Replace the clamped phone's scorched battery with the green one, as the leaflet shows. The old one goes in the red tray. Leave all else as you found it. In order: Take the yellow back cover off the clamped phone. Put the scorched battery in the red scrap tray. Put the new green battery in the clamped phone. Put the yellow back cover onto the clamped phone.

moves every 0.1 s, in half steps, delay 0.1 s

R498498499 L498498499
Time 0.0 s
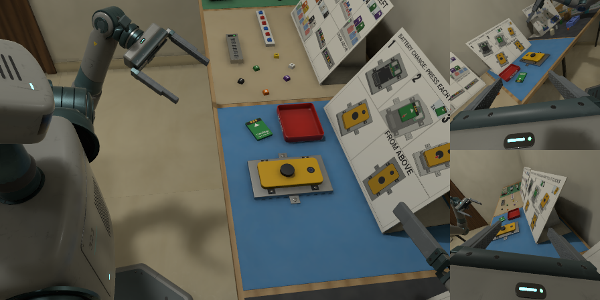C550 R593648338491537592591542492128e541670235 L480663446582536456446526420128e386711456

B497503499
B489509496
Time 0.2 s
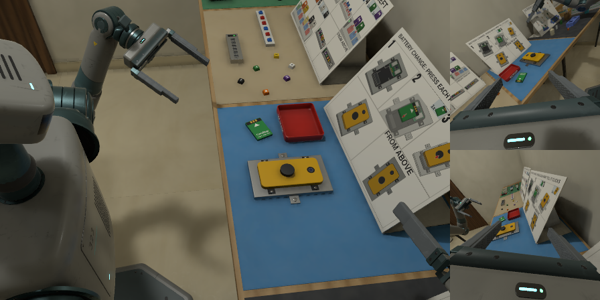C550 R593648338491537592590542492128e540670236 L480663446582536456446526420128e385711457

B479519492
B470528489
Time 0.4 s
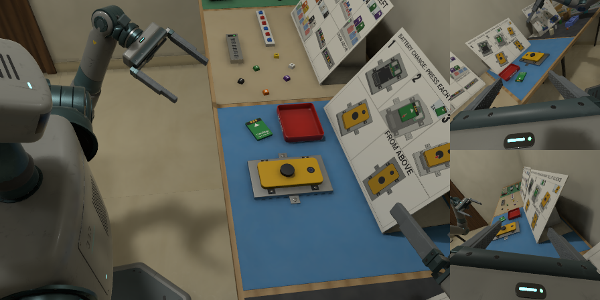C550 R589649338491537593590542492128e535670237 L477663447582537455445526421128e382711460

B462534487
B457538485
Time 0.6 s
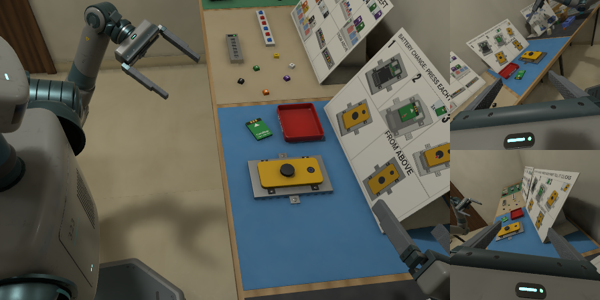C550 R579648340493537593590542490128e523670239 L469663452581536454444526422128e375711465

B455541483
B456540483
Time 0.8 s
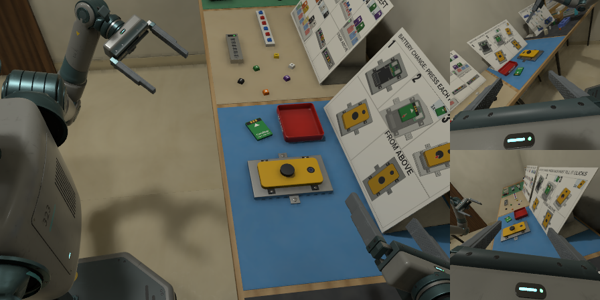C550 R567648342496537593590542487128e510670243 L460663457580536452442526423128e367711473

B459537485
B465532488
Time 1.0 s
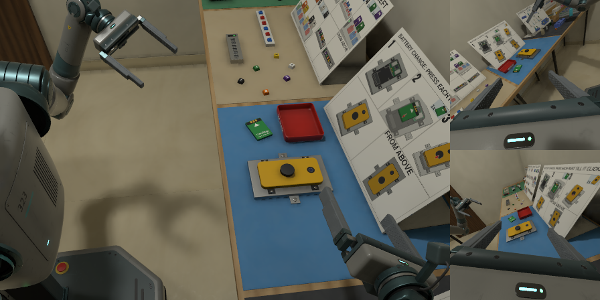C550 R556648345498537593590542485128e497670247 L453663462579536450440526424128e360711480

B473525490
B483515493
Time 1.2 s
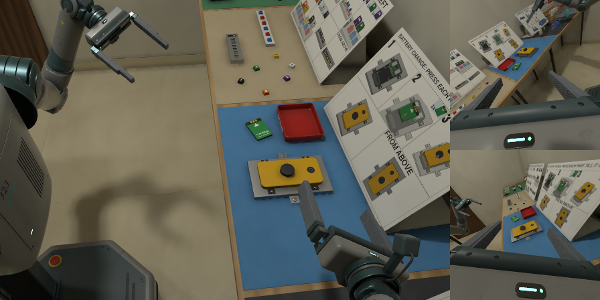C550 R549648348500537593589542484128e488670250 L447663466578536449439526425128e355711485

B493506497
hold
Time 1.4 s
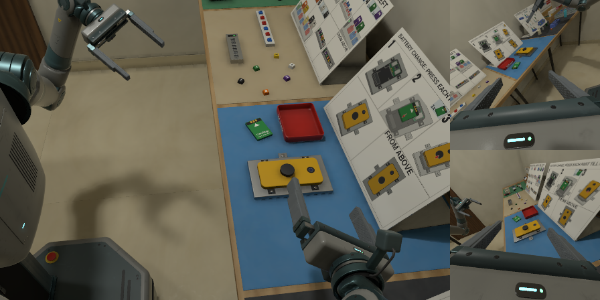C550 R547648348500537593589542483128e486670251 L446663467578536448438526426128e354711487

hold
hold
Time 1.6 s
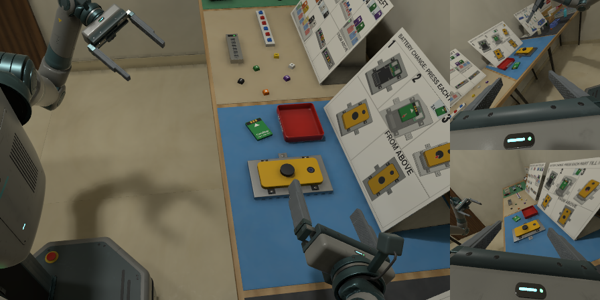C550 R549649347500537593589542483128e486670251 L447663466577537448438526426128e354711486

hold
hold
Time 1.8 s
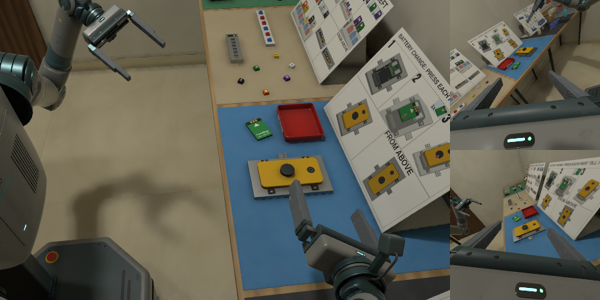C550 R548648347500537593589542483128e486670251 L446663466578536448438526426128e354711486

hold
hold
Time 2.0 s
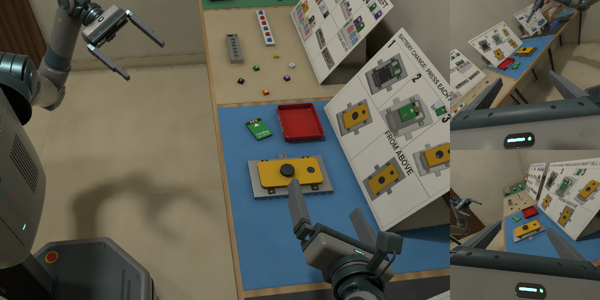C550 R548648347500537593589542483128e486670251 L446663466578536448438526426128e354711486

hold
hold
R495506502496510498460 L529518497493496505460
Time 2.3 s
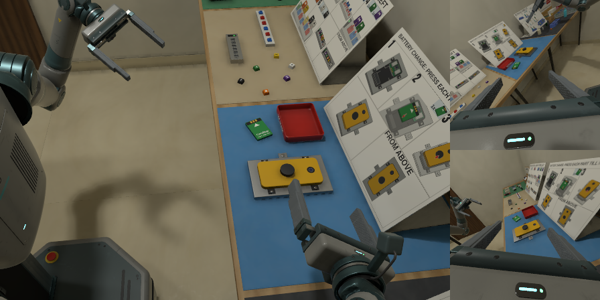C550 R548648347500537593589542483128e486670251 L446663466577536448438526426128e354711486

R494516503492520498460 L562538495484492512460
R491522504488528498460 L598558487479488518460
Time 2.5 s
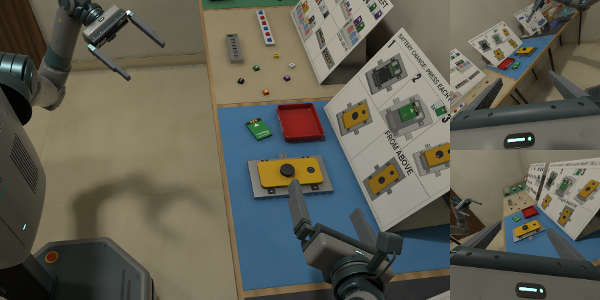C550 R548649348503538592589541480107e485671249 L449665466577536448439523425101e355712486

R491524504486532497480 L616566479477486522476
R491522504484536496500 L625568466478486524500
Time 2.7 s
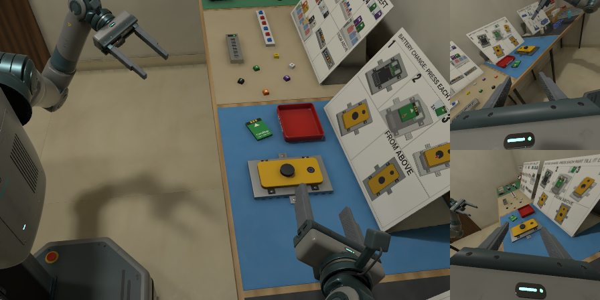C550 R547651348511542590587540471072e483671246 L458670465577537448440515421065e358713487

R491522504482540495500 L629564454480486525500
R493522505482544495500 L629556442483488523500
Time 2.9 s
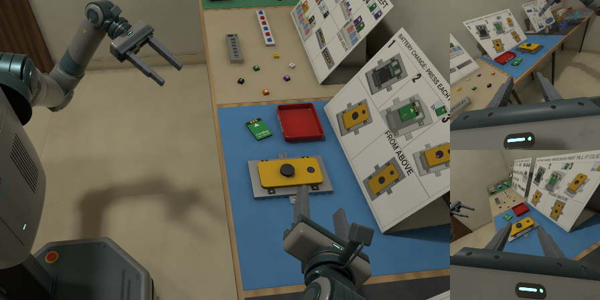C550 R547653349521546586583537459072e481671242 L469676462576540448442504419064e364712488

R493522505481546494500 L627550432486488522500e603498515
R491522504480544496500 L624540422490488519500e619500507
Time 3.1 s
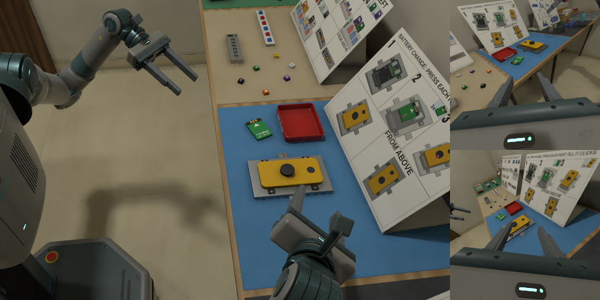C550 R546656349533551580578533446072e481670241 L480681457574542449445496417064e372712490

R491520504480544496500 L622532413492490519500e635502498
R491520504481544497500 L618522404498490517500e645500488
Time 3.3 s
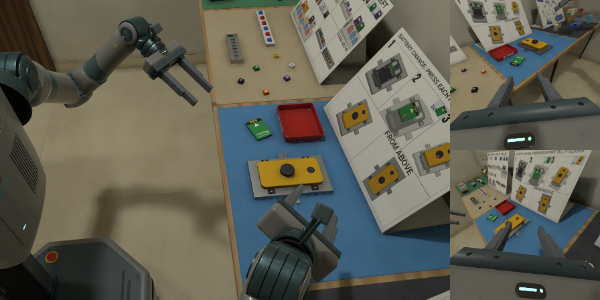C550 R545658350544555571570528435072e482668241 L491685450573546449448490415064e383712490

R493520505481546494500 L614514398501490514500e654502472
R493520505481546494500 L608504392503490511500e661502455
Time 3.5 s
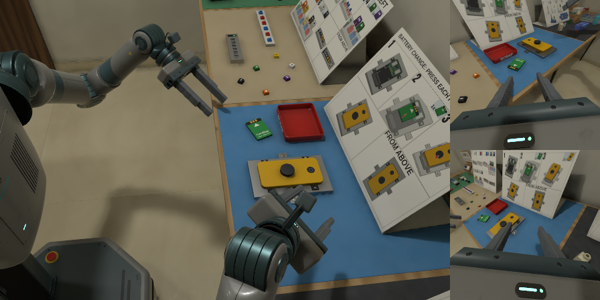C550 R545660350554558561561524424072e484667244 L501687442572549451450487414064e396712489

R491522504481546494500 L604496388506490510500e663502438
R491520504480546496500 L599486383508490507500
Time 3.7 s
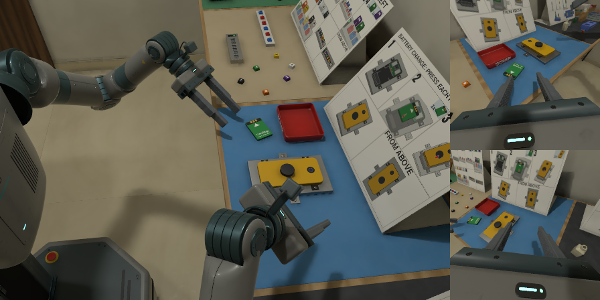C550 R544662351562560550550518415072e487666249 L511688433571552453453486413064e409712484

R491520504480544496500 L593478378512488502500
R491520504482540495500e534480575 L586470374514488499500
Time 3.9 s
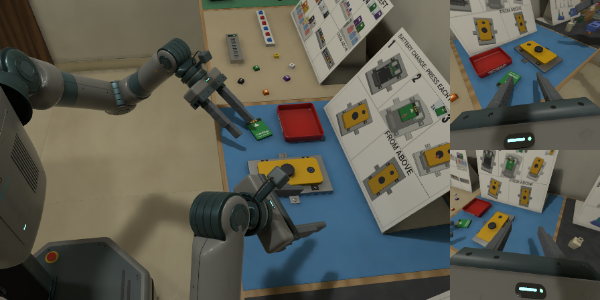C550 R544664351569562537538512408072e490665256 L520687423571555457456487411064e423711477

R491522504484536496500e530472562 L578462376516488495500
R489520503486532497500e528458549 L565458388515488492500
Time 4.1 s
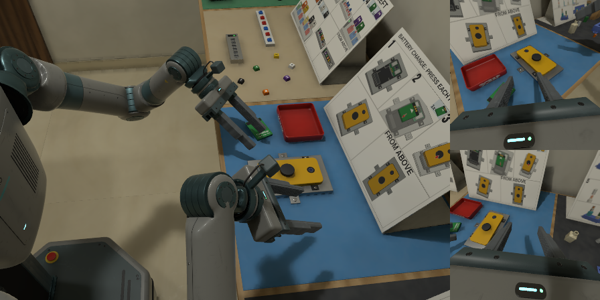C550 R543666352574563525527507404072e493663262 L527685412573557462459491409064e435710469

R489520503488526498500e524456540 L550460407514490491500
R492512502492518498500e515470526 L530470441509492491500
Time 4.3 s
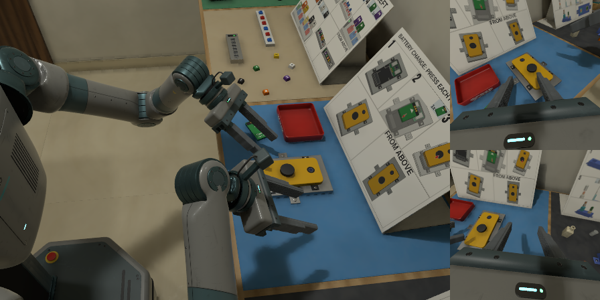C550 R543668352576563516518502402072e495659265 L533682403575557467463496407064e444708461

Re508484511 L512482470505496496500
hold
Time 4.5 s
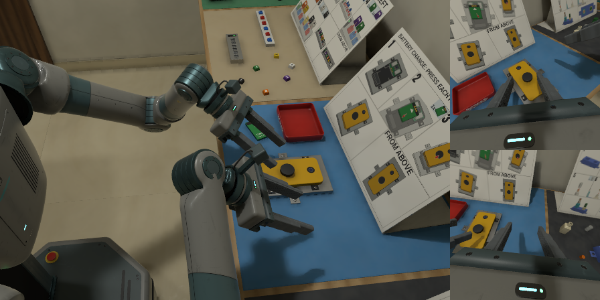C550 R542669352577562510513500401072e496657267 L535680398577556471465500406064e448707457

hold
hold
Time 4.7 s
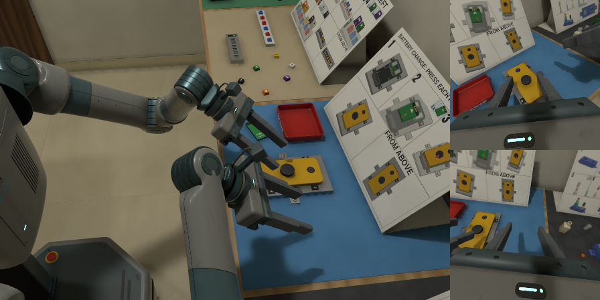C550 R542669352578562510512500401072e496657267 L536679397578556471465500406064e448707457

hold
hold
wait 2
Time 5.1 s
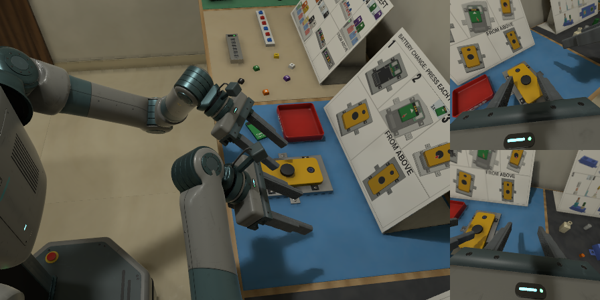C550 R542669352577563510512500401072e496657267 L536679397578556471465500406064e448707457

hold
L520520493
L542542486
L543554484
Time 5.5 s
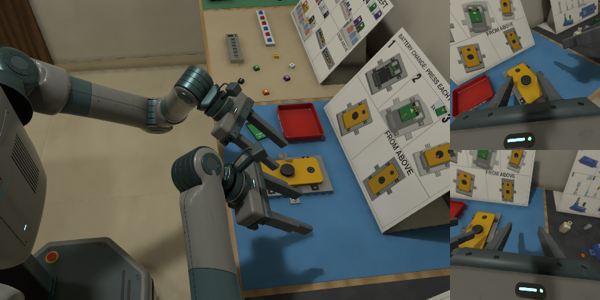C550 R542669352577563510512500401072e496657267 L537681396578556471465500406064e448708456

R498498499 L528546490
L512530495
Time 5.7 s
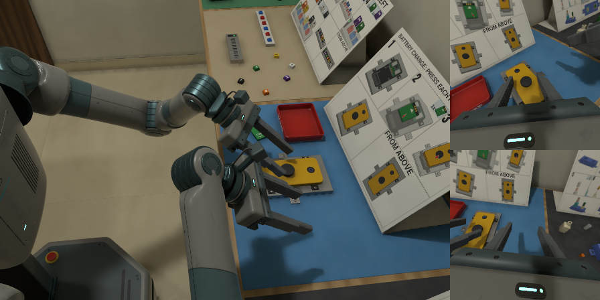C550 R542669352577563510512500401072e496657267 L541686395577556471465500406064e446710455

L503516499
hold
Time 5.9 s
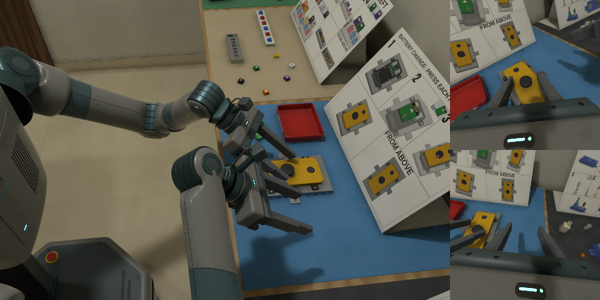C550 R542669352577563510512500401072e496657267 L542689395577556471465500406064e445711455

hold
hold
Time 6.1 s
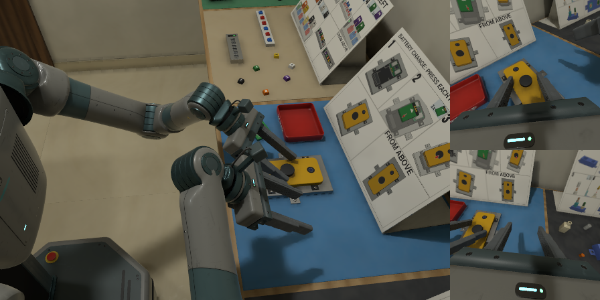C550 R542669352577563510512500401072e496657267 L542689395578556471465500406064e445711455

hold
L498498499500500500460
L498498499500500500460
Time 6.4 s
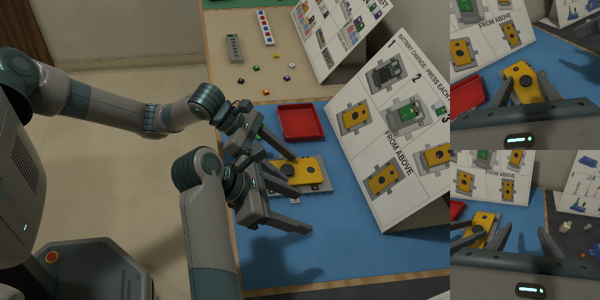C550 R542669352577563510512500401072e496657267 L542689395578556471465500406064e445711455

L498498499500500500460
L499496502500500500466
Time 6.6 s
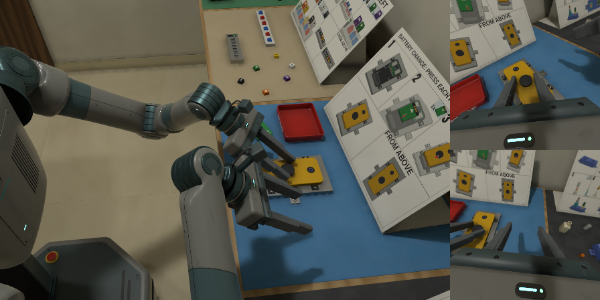C550 R542669352577563510512500401072e496657267 L542689395577556470464500407034e445711455

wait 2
L499488502
L499472502
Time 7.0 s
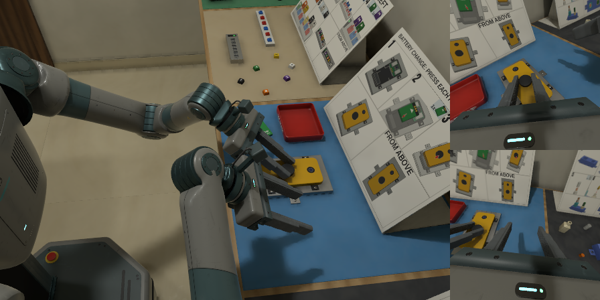C550 R542669352577563510512500401072e496657267 L542689395577556470464500407034e445711455

L494444515
L489416537501500498500
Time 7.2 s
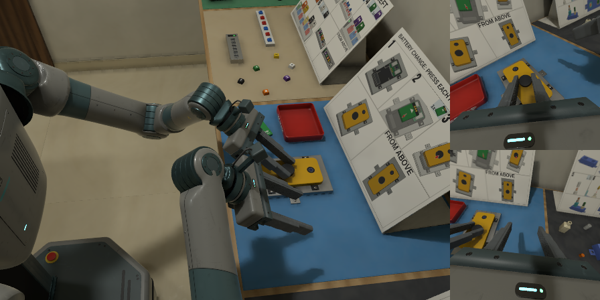C550 R542669352577563510512500401072e496657267 L543687395577556470465500407034e447709455

L479412568
L472420598e499456565
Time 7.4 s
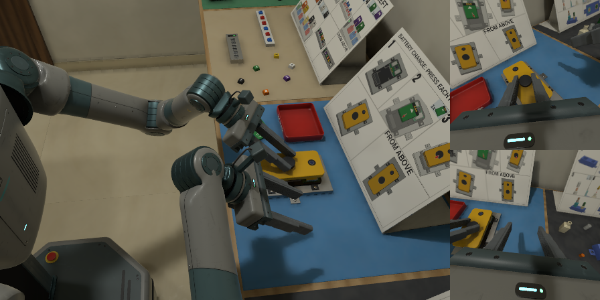C550 R542669352577563510512500401072e496657267 L542680398578556471465500406034e449704459

L465438624
L461454636
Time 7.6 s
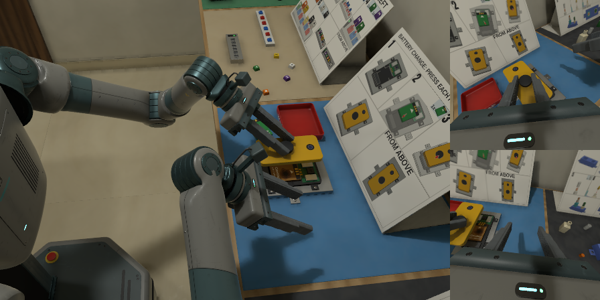C550 R542669352577563510512500401072e496657267 L539673407577556471464500407034e448701466

L460464642
L460468642e435476587
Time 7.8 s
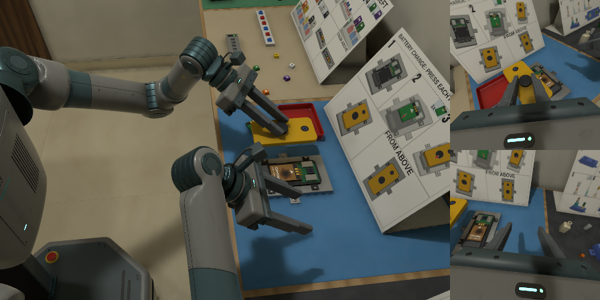C550 R542669352577563510512500401072e496657267 L536670419577556470464500407034e443699474

R495504518e505490512 L460470642e433476582
R491516550e515464535 L460470642e431476577
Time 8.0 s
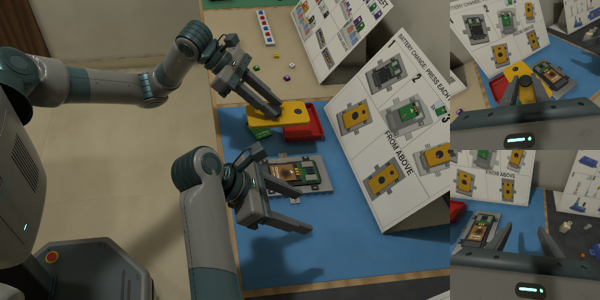C550 R542669353577563510512500401072e496656267 L533667432577556470464500407034e437697482

R486530590e526436566 L460470642e431472574
R483540620e528414595 L461470643e429472568
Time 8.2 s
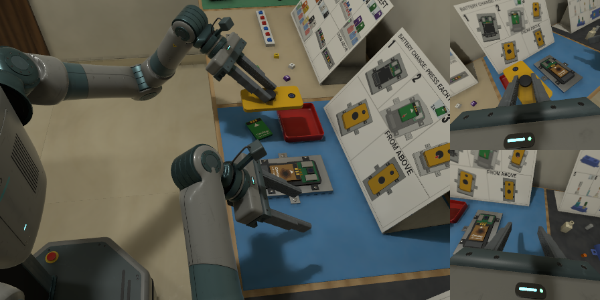C550 R541671357577563510512500401072e498652272 L529665444577556470464500407034e430694489

R480546637e525412618 L461470643e433470561
R480548642501500503500e516422634 L460472642e437468554
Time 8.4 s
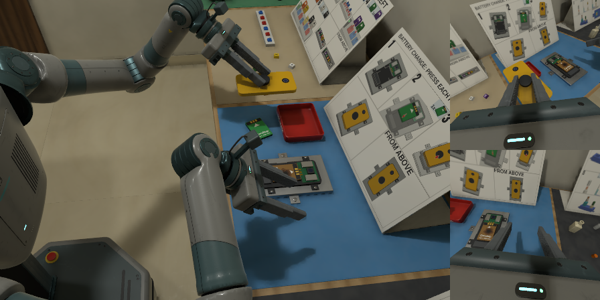C550 R540675369578562509512500401072e501644282 L526663457577556470464500407034e424692494

R481546633e508452632 L461472631e446470546
R483540616e500486614 L467474612
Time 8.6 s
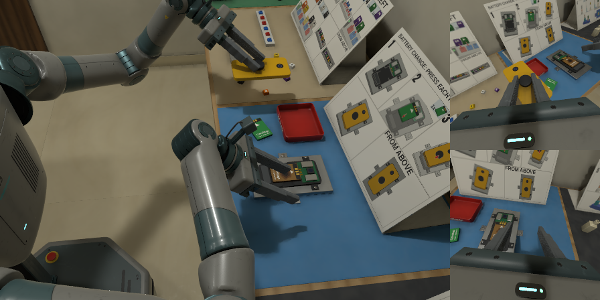C550 R539679381577563509512500401072e502638294 L523660469577556470464500407034e419689499

R485530583 L475480580
R491514545 L486488543
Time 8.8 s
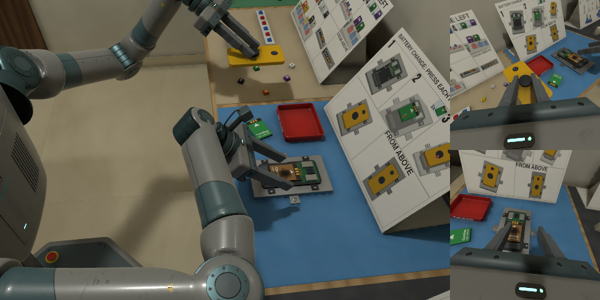C550 R538683391577563509512500401072e501638303 L520658479577556470464500407034e416687501

L494494515
R496500503
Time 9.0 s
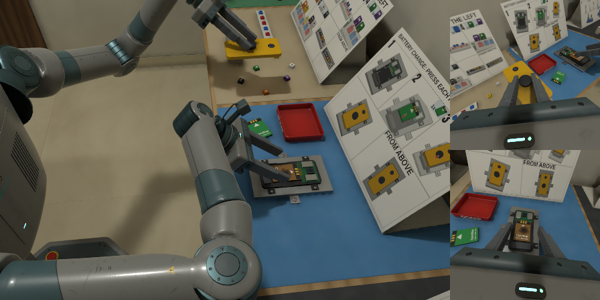C550 R537684395577563509512500401072e501639305 L519658483577556470464500407034e415686502

hold
hold
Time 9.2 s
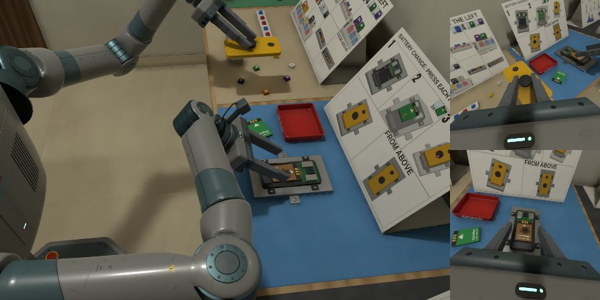C550 R537684395577563509512500401072e501639305 L519658483577556471464500407034e415686502

R516518500
R531536501501498498500
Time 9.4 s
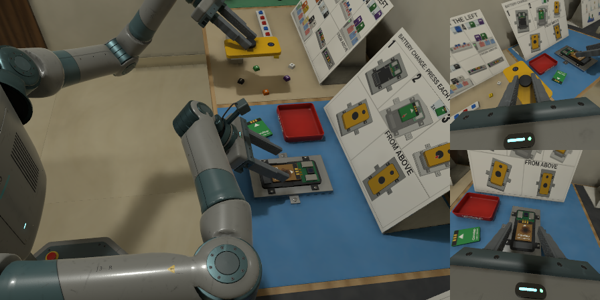C550 R537684395577563510512500401072e501639305 L519658483577556471464500407034e415686502

R532542499
R519532499
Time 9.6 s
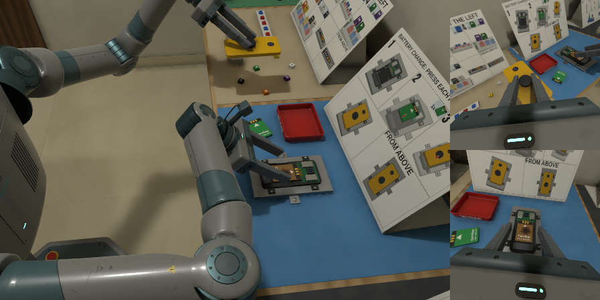C550 R540688395577563510513500401072e501642304 L519658483577556471464500407034e415686502

R507518499
R501508498
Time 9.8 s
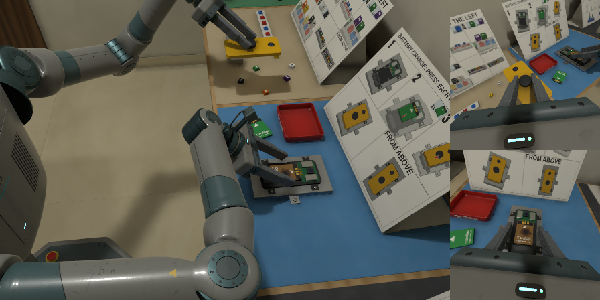C550 R542691395577563510513500401072e501643304 L519658483577556471464500407034e415686502

hold
hold
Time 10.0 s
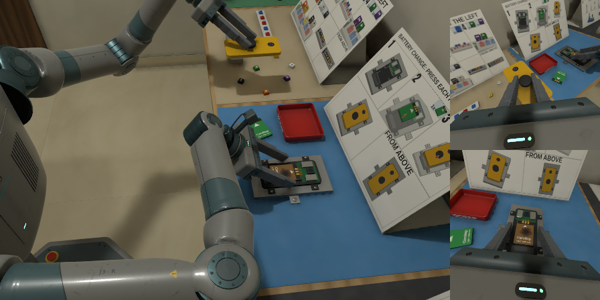C550 R542692395577563510513500401072e501644304 L519658483577556471464500407034e415686502

hold
hold
hold
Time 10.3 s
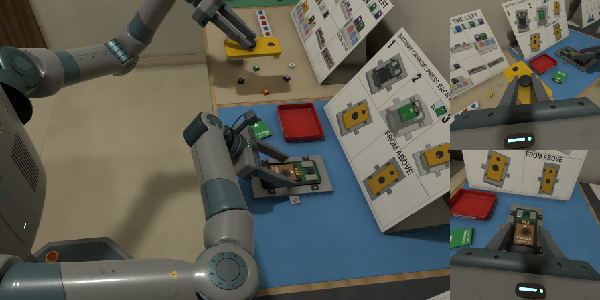C550 R542692395577563510513500401072e501644304 L519658483577556471464500407034e415686502

hold
R497498496
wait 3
R498498499500500500460
R498498499500500500460
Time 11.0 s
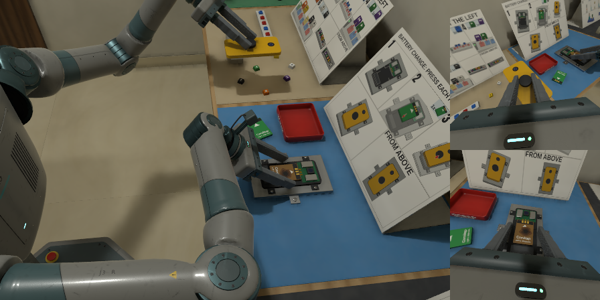C550 R542692395577563510513500401072e501644304 L519658483577556471464500407034e415686502

R498498499500500500460
R497498496500500500490
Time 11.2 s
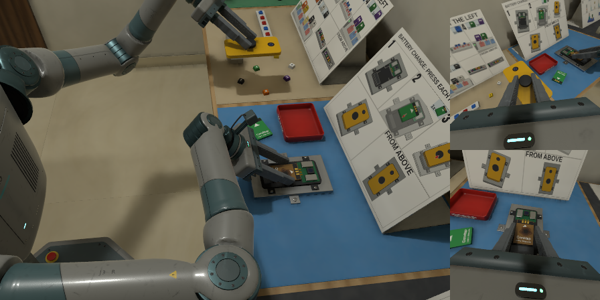C550 R542692395577563510513500401049e501644304 L519658483577556471464500407034e415686502

R497494496500500500490
R497482496500500500490
R499466502
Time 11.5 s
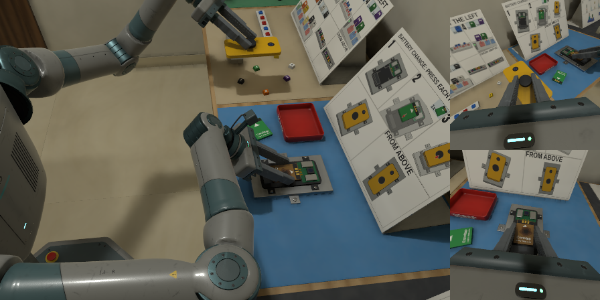C550 R542692395577563511513500401049e501644304 L519658483577556471464500407034e415686502

R506446526
R516440559
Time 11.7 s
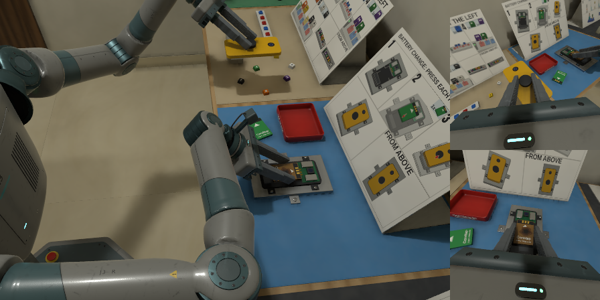C550 R542689396577563511513500401049e501641305 L519658483577556471464500407034e415686502

R527454594
R532472617e478482616
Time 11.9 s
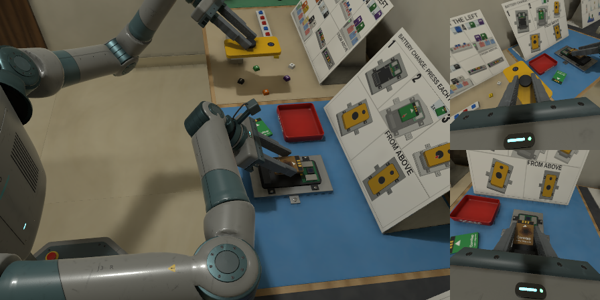C550 R544684401577563510513500401049e500639312 L519657483577556471464500407034e415686502

R535490628e470490627
R537498629501500498500
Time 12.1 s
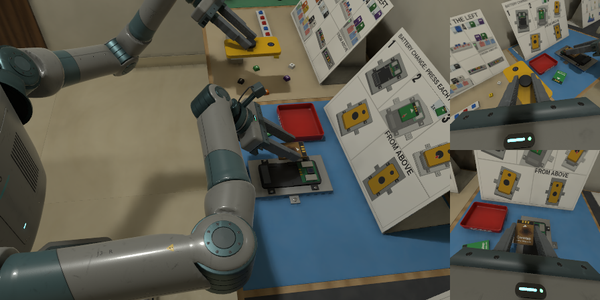C550 R547682412577564510513500401049e498637323 L519658483577556471465500407034e415686502

R536500631
R536502626
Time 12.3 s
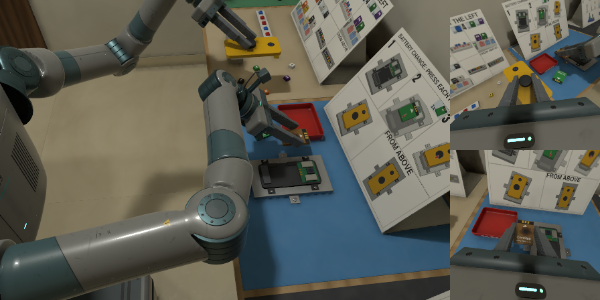C550 R550683423576564509512499401049e494637335 L519658483577556471465500407034e415686502

R529512607
R520522577
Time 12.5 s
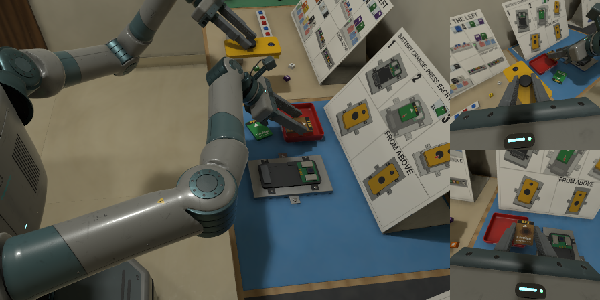C550 R554683434576564509512499401049e489638346 L519658483577556471465500407034e415686502

R511520542
hold
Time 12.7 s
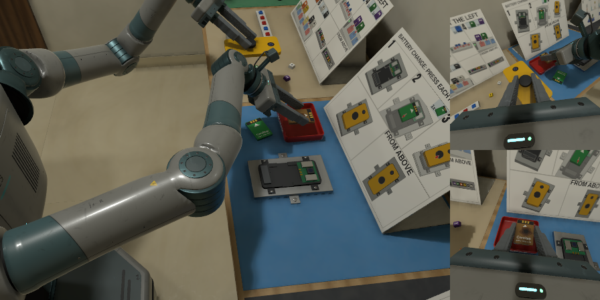C550 R555685441577564509512500401049e486640351 L519658483577556471464500407034e415686502

R501502503501500498500
hold
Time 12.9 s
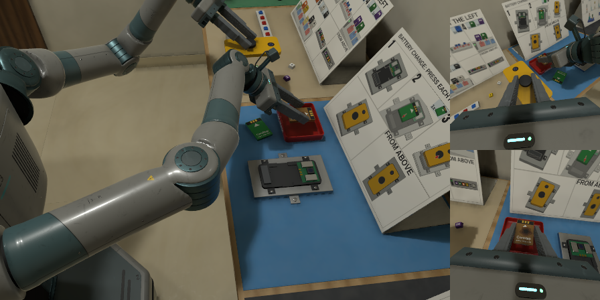C550 R556686442577563510513500401049e485640352 L519658483577556471464500407034e415686502

hold
hold
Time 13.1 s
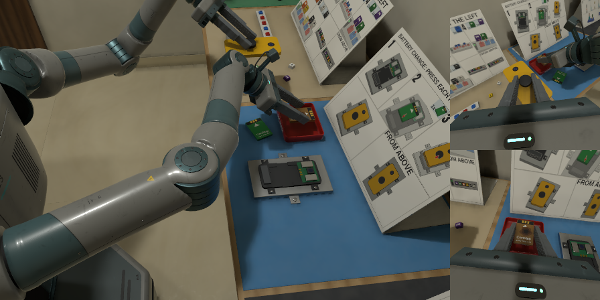C550 R556686442577563510512500401049e485640352 L519658483577556471464500407034e415686502

R501520498
R503540499
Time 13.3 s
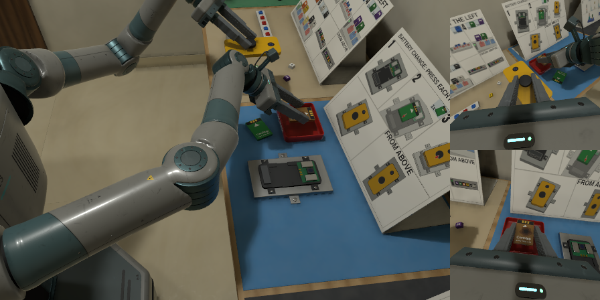C550 R556686442577563510512500401049e485641353 L519658483577556471464500407034e415686502

R500550500
R498540499500498500500
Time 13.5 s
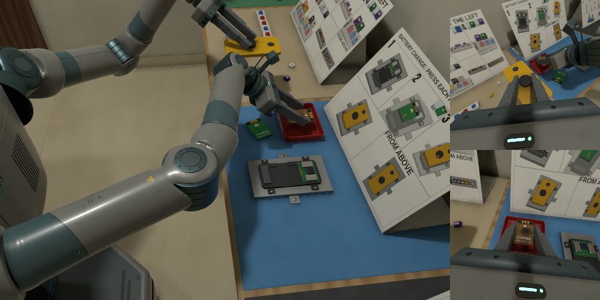C550 R557691443577563509512500401049e485643353 L519658483577556471464500407034e415686502

R496524498
hold
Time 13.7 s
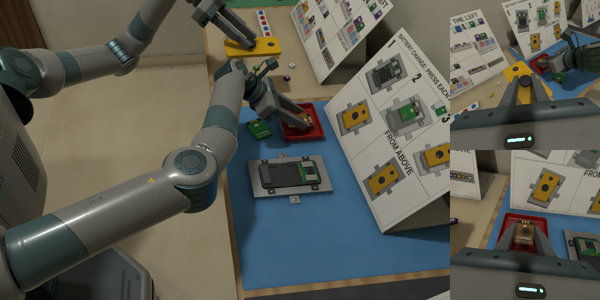C550 R556694443577563510513500401049e485645353 L519658483577556471464500407034e415686502

hold
hold
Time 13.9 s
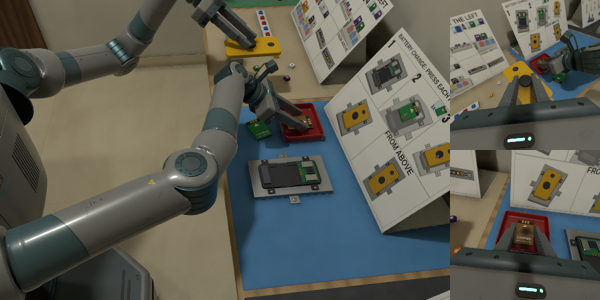C550 R556695443577563510513500401049e485645353 L519658483577556471464500407034e415686502

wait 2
R499498497500500500514
R499498497500500500511
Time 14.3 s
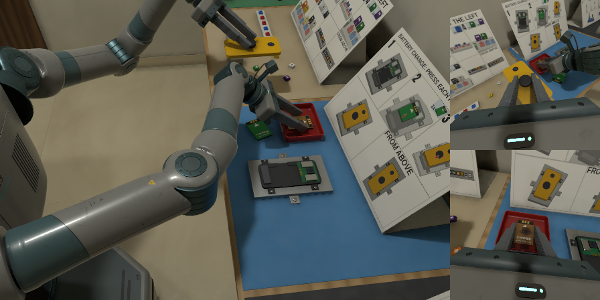C550 R556695443577563510513500401049e485645353 L519658483577556471464500407034e415686502

hold
hold
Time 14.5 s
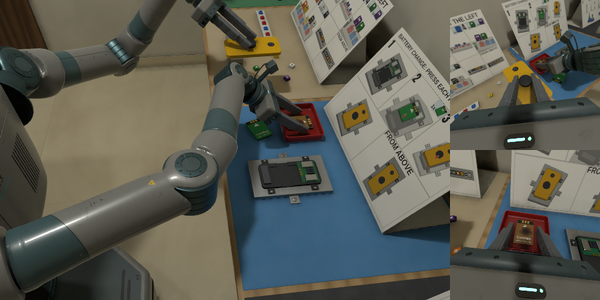C550 R557695443577563510513500401060e485645353 L519658483577556471464500407034e415686502

R496486498
R496470498500498500500
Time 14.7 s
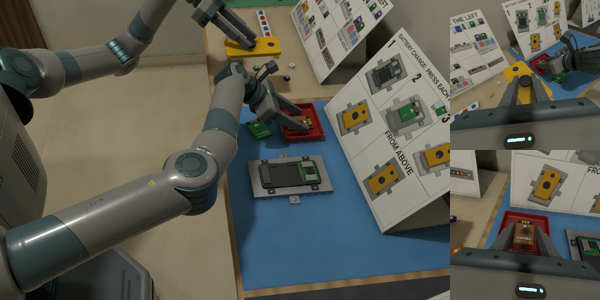C550 R557695443577563510513500401060e485645353 L519658483577556471464500407034e415686502

R495458497500482500500
R492456493500458500500
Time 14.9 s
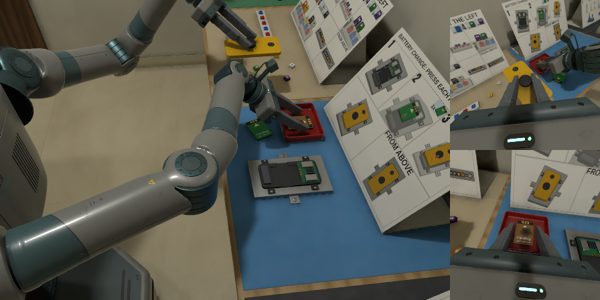C550 R556693443577563511514500401060e486643351 L519658483577556471464500407034e415686502

R487464491500434500500
R481472490502422501500
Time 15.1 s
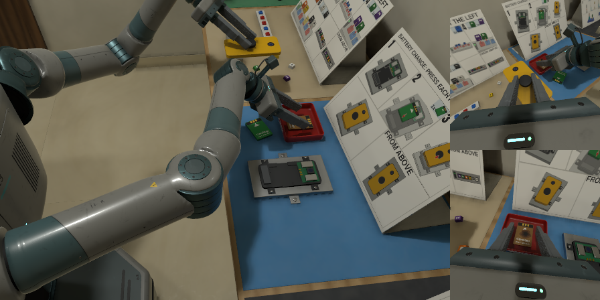C550 R556689443575563521527500404060e491642341 L519658483578556470464500407034e415686502

R474476488503416499500
R467480489503414499500
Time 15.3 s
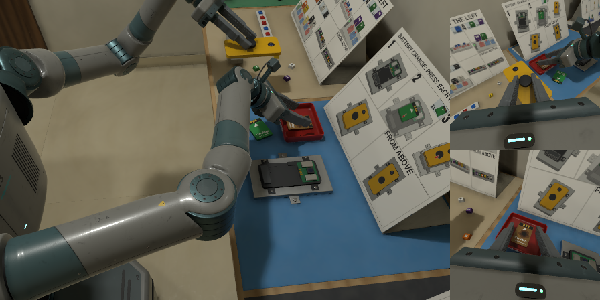C550 R554687442568563538549500413060e496641329 L519658483577556470464500407034e415686502

R464484487503416499500e530490389
R462486486502420501500e520488408
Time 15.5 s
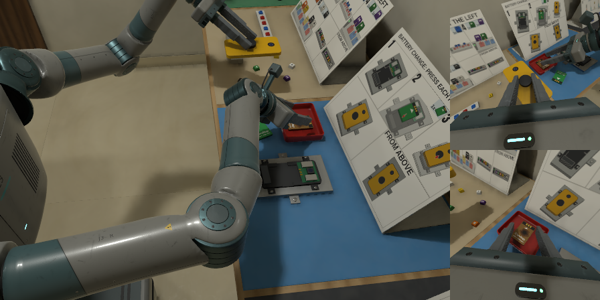C550 R552686441556563554569500428060e499641318 L519658483577556471464500407034e415686502

R463488485502426501500e512492427
R463490485502430501500
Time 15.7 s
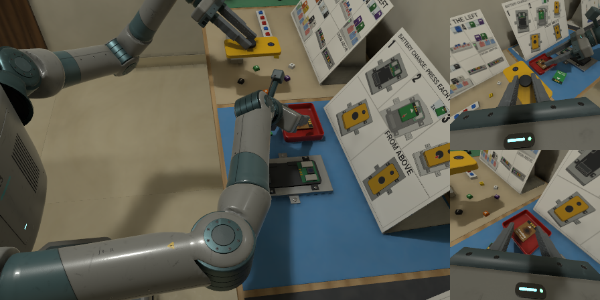C550 R549685440542563565584500446060e501639311 L519658483577556471464500407034e415686502

R463494485503434499500
R460496485503436499500
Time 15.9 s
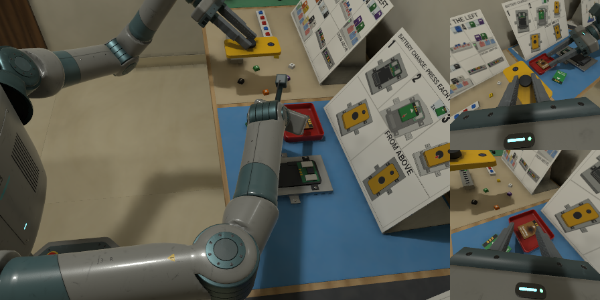C550 R546685439528563572593500464060e501640308 L519658483577556471464500407034e415686502

R458498484503436499500e496566500
R454498484502432501500e489574524
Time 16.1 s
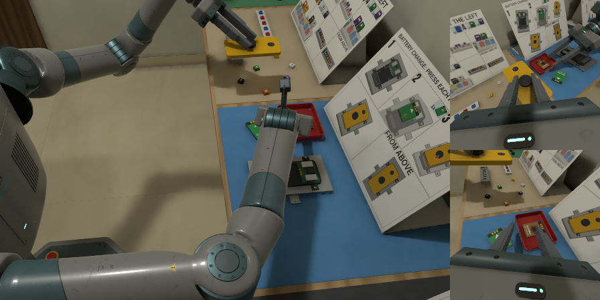C550 R543685437515563576598500481060e501644306 L519658483577556471464500407034e415686502

R450502482502426501500e485566549
R449502481502420501500
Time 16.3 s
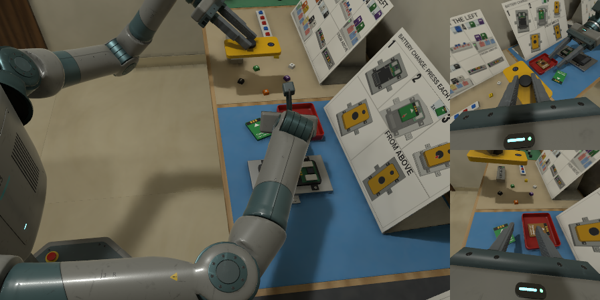C550 R539685436499563578600500501060e500651309 L519658483577556471464500407034e415686502

R445502479504426500500
R441500479504438500500
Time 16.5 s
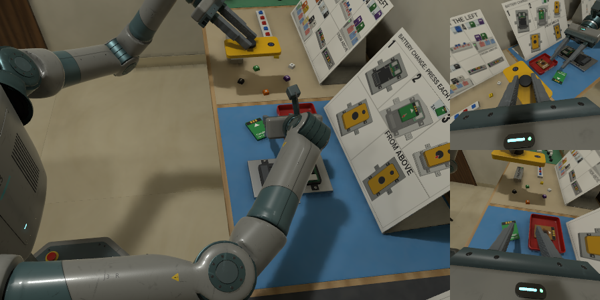C550 R535685435481562576597500525060e499652316 L519658483577556471464500407034e415686502

R453500482503460499500
R471500487500478500500
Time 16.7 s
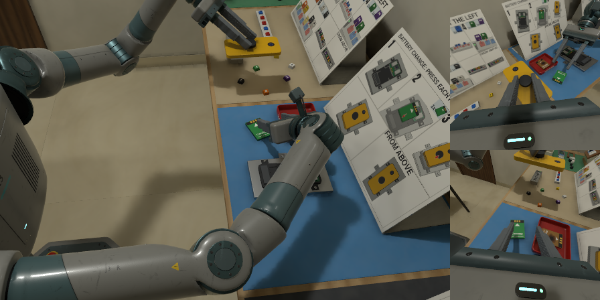C550 R530686433467561572591500541060e498653319 L519658483577556471464500407034e415686502

R488500493
hold
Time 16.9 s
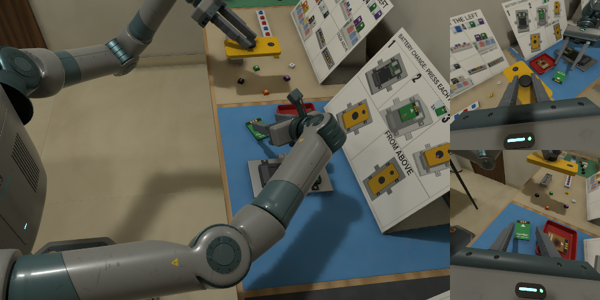C550 R528686432463561570589500546060e498653320 L519658483577556471464500407034e415686502

hold
hold
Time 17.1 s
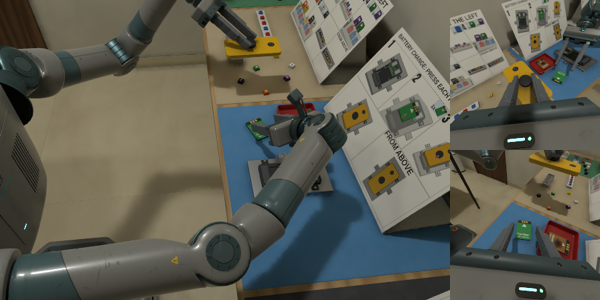C550 R528686432463561570588500547060e497652321 L519658483577556471464500407034e415686502

R488522518
R477542538
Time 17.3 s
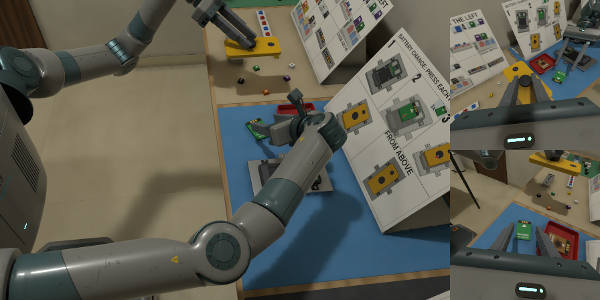C550 R528686432463561570588500547060e497653321 L519658483577556471464500407034e415686502

R474554540
R481546526498502499500
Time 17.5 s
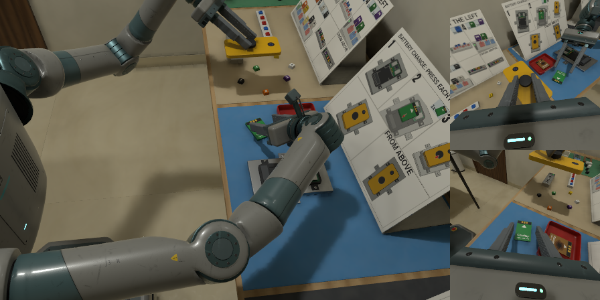C550 R526690436463561570588500547060e496655325 L519658483577556471464500407034e415686502

R491530509
R496516500
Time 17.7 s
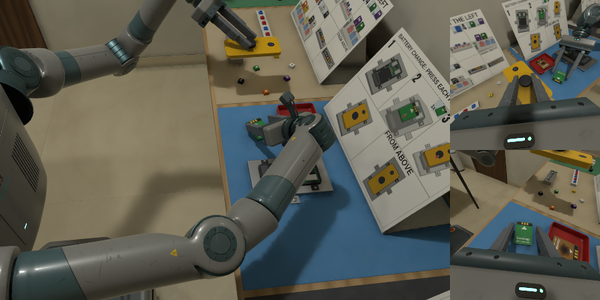C550 R525694439463562569588500547060e495657325 L519658483577556471464500407034e415686502

hold
R498500499
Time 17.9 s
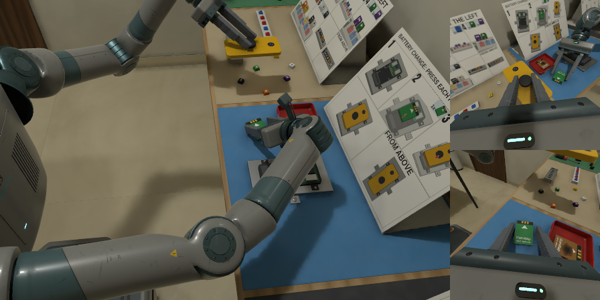C550 R524696439463562569589500546060e495657325 L519658483577556471464500407034e415686502

hold
hold
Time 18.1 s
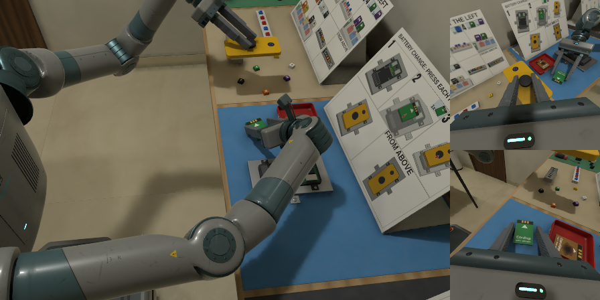C550 R525696439463562569589500546060e495658325 L519658483577556471464500407034e415686502

hold
R497496496501500498460
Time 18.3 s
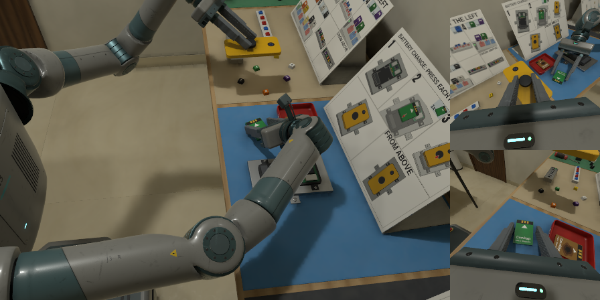C550 R525696439463562569589500546060e495657325 L519658483577556471464500407034e415686502

R496496498500500500460
R497498496500500500460
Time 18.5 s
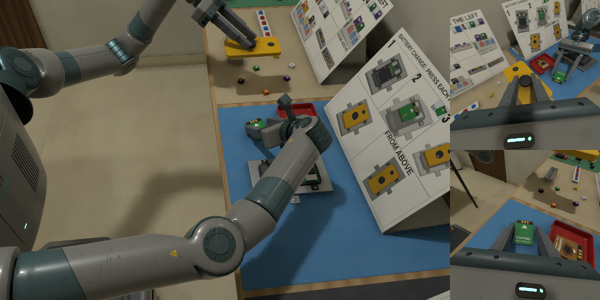C550 R525696439464562569589500546049e495658325 L519658483577556471464500407034e415686502

R496498498500500500490
R497492496500502500490
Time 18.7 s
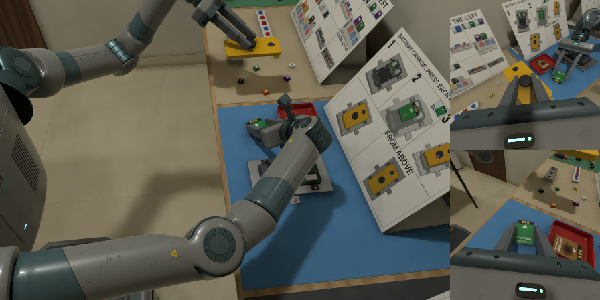C550 R525696439463562569589500546049e495657325 L519658483577556471464500407034e415686502

R501468494500512500490
R504444488500524500500
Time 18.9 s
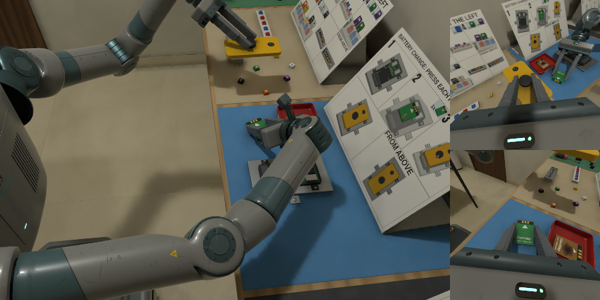C550 R524696439464562570589501546049e496657324 L519658483577556471464500407034e415686502

R507440479501542498500
R508450473503556499500e526472384
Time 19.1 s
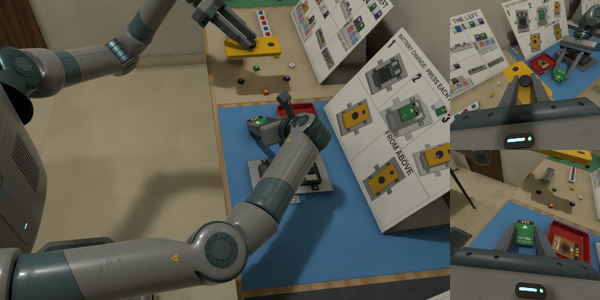C550 R525691438470563572592500538049e498655316 L519658483577556470464500407034e415686502

R508464468503562499500e524442384
R507472465504558502500e520410404
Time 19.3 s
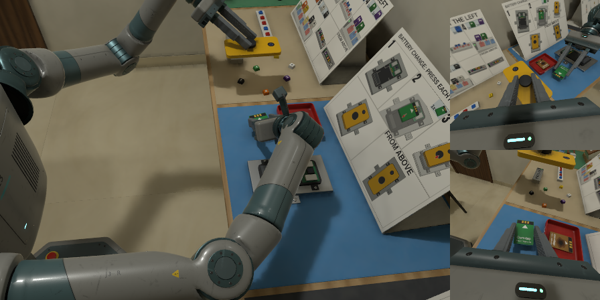C550 R526687436484563576598499521049e500651305 L519658483577556470464500407034e415686502

R507482465504552502500e513390430
R508486464501548503500e505390453
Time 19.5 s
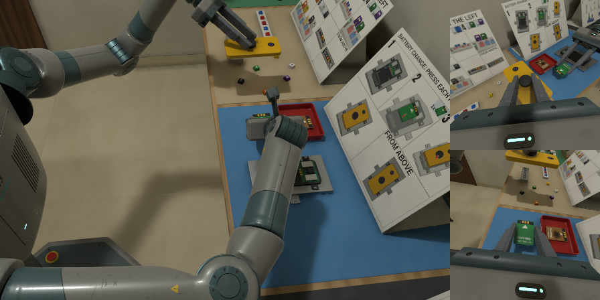C550 R527685433498562578600499503049e502642298 L519658483577556471464500407034e415686502

R509486462501546503500e498390465
R511490458499544502500e495408479
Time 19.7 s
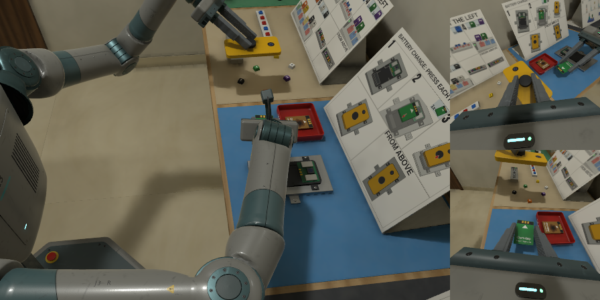C550 R528684430509562578599499489049e502632294 L519658483577556471464500407034e415686502

R512492457502544501500e495440479
R512496457502542501500
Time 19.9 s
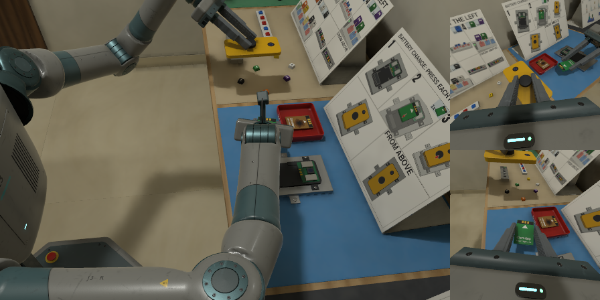C550 R529683427519562576597500476049e501625292 L519658483577556471464500407034e415686502

R514496453502548501500
R521496443499562502500
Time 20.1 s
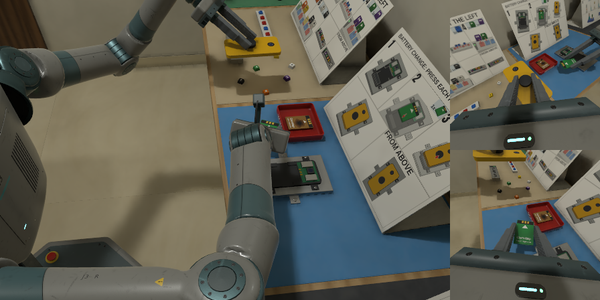C550 R530684423528562573593500464049e501626290 L519658483577556471464500407034e415686502

R525494432500578500500e503538506
R532494424501590498500e503526529
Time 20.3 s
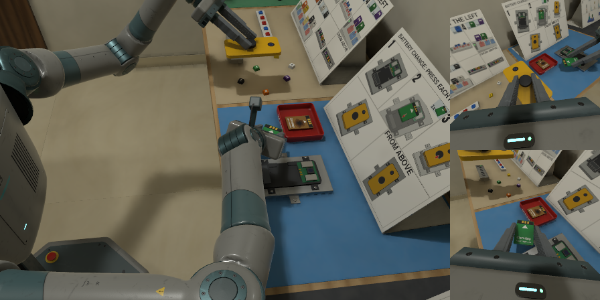C550 R532684418541562567585500448049e501629289 L519658483577556471464500407034e415686502

R532492420501594498500e502516551
R532496415501596498500e502514564
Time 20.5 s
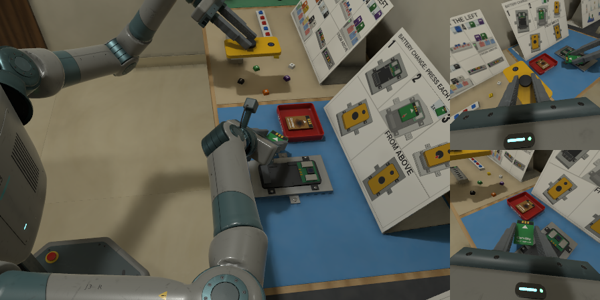C550 R535683412557562554568500427049e502631292 L519658483577556471464500407034e415686502

R530500414501592498500e499512572
R526514423499578497500e498516567
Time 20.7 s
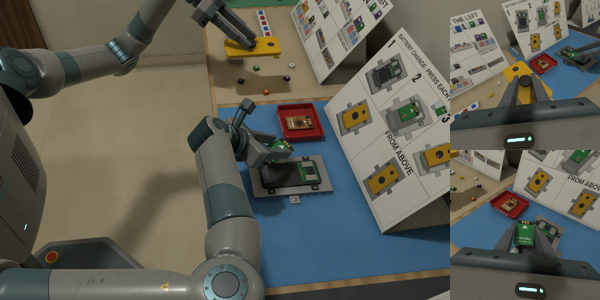C550 R538683405570562536546501411049e502632298 L519658483577556471464500407034e415686502

R520526438498560499500e497524555
R512530461497536501500e498520533
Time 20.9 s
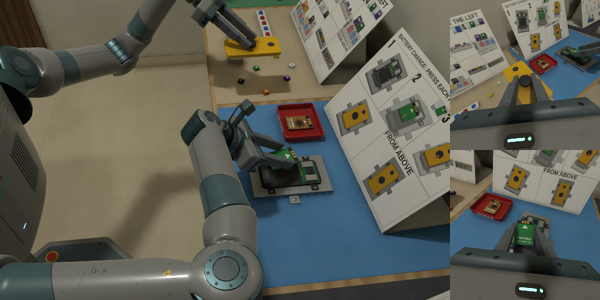C550 R541684398577561520524501403049e501633302 L519658483577556471464500407034e415686502

R504524480
R500514491500506500500
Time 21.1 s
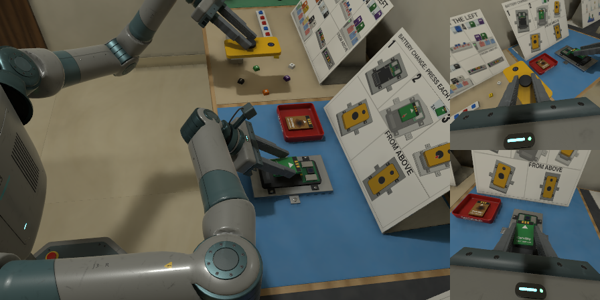C550 R542687395578561512514500401049e501635304 L519658483577556471464500407034e415686502

R497508496
hold
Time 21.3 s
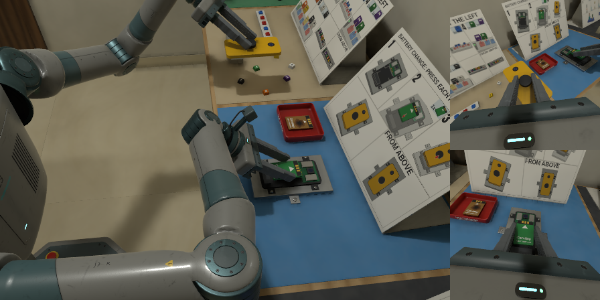C550 R542688395578561511513500401049e501635304 L519658483577556471464500407034e415686502

hold
hold
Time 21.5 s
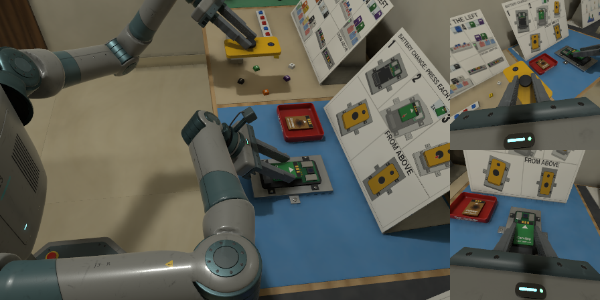C550 R542689395578561511513501401049e501636304 L519658483577556471464500407034e415686502

R498500499
R500508500
R500516500501502503500
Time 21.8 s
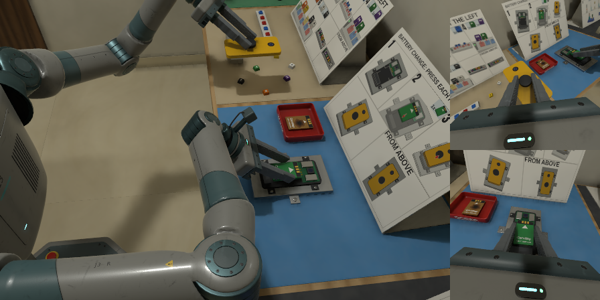C550 R542689395578561511513501401049e501636304 L519658483577556471464500407034e415686502

R500516500
R500510500
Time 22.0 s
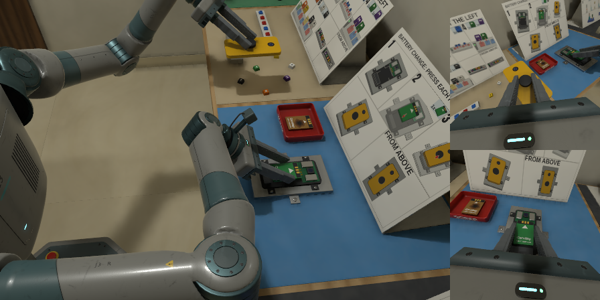C550 R542691395578562510512501401049e501637305 L519658483577556471464500407034e415686502

R500506500500500500500
R500506500
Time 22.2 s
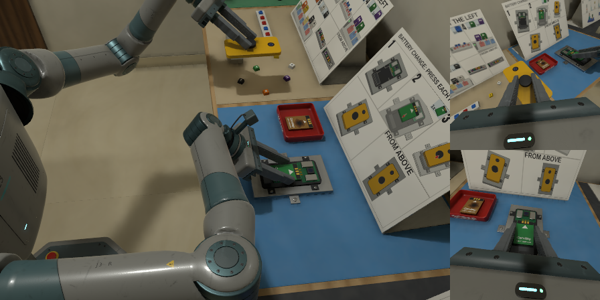C550 R542692395578562510512501401049e501638305 L519658483577556471464500407034e415686502

R498510499
R498512499
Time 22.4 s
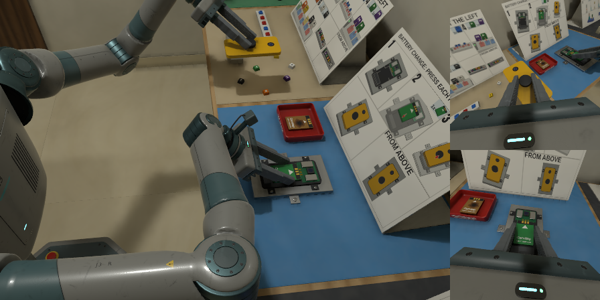C550 R542692395578562510512501401049e501638305 L519657483578556471464500407034e415686502

R498508499
R498502499
hold
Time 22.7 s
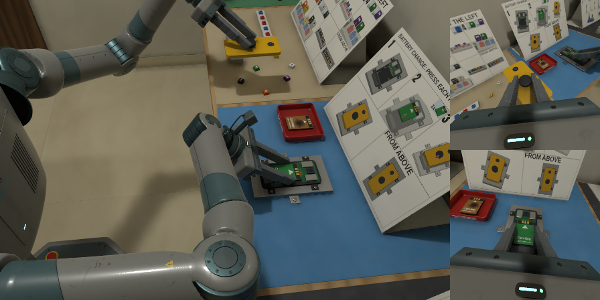C550 R542692395578562510512501401049e501638305 L519658483577556471464500407034e415686502

hold
hold
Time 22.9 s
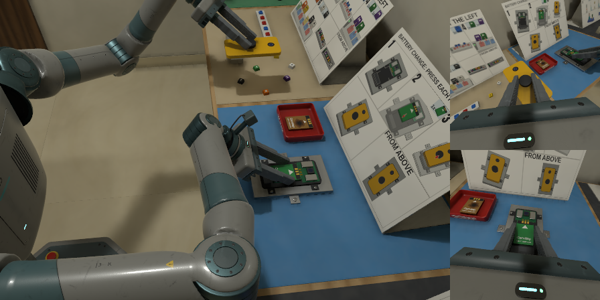C550 R542692395578562510512501401049e501638305 L519658483577556471464500407034e415686502

R498498499500500500500
hold
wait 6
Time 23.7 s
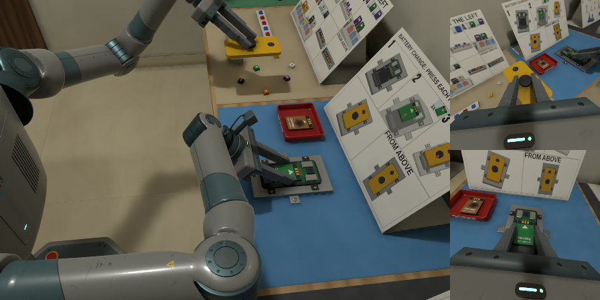C550 R542692395578562510512501401049e501638305 L519658483577556471464500407034e415686502

R498498499500500500523
hold
hold
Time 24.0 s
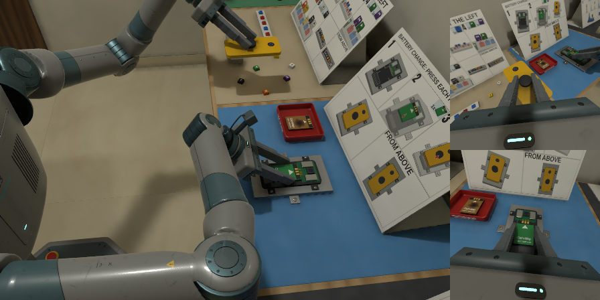C550 R542692396578562510512501401072e501638305 L519658483577556471464500407034e415686502

hold
hold
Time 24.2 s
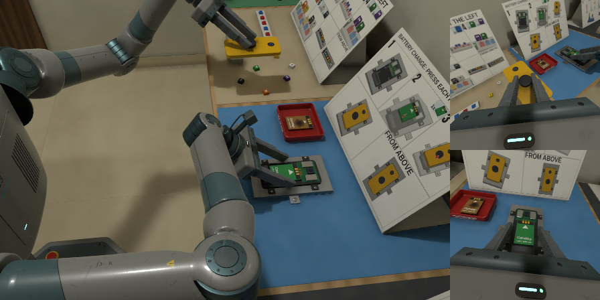C550 R542692396578562510512501401072e501638305 L519658483577556471464500407034e415686502

R497486496 L504502475
R499470497 L513510443
R500446479 L523518403
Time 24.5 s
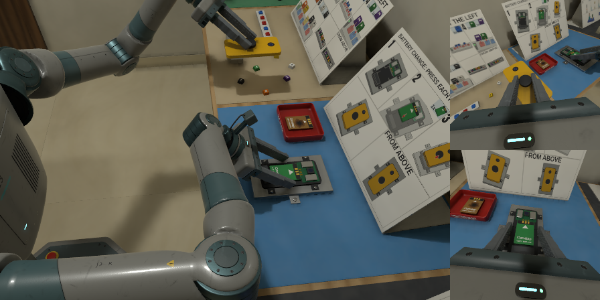C550 R542691396578562510512501401072e501637305 L520658481577556471464500407034e416687501

R500426450 L529522375e553532456
R496420414 L534526357e564536444
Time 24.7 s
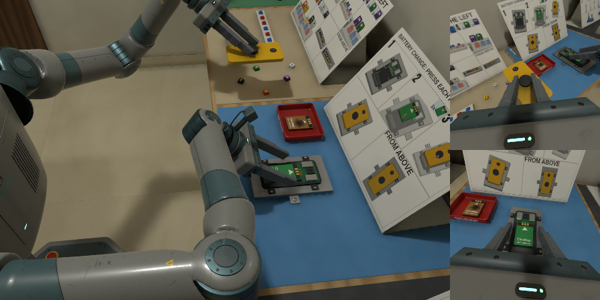C550 R542687394578562510512501401072e501633302 L522660473577556471465500406034e420690498

R495430388 L536526349e571534436
R494444372 L536528349e571532432
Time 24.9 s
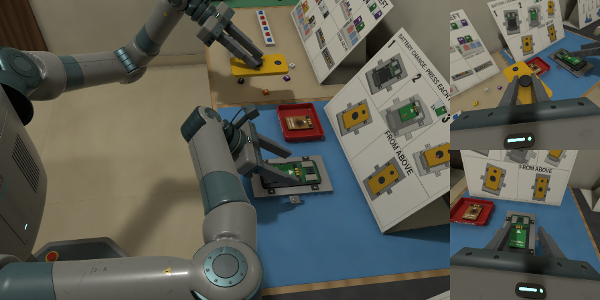C550 R542680386578562510512501401072e501629293 L525663460577556471465500406034e426693493

R494456365497500501500 L538528350e574530426
R495462361 L537528352e572530421
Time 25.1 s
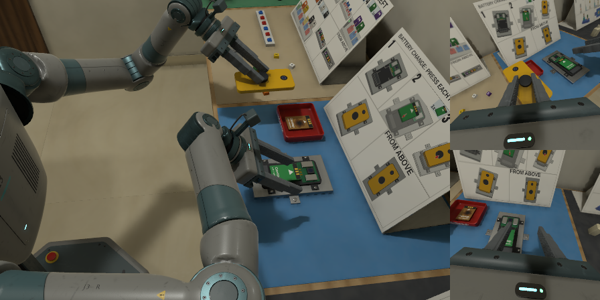C550 R542675375578562510512501401072e500627281 L529665447577556471465500406034e432695487

R494464360 L537528352499500502500e574528413
R495468370 L535528351e574526406
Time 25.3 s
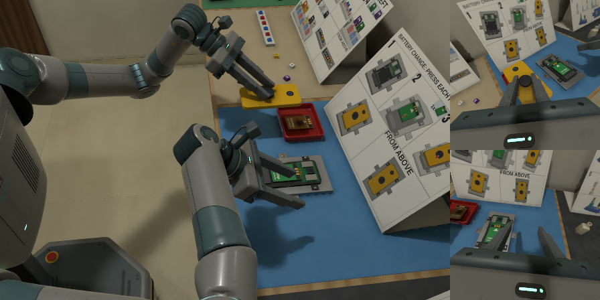C550 R541672363578562510513500401072e498625270 L532668435577556471465500406034e438698480

R495472388 L535528351e569524401
R496480423 L537530352e563524400
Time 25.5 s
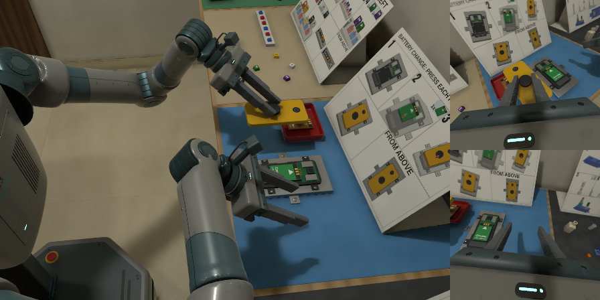C550 R541669352578562510513500401072e495623259 L535671422577557471465500406034e445700472

R497488460 L536534353e555524398
L529546379e531532412
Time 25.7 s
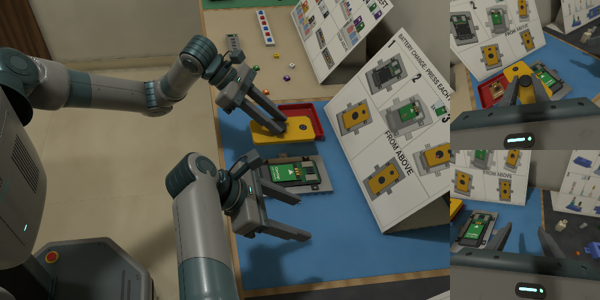C550 R541668346578562510513500401072e493623254 L539674409577557471465500406034e450702463

L519562415
L509562455
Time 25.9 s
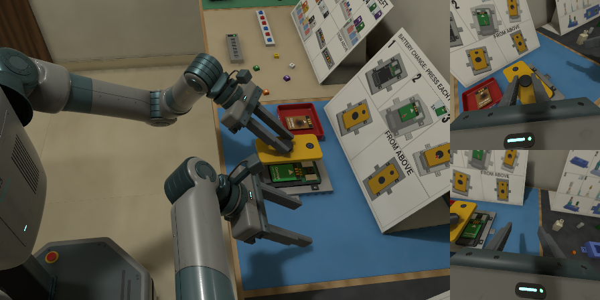C550 R541667345578562510512500401072e492623254 L542678398577557471465500406034e451705456

L502546480
L498526495
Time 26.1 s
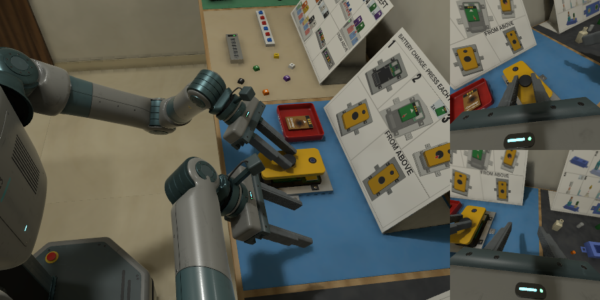C550 R541667345578562510512500401072e492623254 L542684395577557471465500406034e449708455

L498512499
R498498499
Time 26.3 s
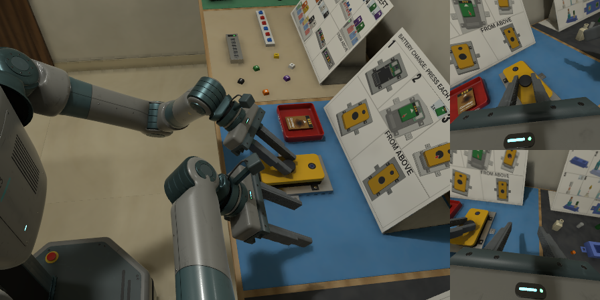C550 R541667345578562509512500401072e492623254 L542686394577557471465500406034e448709455

hold
hold
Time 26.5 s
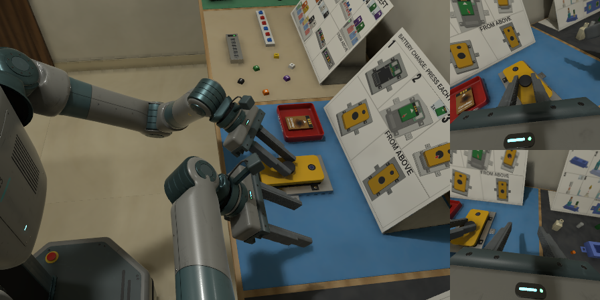C550 R541667345578562509512500401072e492623254 L542686394577557471465500406034e448709455

L497498501
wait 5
R499498502
hold
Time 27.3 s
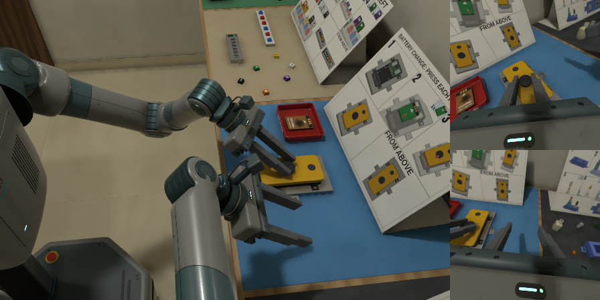C550 R541667345578562509512500401072e492623254 L542686394577557471465500406034e448709455

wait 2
L496506503
L495514504498500499500
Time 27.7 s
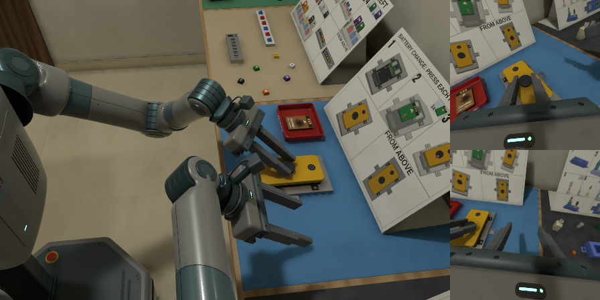C550 R541667345578562509512500401072e493623254 L542686394577557471465500406034e448709455

L495516504
L496510503
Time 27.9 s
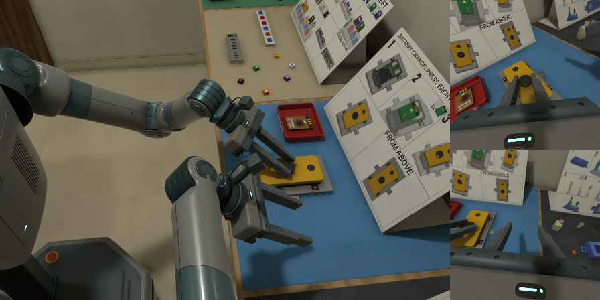C550 R541667345578562509512500401072e493623254 L542688395577557471465499406034e446710455

L500504496
L502504492
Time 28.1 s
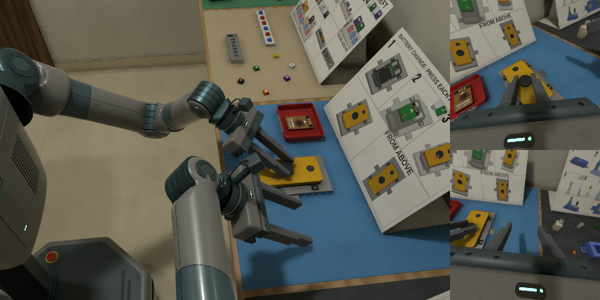C550 R541667345578562509512500401072e493623254 L542689395577556470465499406034e445711455

L505506491
L506504497
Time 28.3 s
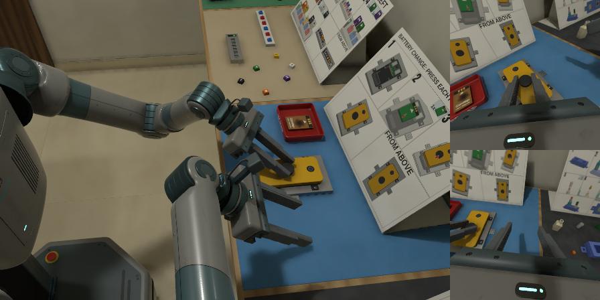C550 R541667345578562509512500401072e493623254 L542689394577556471465499406034e446711455

L504508500
L503510504
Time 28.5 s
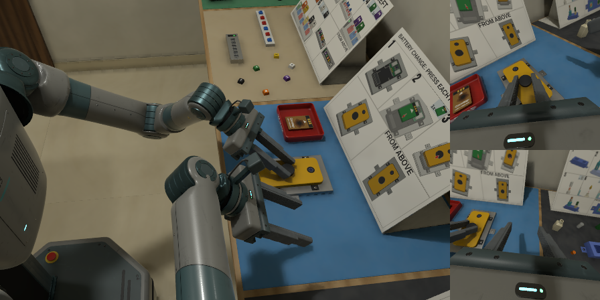C550 R541667345578562509512500401072e493623254 L542689395577557471465500406034e446710455

L501510503
L499510502
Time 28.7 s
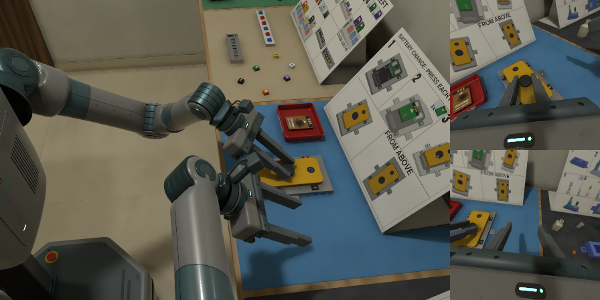C550 R540667345578562509512500401072e493623254 L542689395577556471465500406034e445711455

L497504501
L497498501
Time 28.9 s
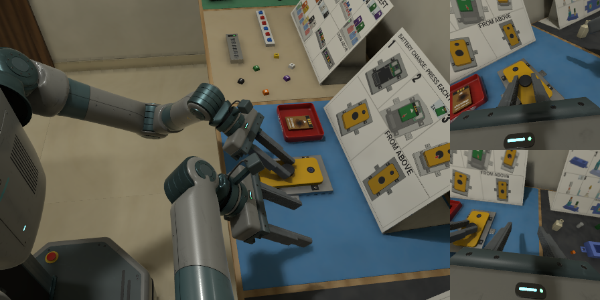C550 R541667345578562509512500401072e493623254 L542689395578556470465499406034e445711455

L498496499
hold
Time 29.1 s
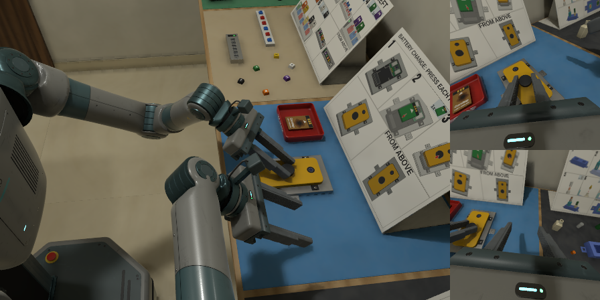C550 R541668345578562509512500401072e493623254 L542689395578556470465499406034e446711455

hold
hold
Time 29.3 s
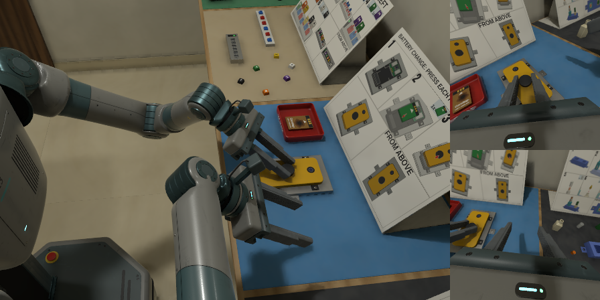C550 R541667345578562509512500401072e493623254 L542689395577556471465499406034e446711455

hold
L497496501500500500540
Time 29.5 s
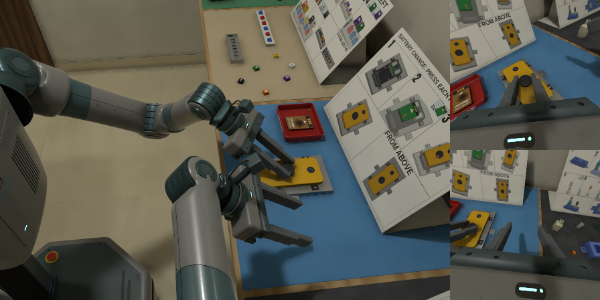C550 R541667345578562509512500401072e493623254 L542689395577556471465499406034e446710455

L497496501500500500540
L497498501500500500528
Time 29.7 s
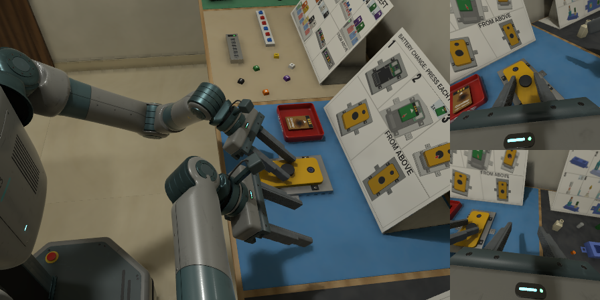C550 R541667345578562509512500401072e493623254 L542689395577556471465500406074e446710455

hold
L495480502
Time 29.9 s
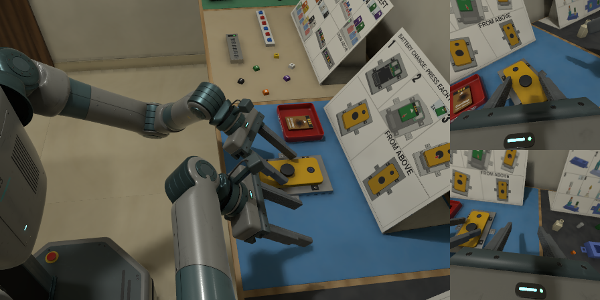C550 R541667345578562509512500401072e493623254 L542689395577556471465499406074e446710455

L486448504
L467414511
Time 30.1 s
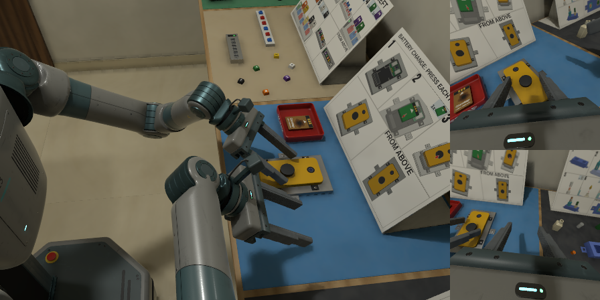C550 R541667345578562509512500401072e493623254 L542686395577556471465499406077e447709456

L441392520
L426394528e531430553
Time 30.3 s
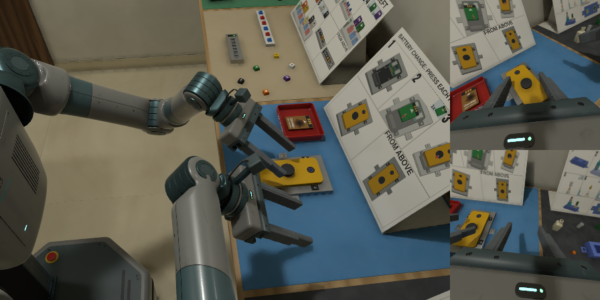C550 R541667345578562509512500401072e493623254 L538677396577556471465499406077e451705457

L425404530e521414579
L442432523e510422578
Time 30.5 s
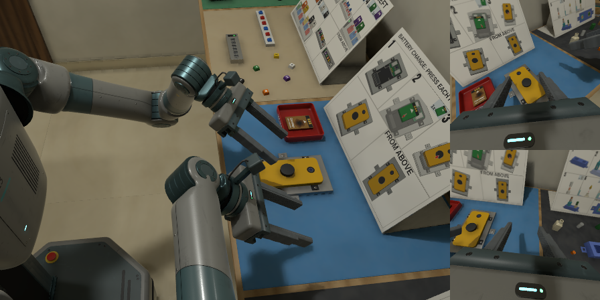C550 R541667345578562510512500401072e493623254 L531669399578556471465500406077e453698463

L466462513e505450550
hold
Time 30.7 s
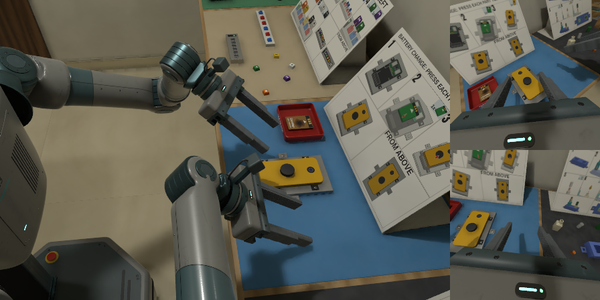C550 R541667345578562509512500401072e493623254 L527664401578556471465500406077e453692469

R498500499
hold
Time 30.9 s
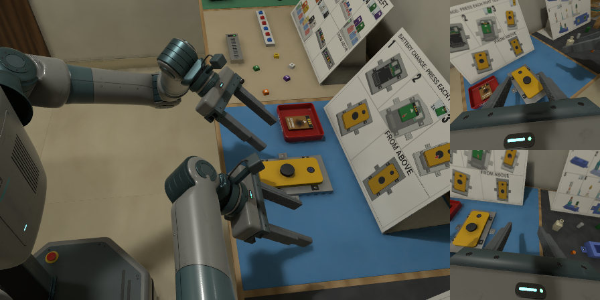C550 R541668345578562509512500401072e493623254 L527664401577556471465499406077e454691469

hold
hold
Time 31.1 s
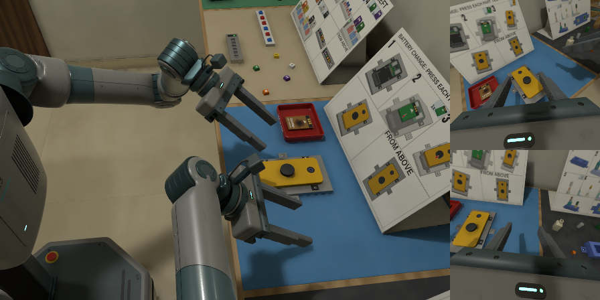C550 R541668345578562509512500401072e493623254 L527664401577556471465499406077e454691469

hold
hold
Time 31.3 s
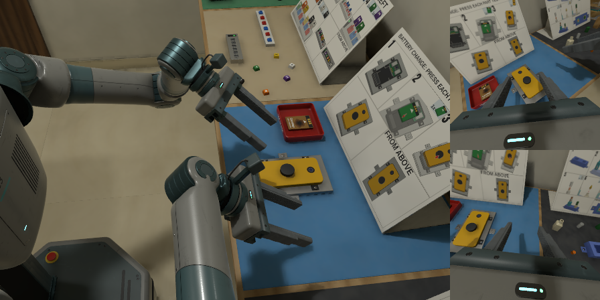C550 R541668345578562509512500401072e493623254 L527664401577556471465499406077e454691469

hold
hold
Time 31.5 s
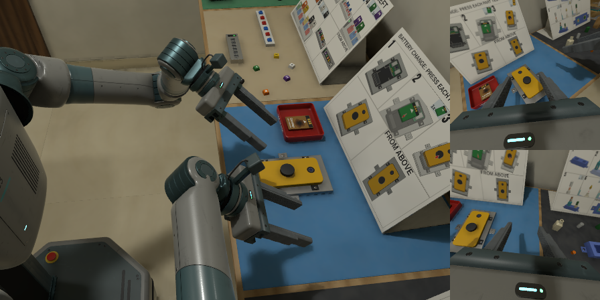C550 R541668345578562509512500401072e493623254 L527664401577556471465499406077e454691469

hold
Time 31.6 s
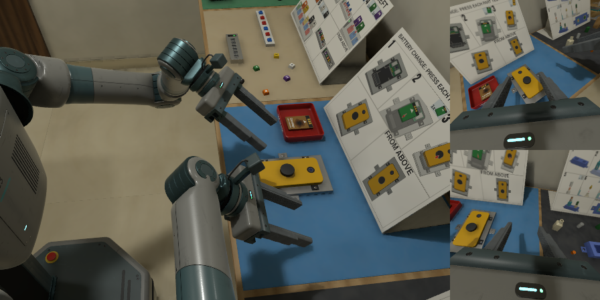C550 R541668345578562509512500401072e493623254 L527664401577556471465499406077e454691469

hold
hold
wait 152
done
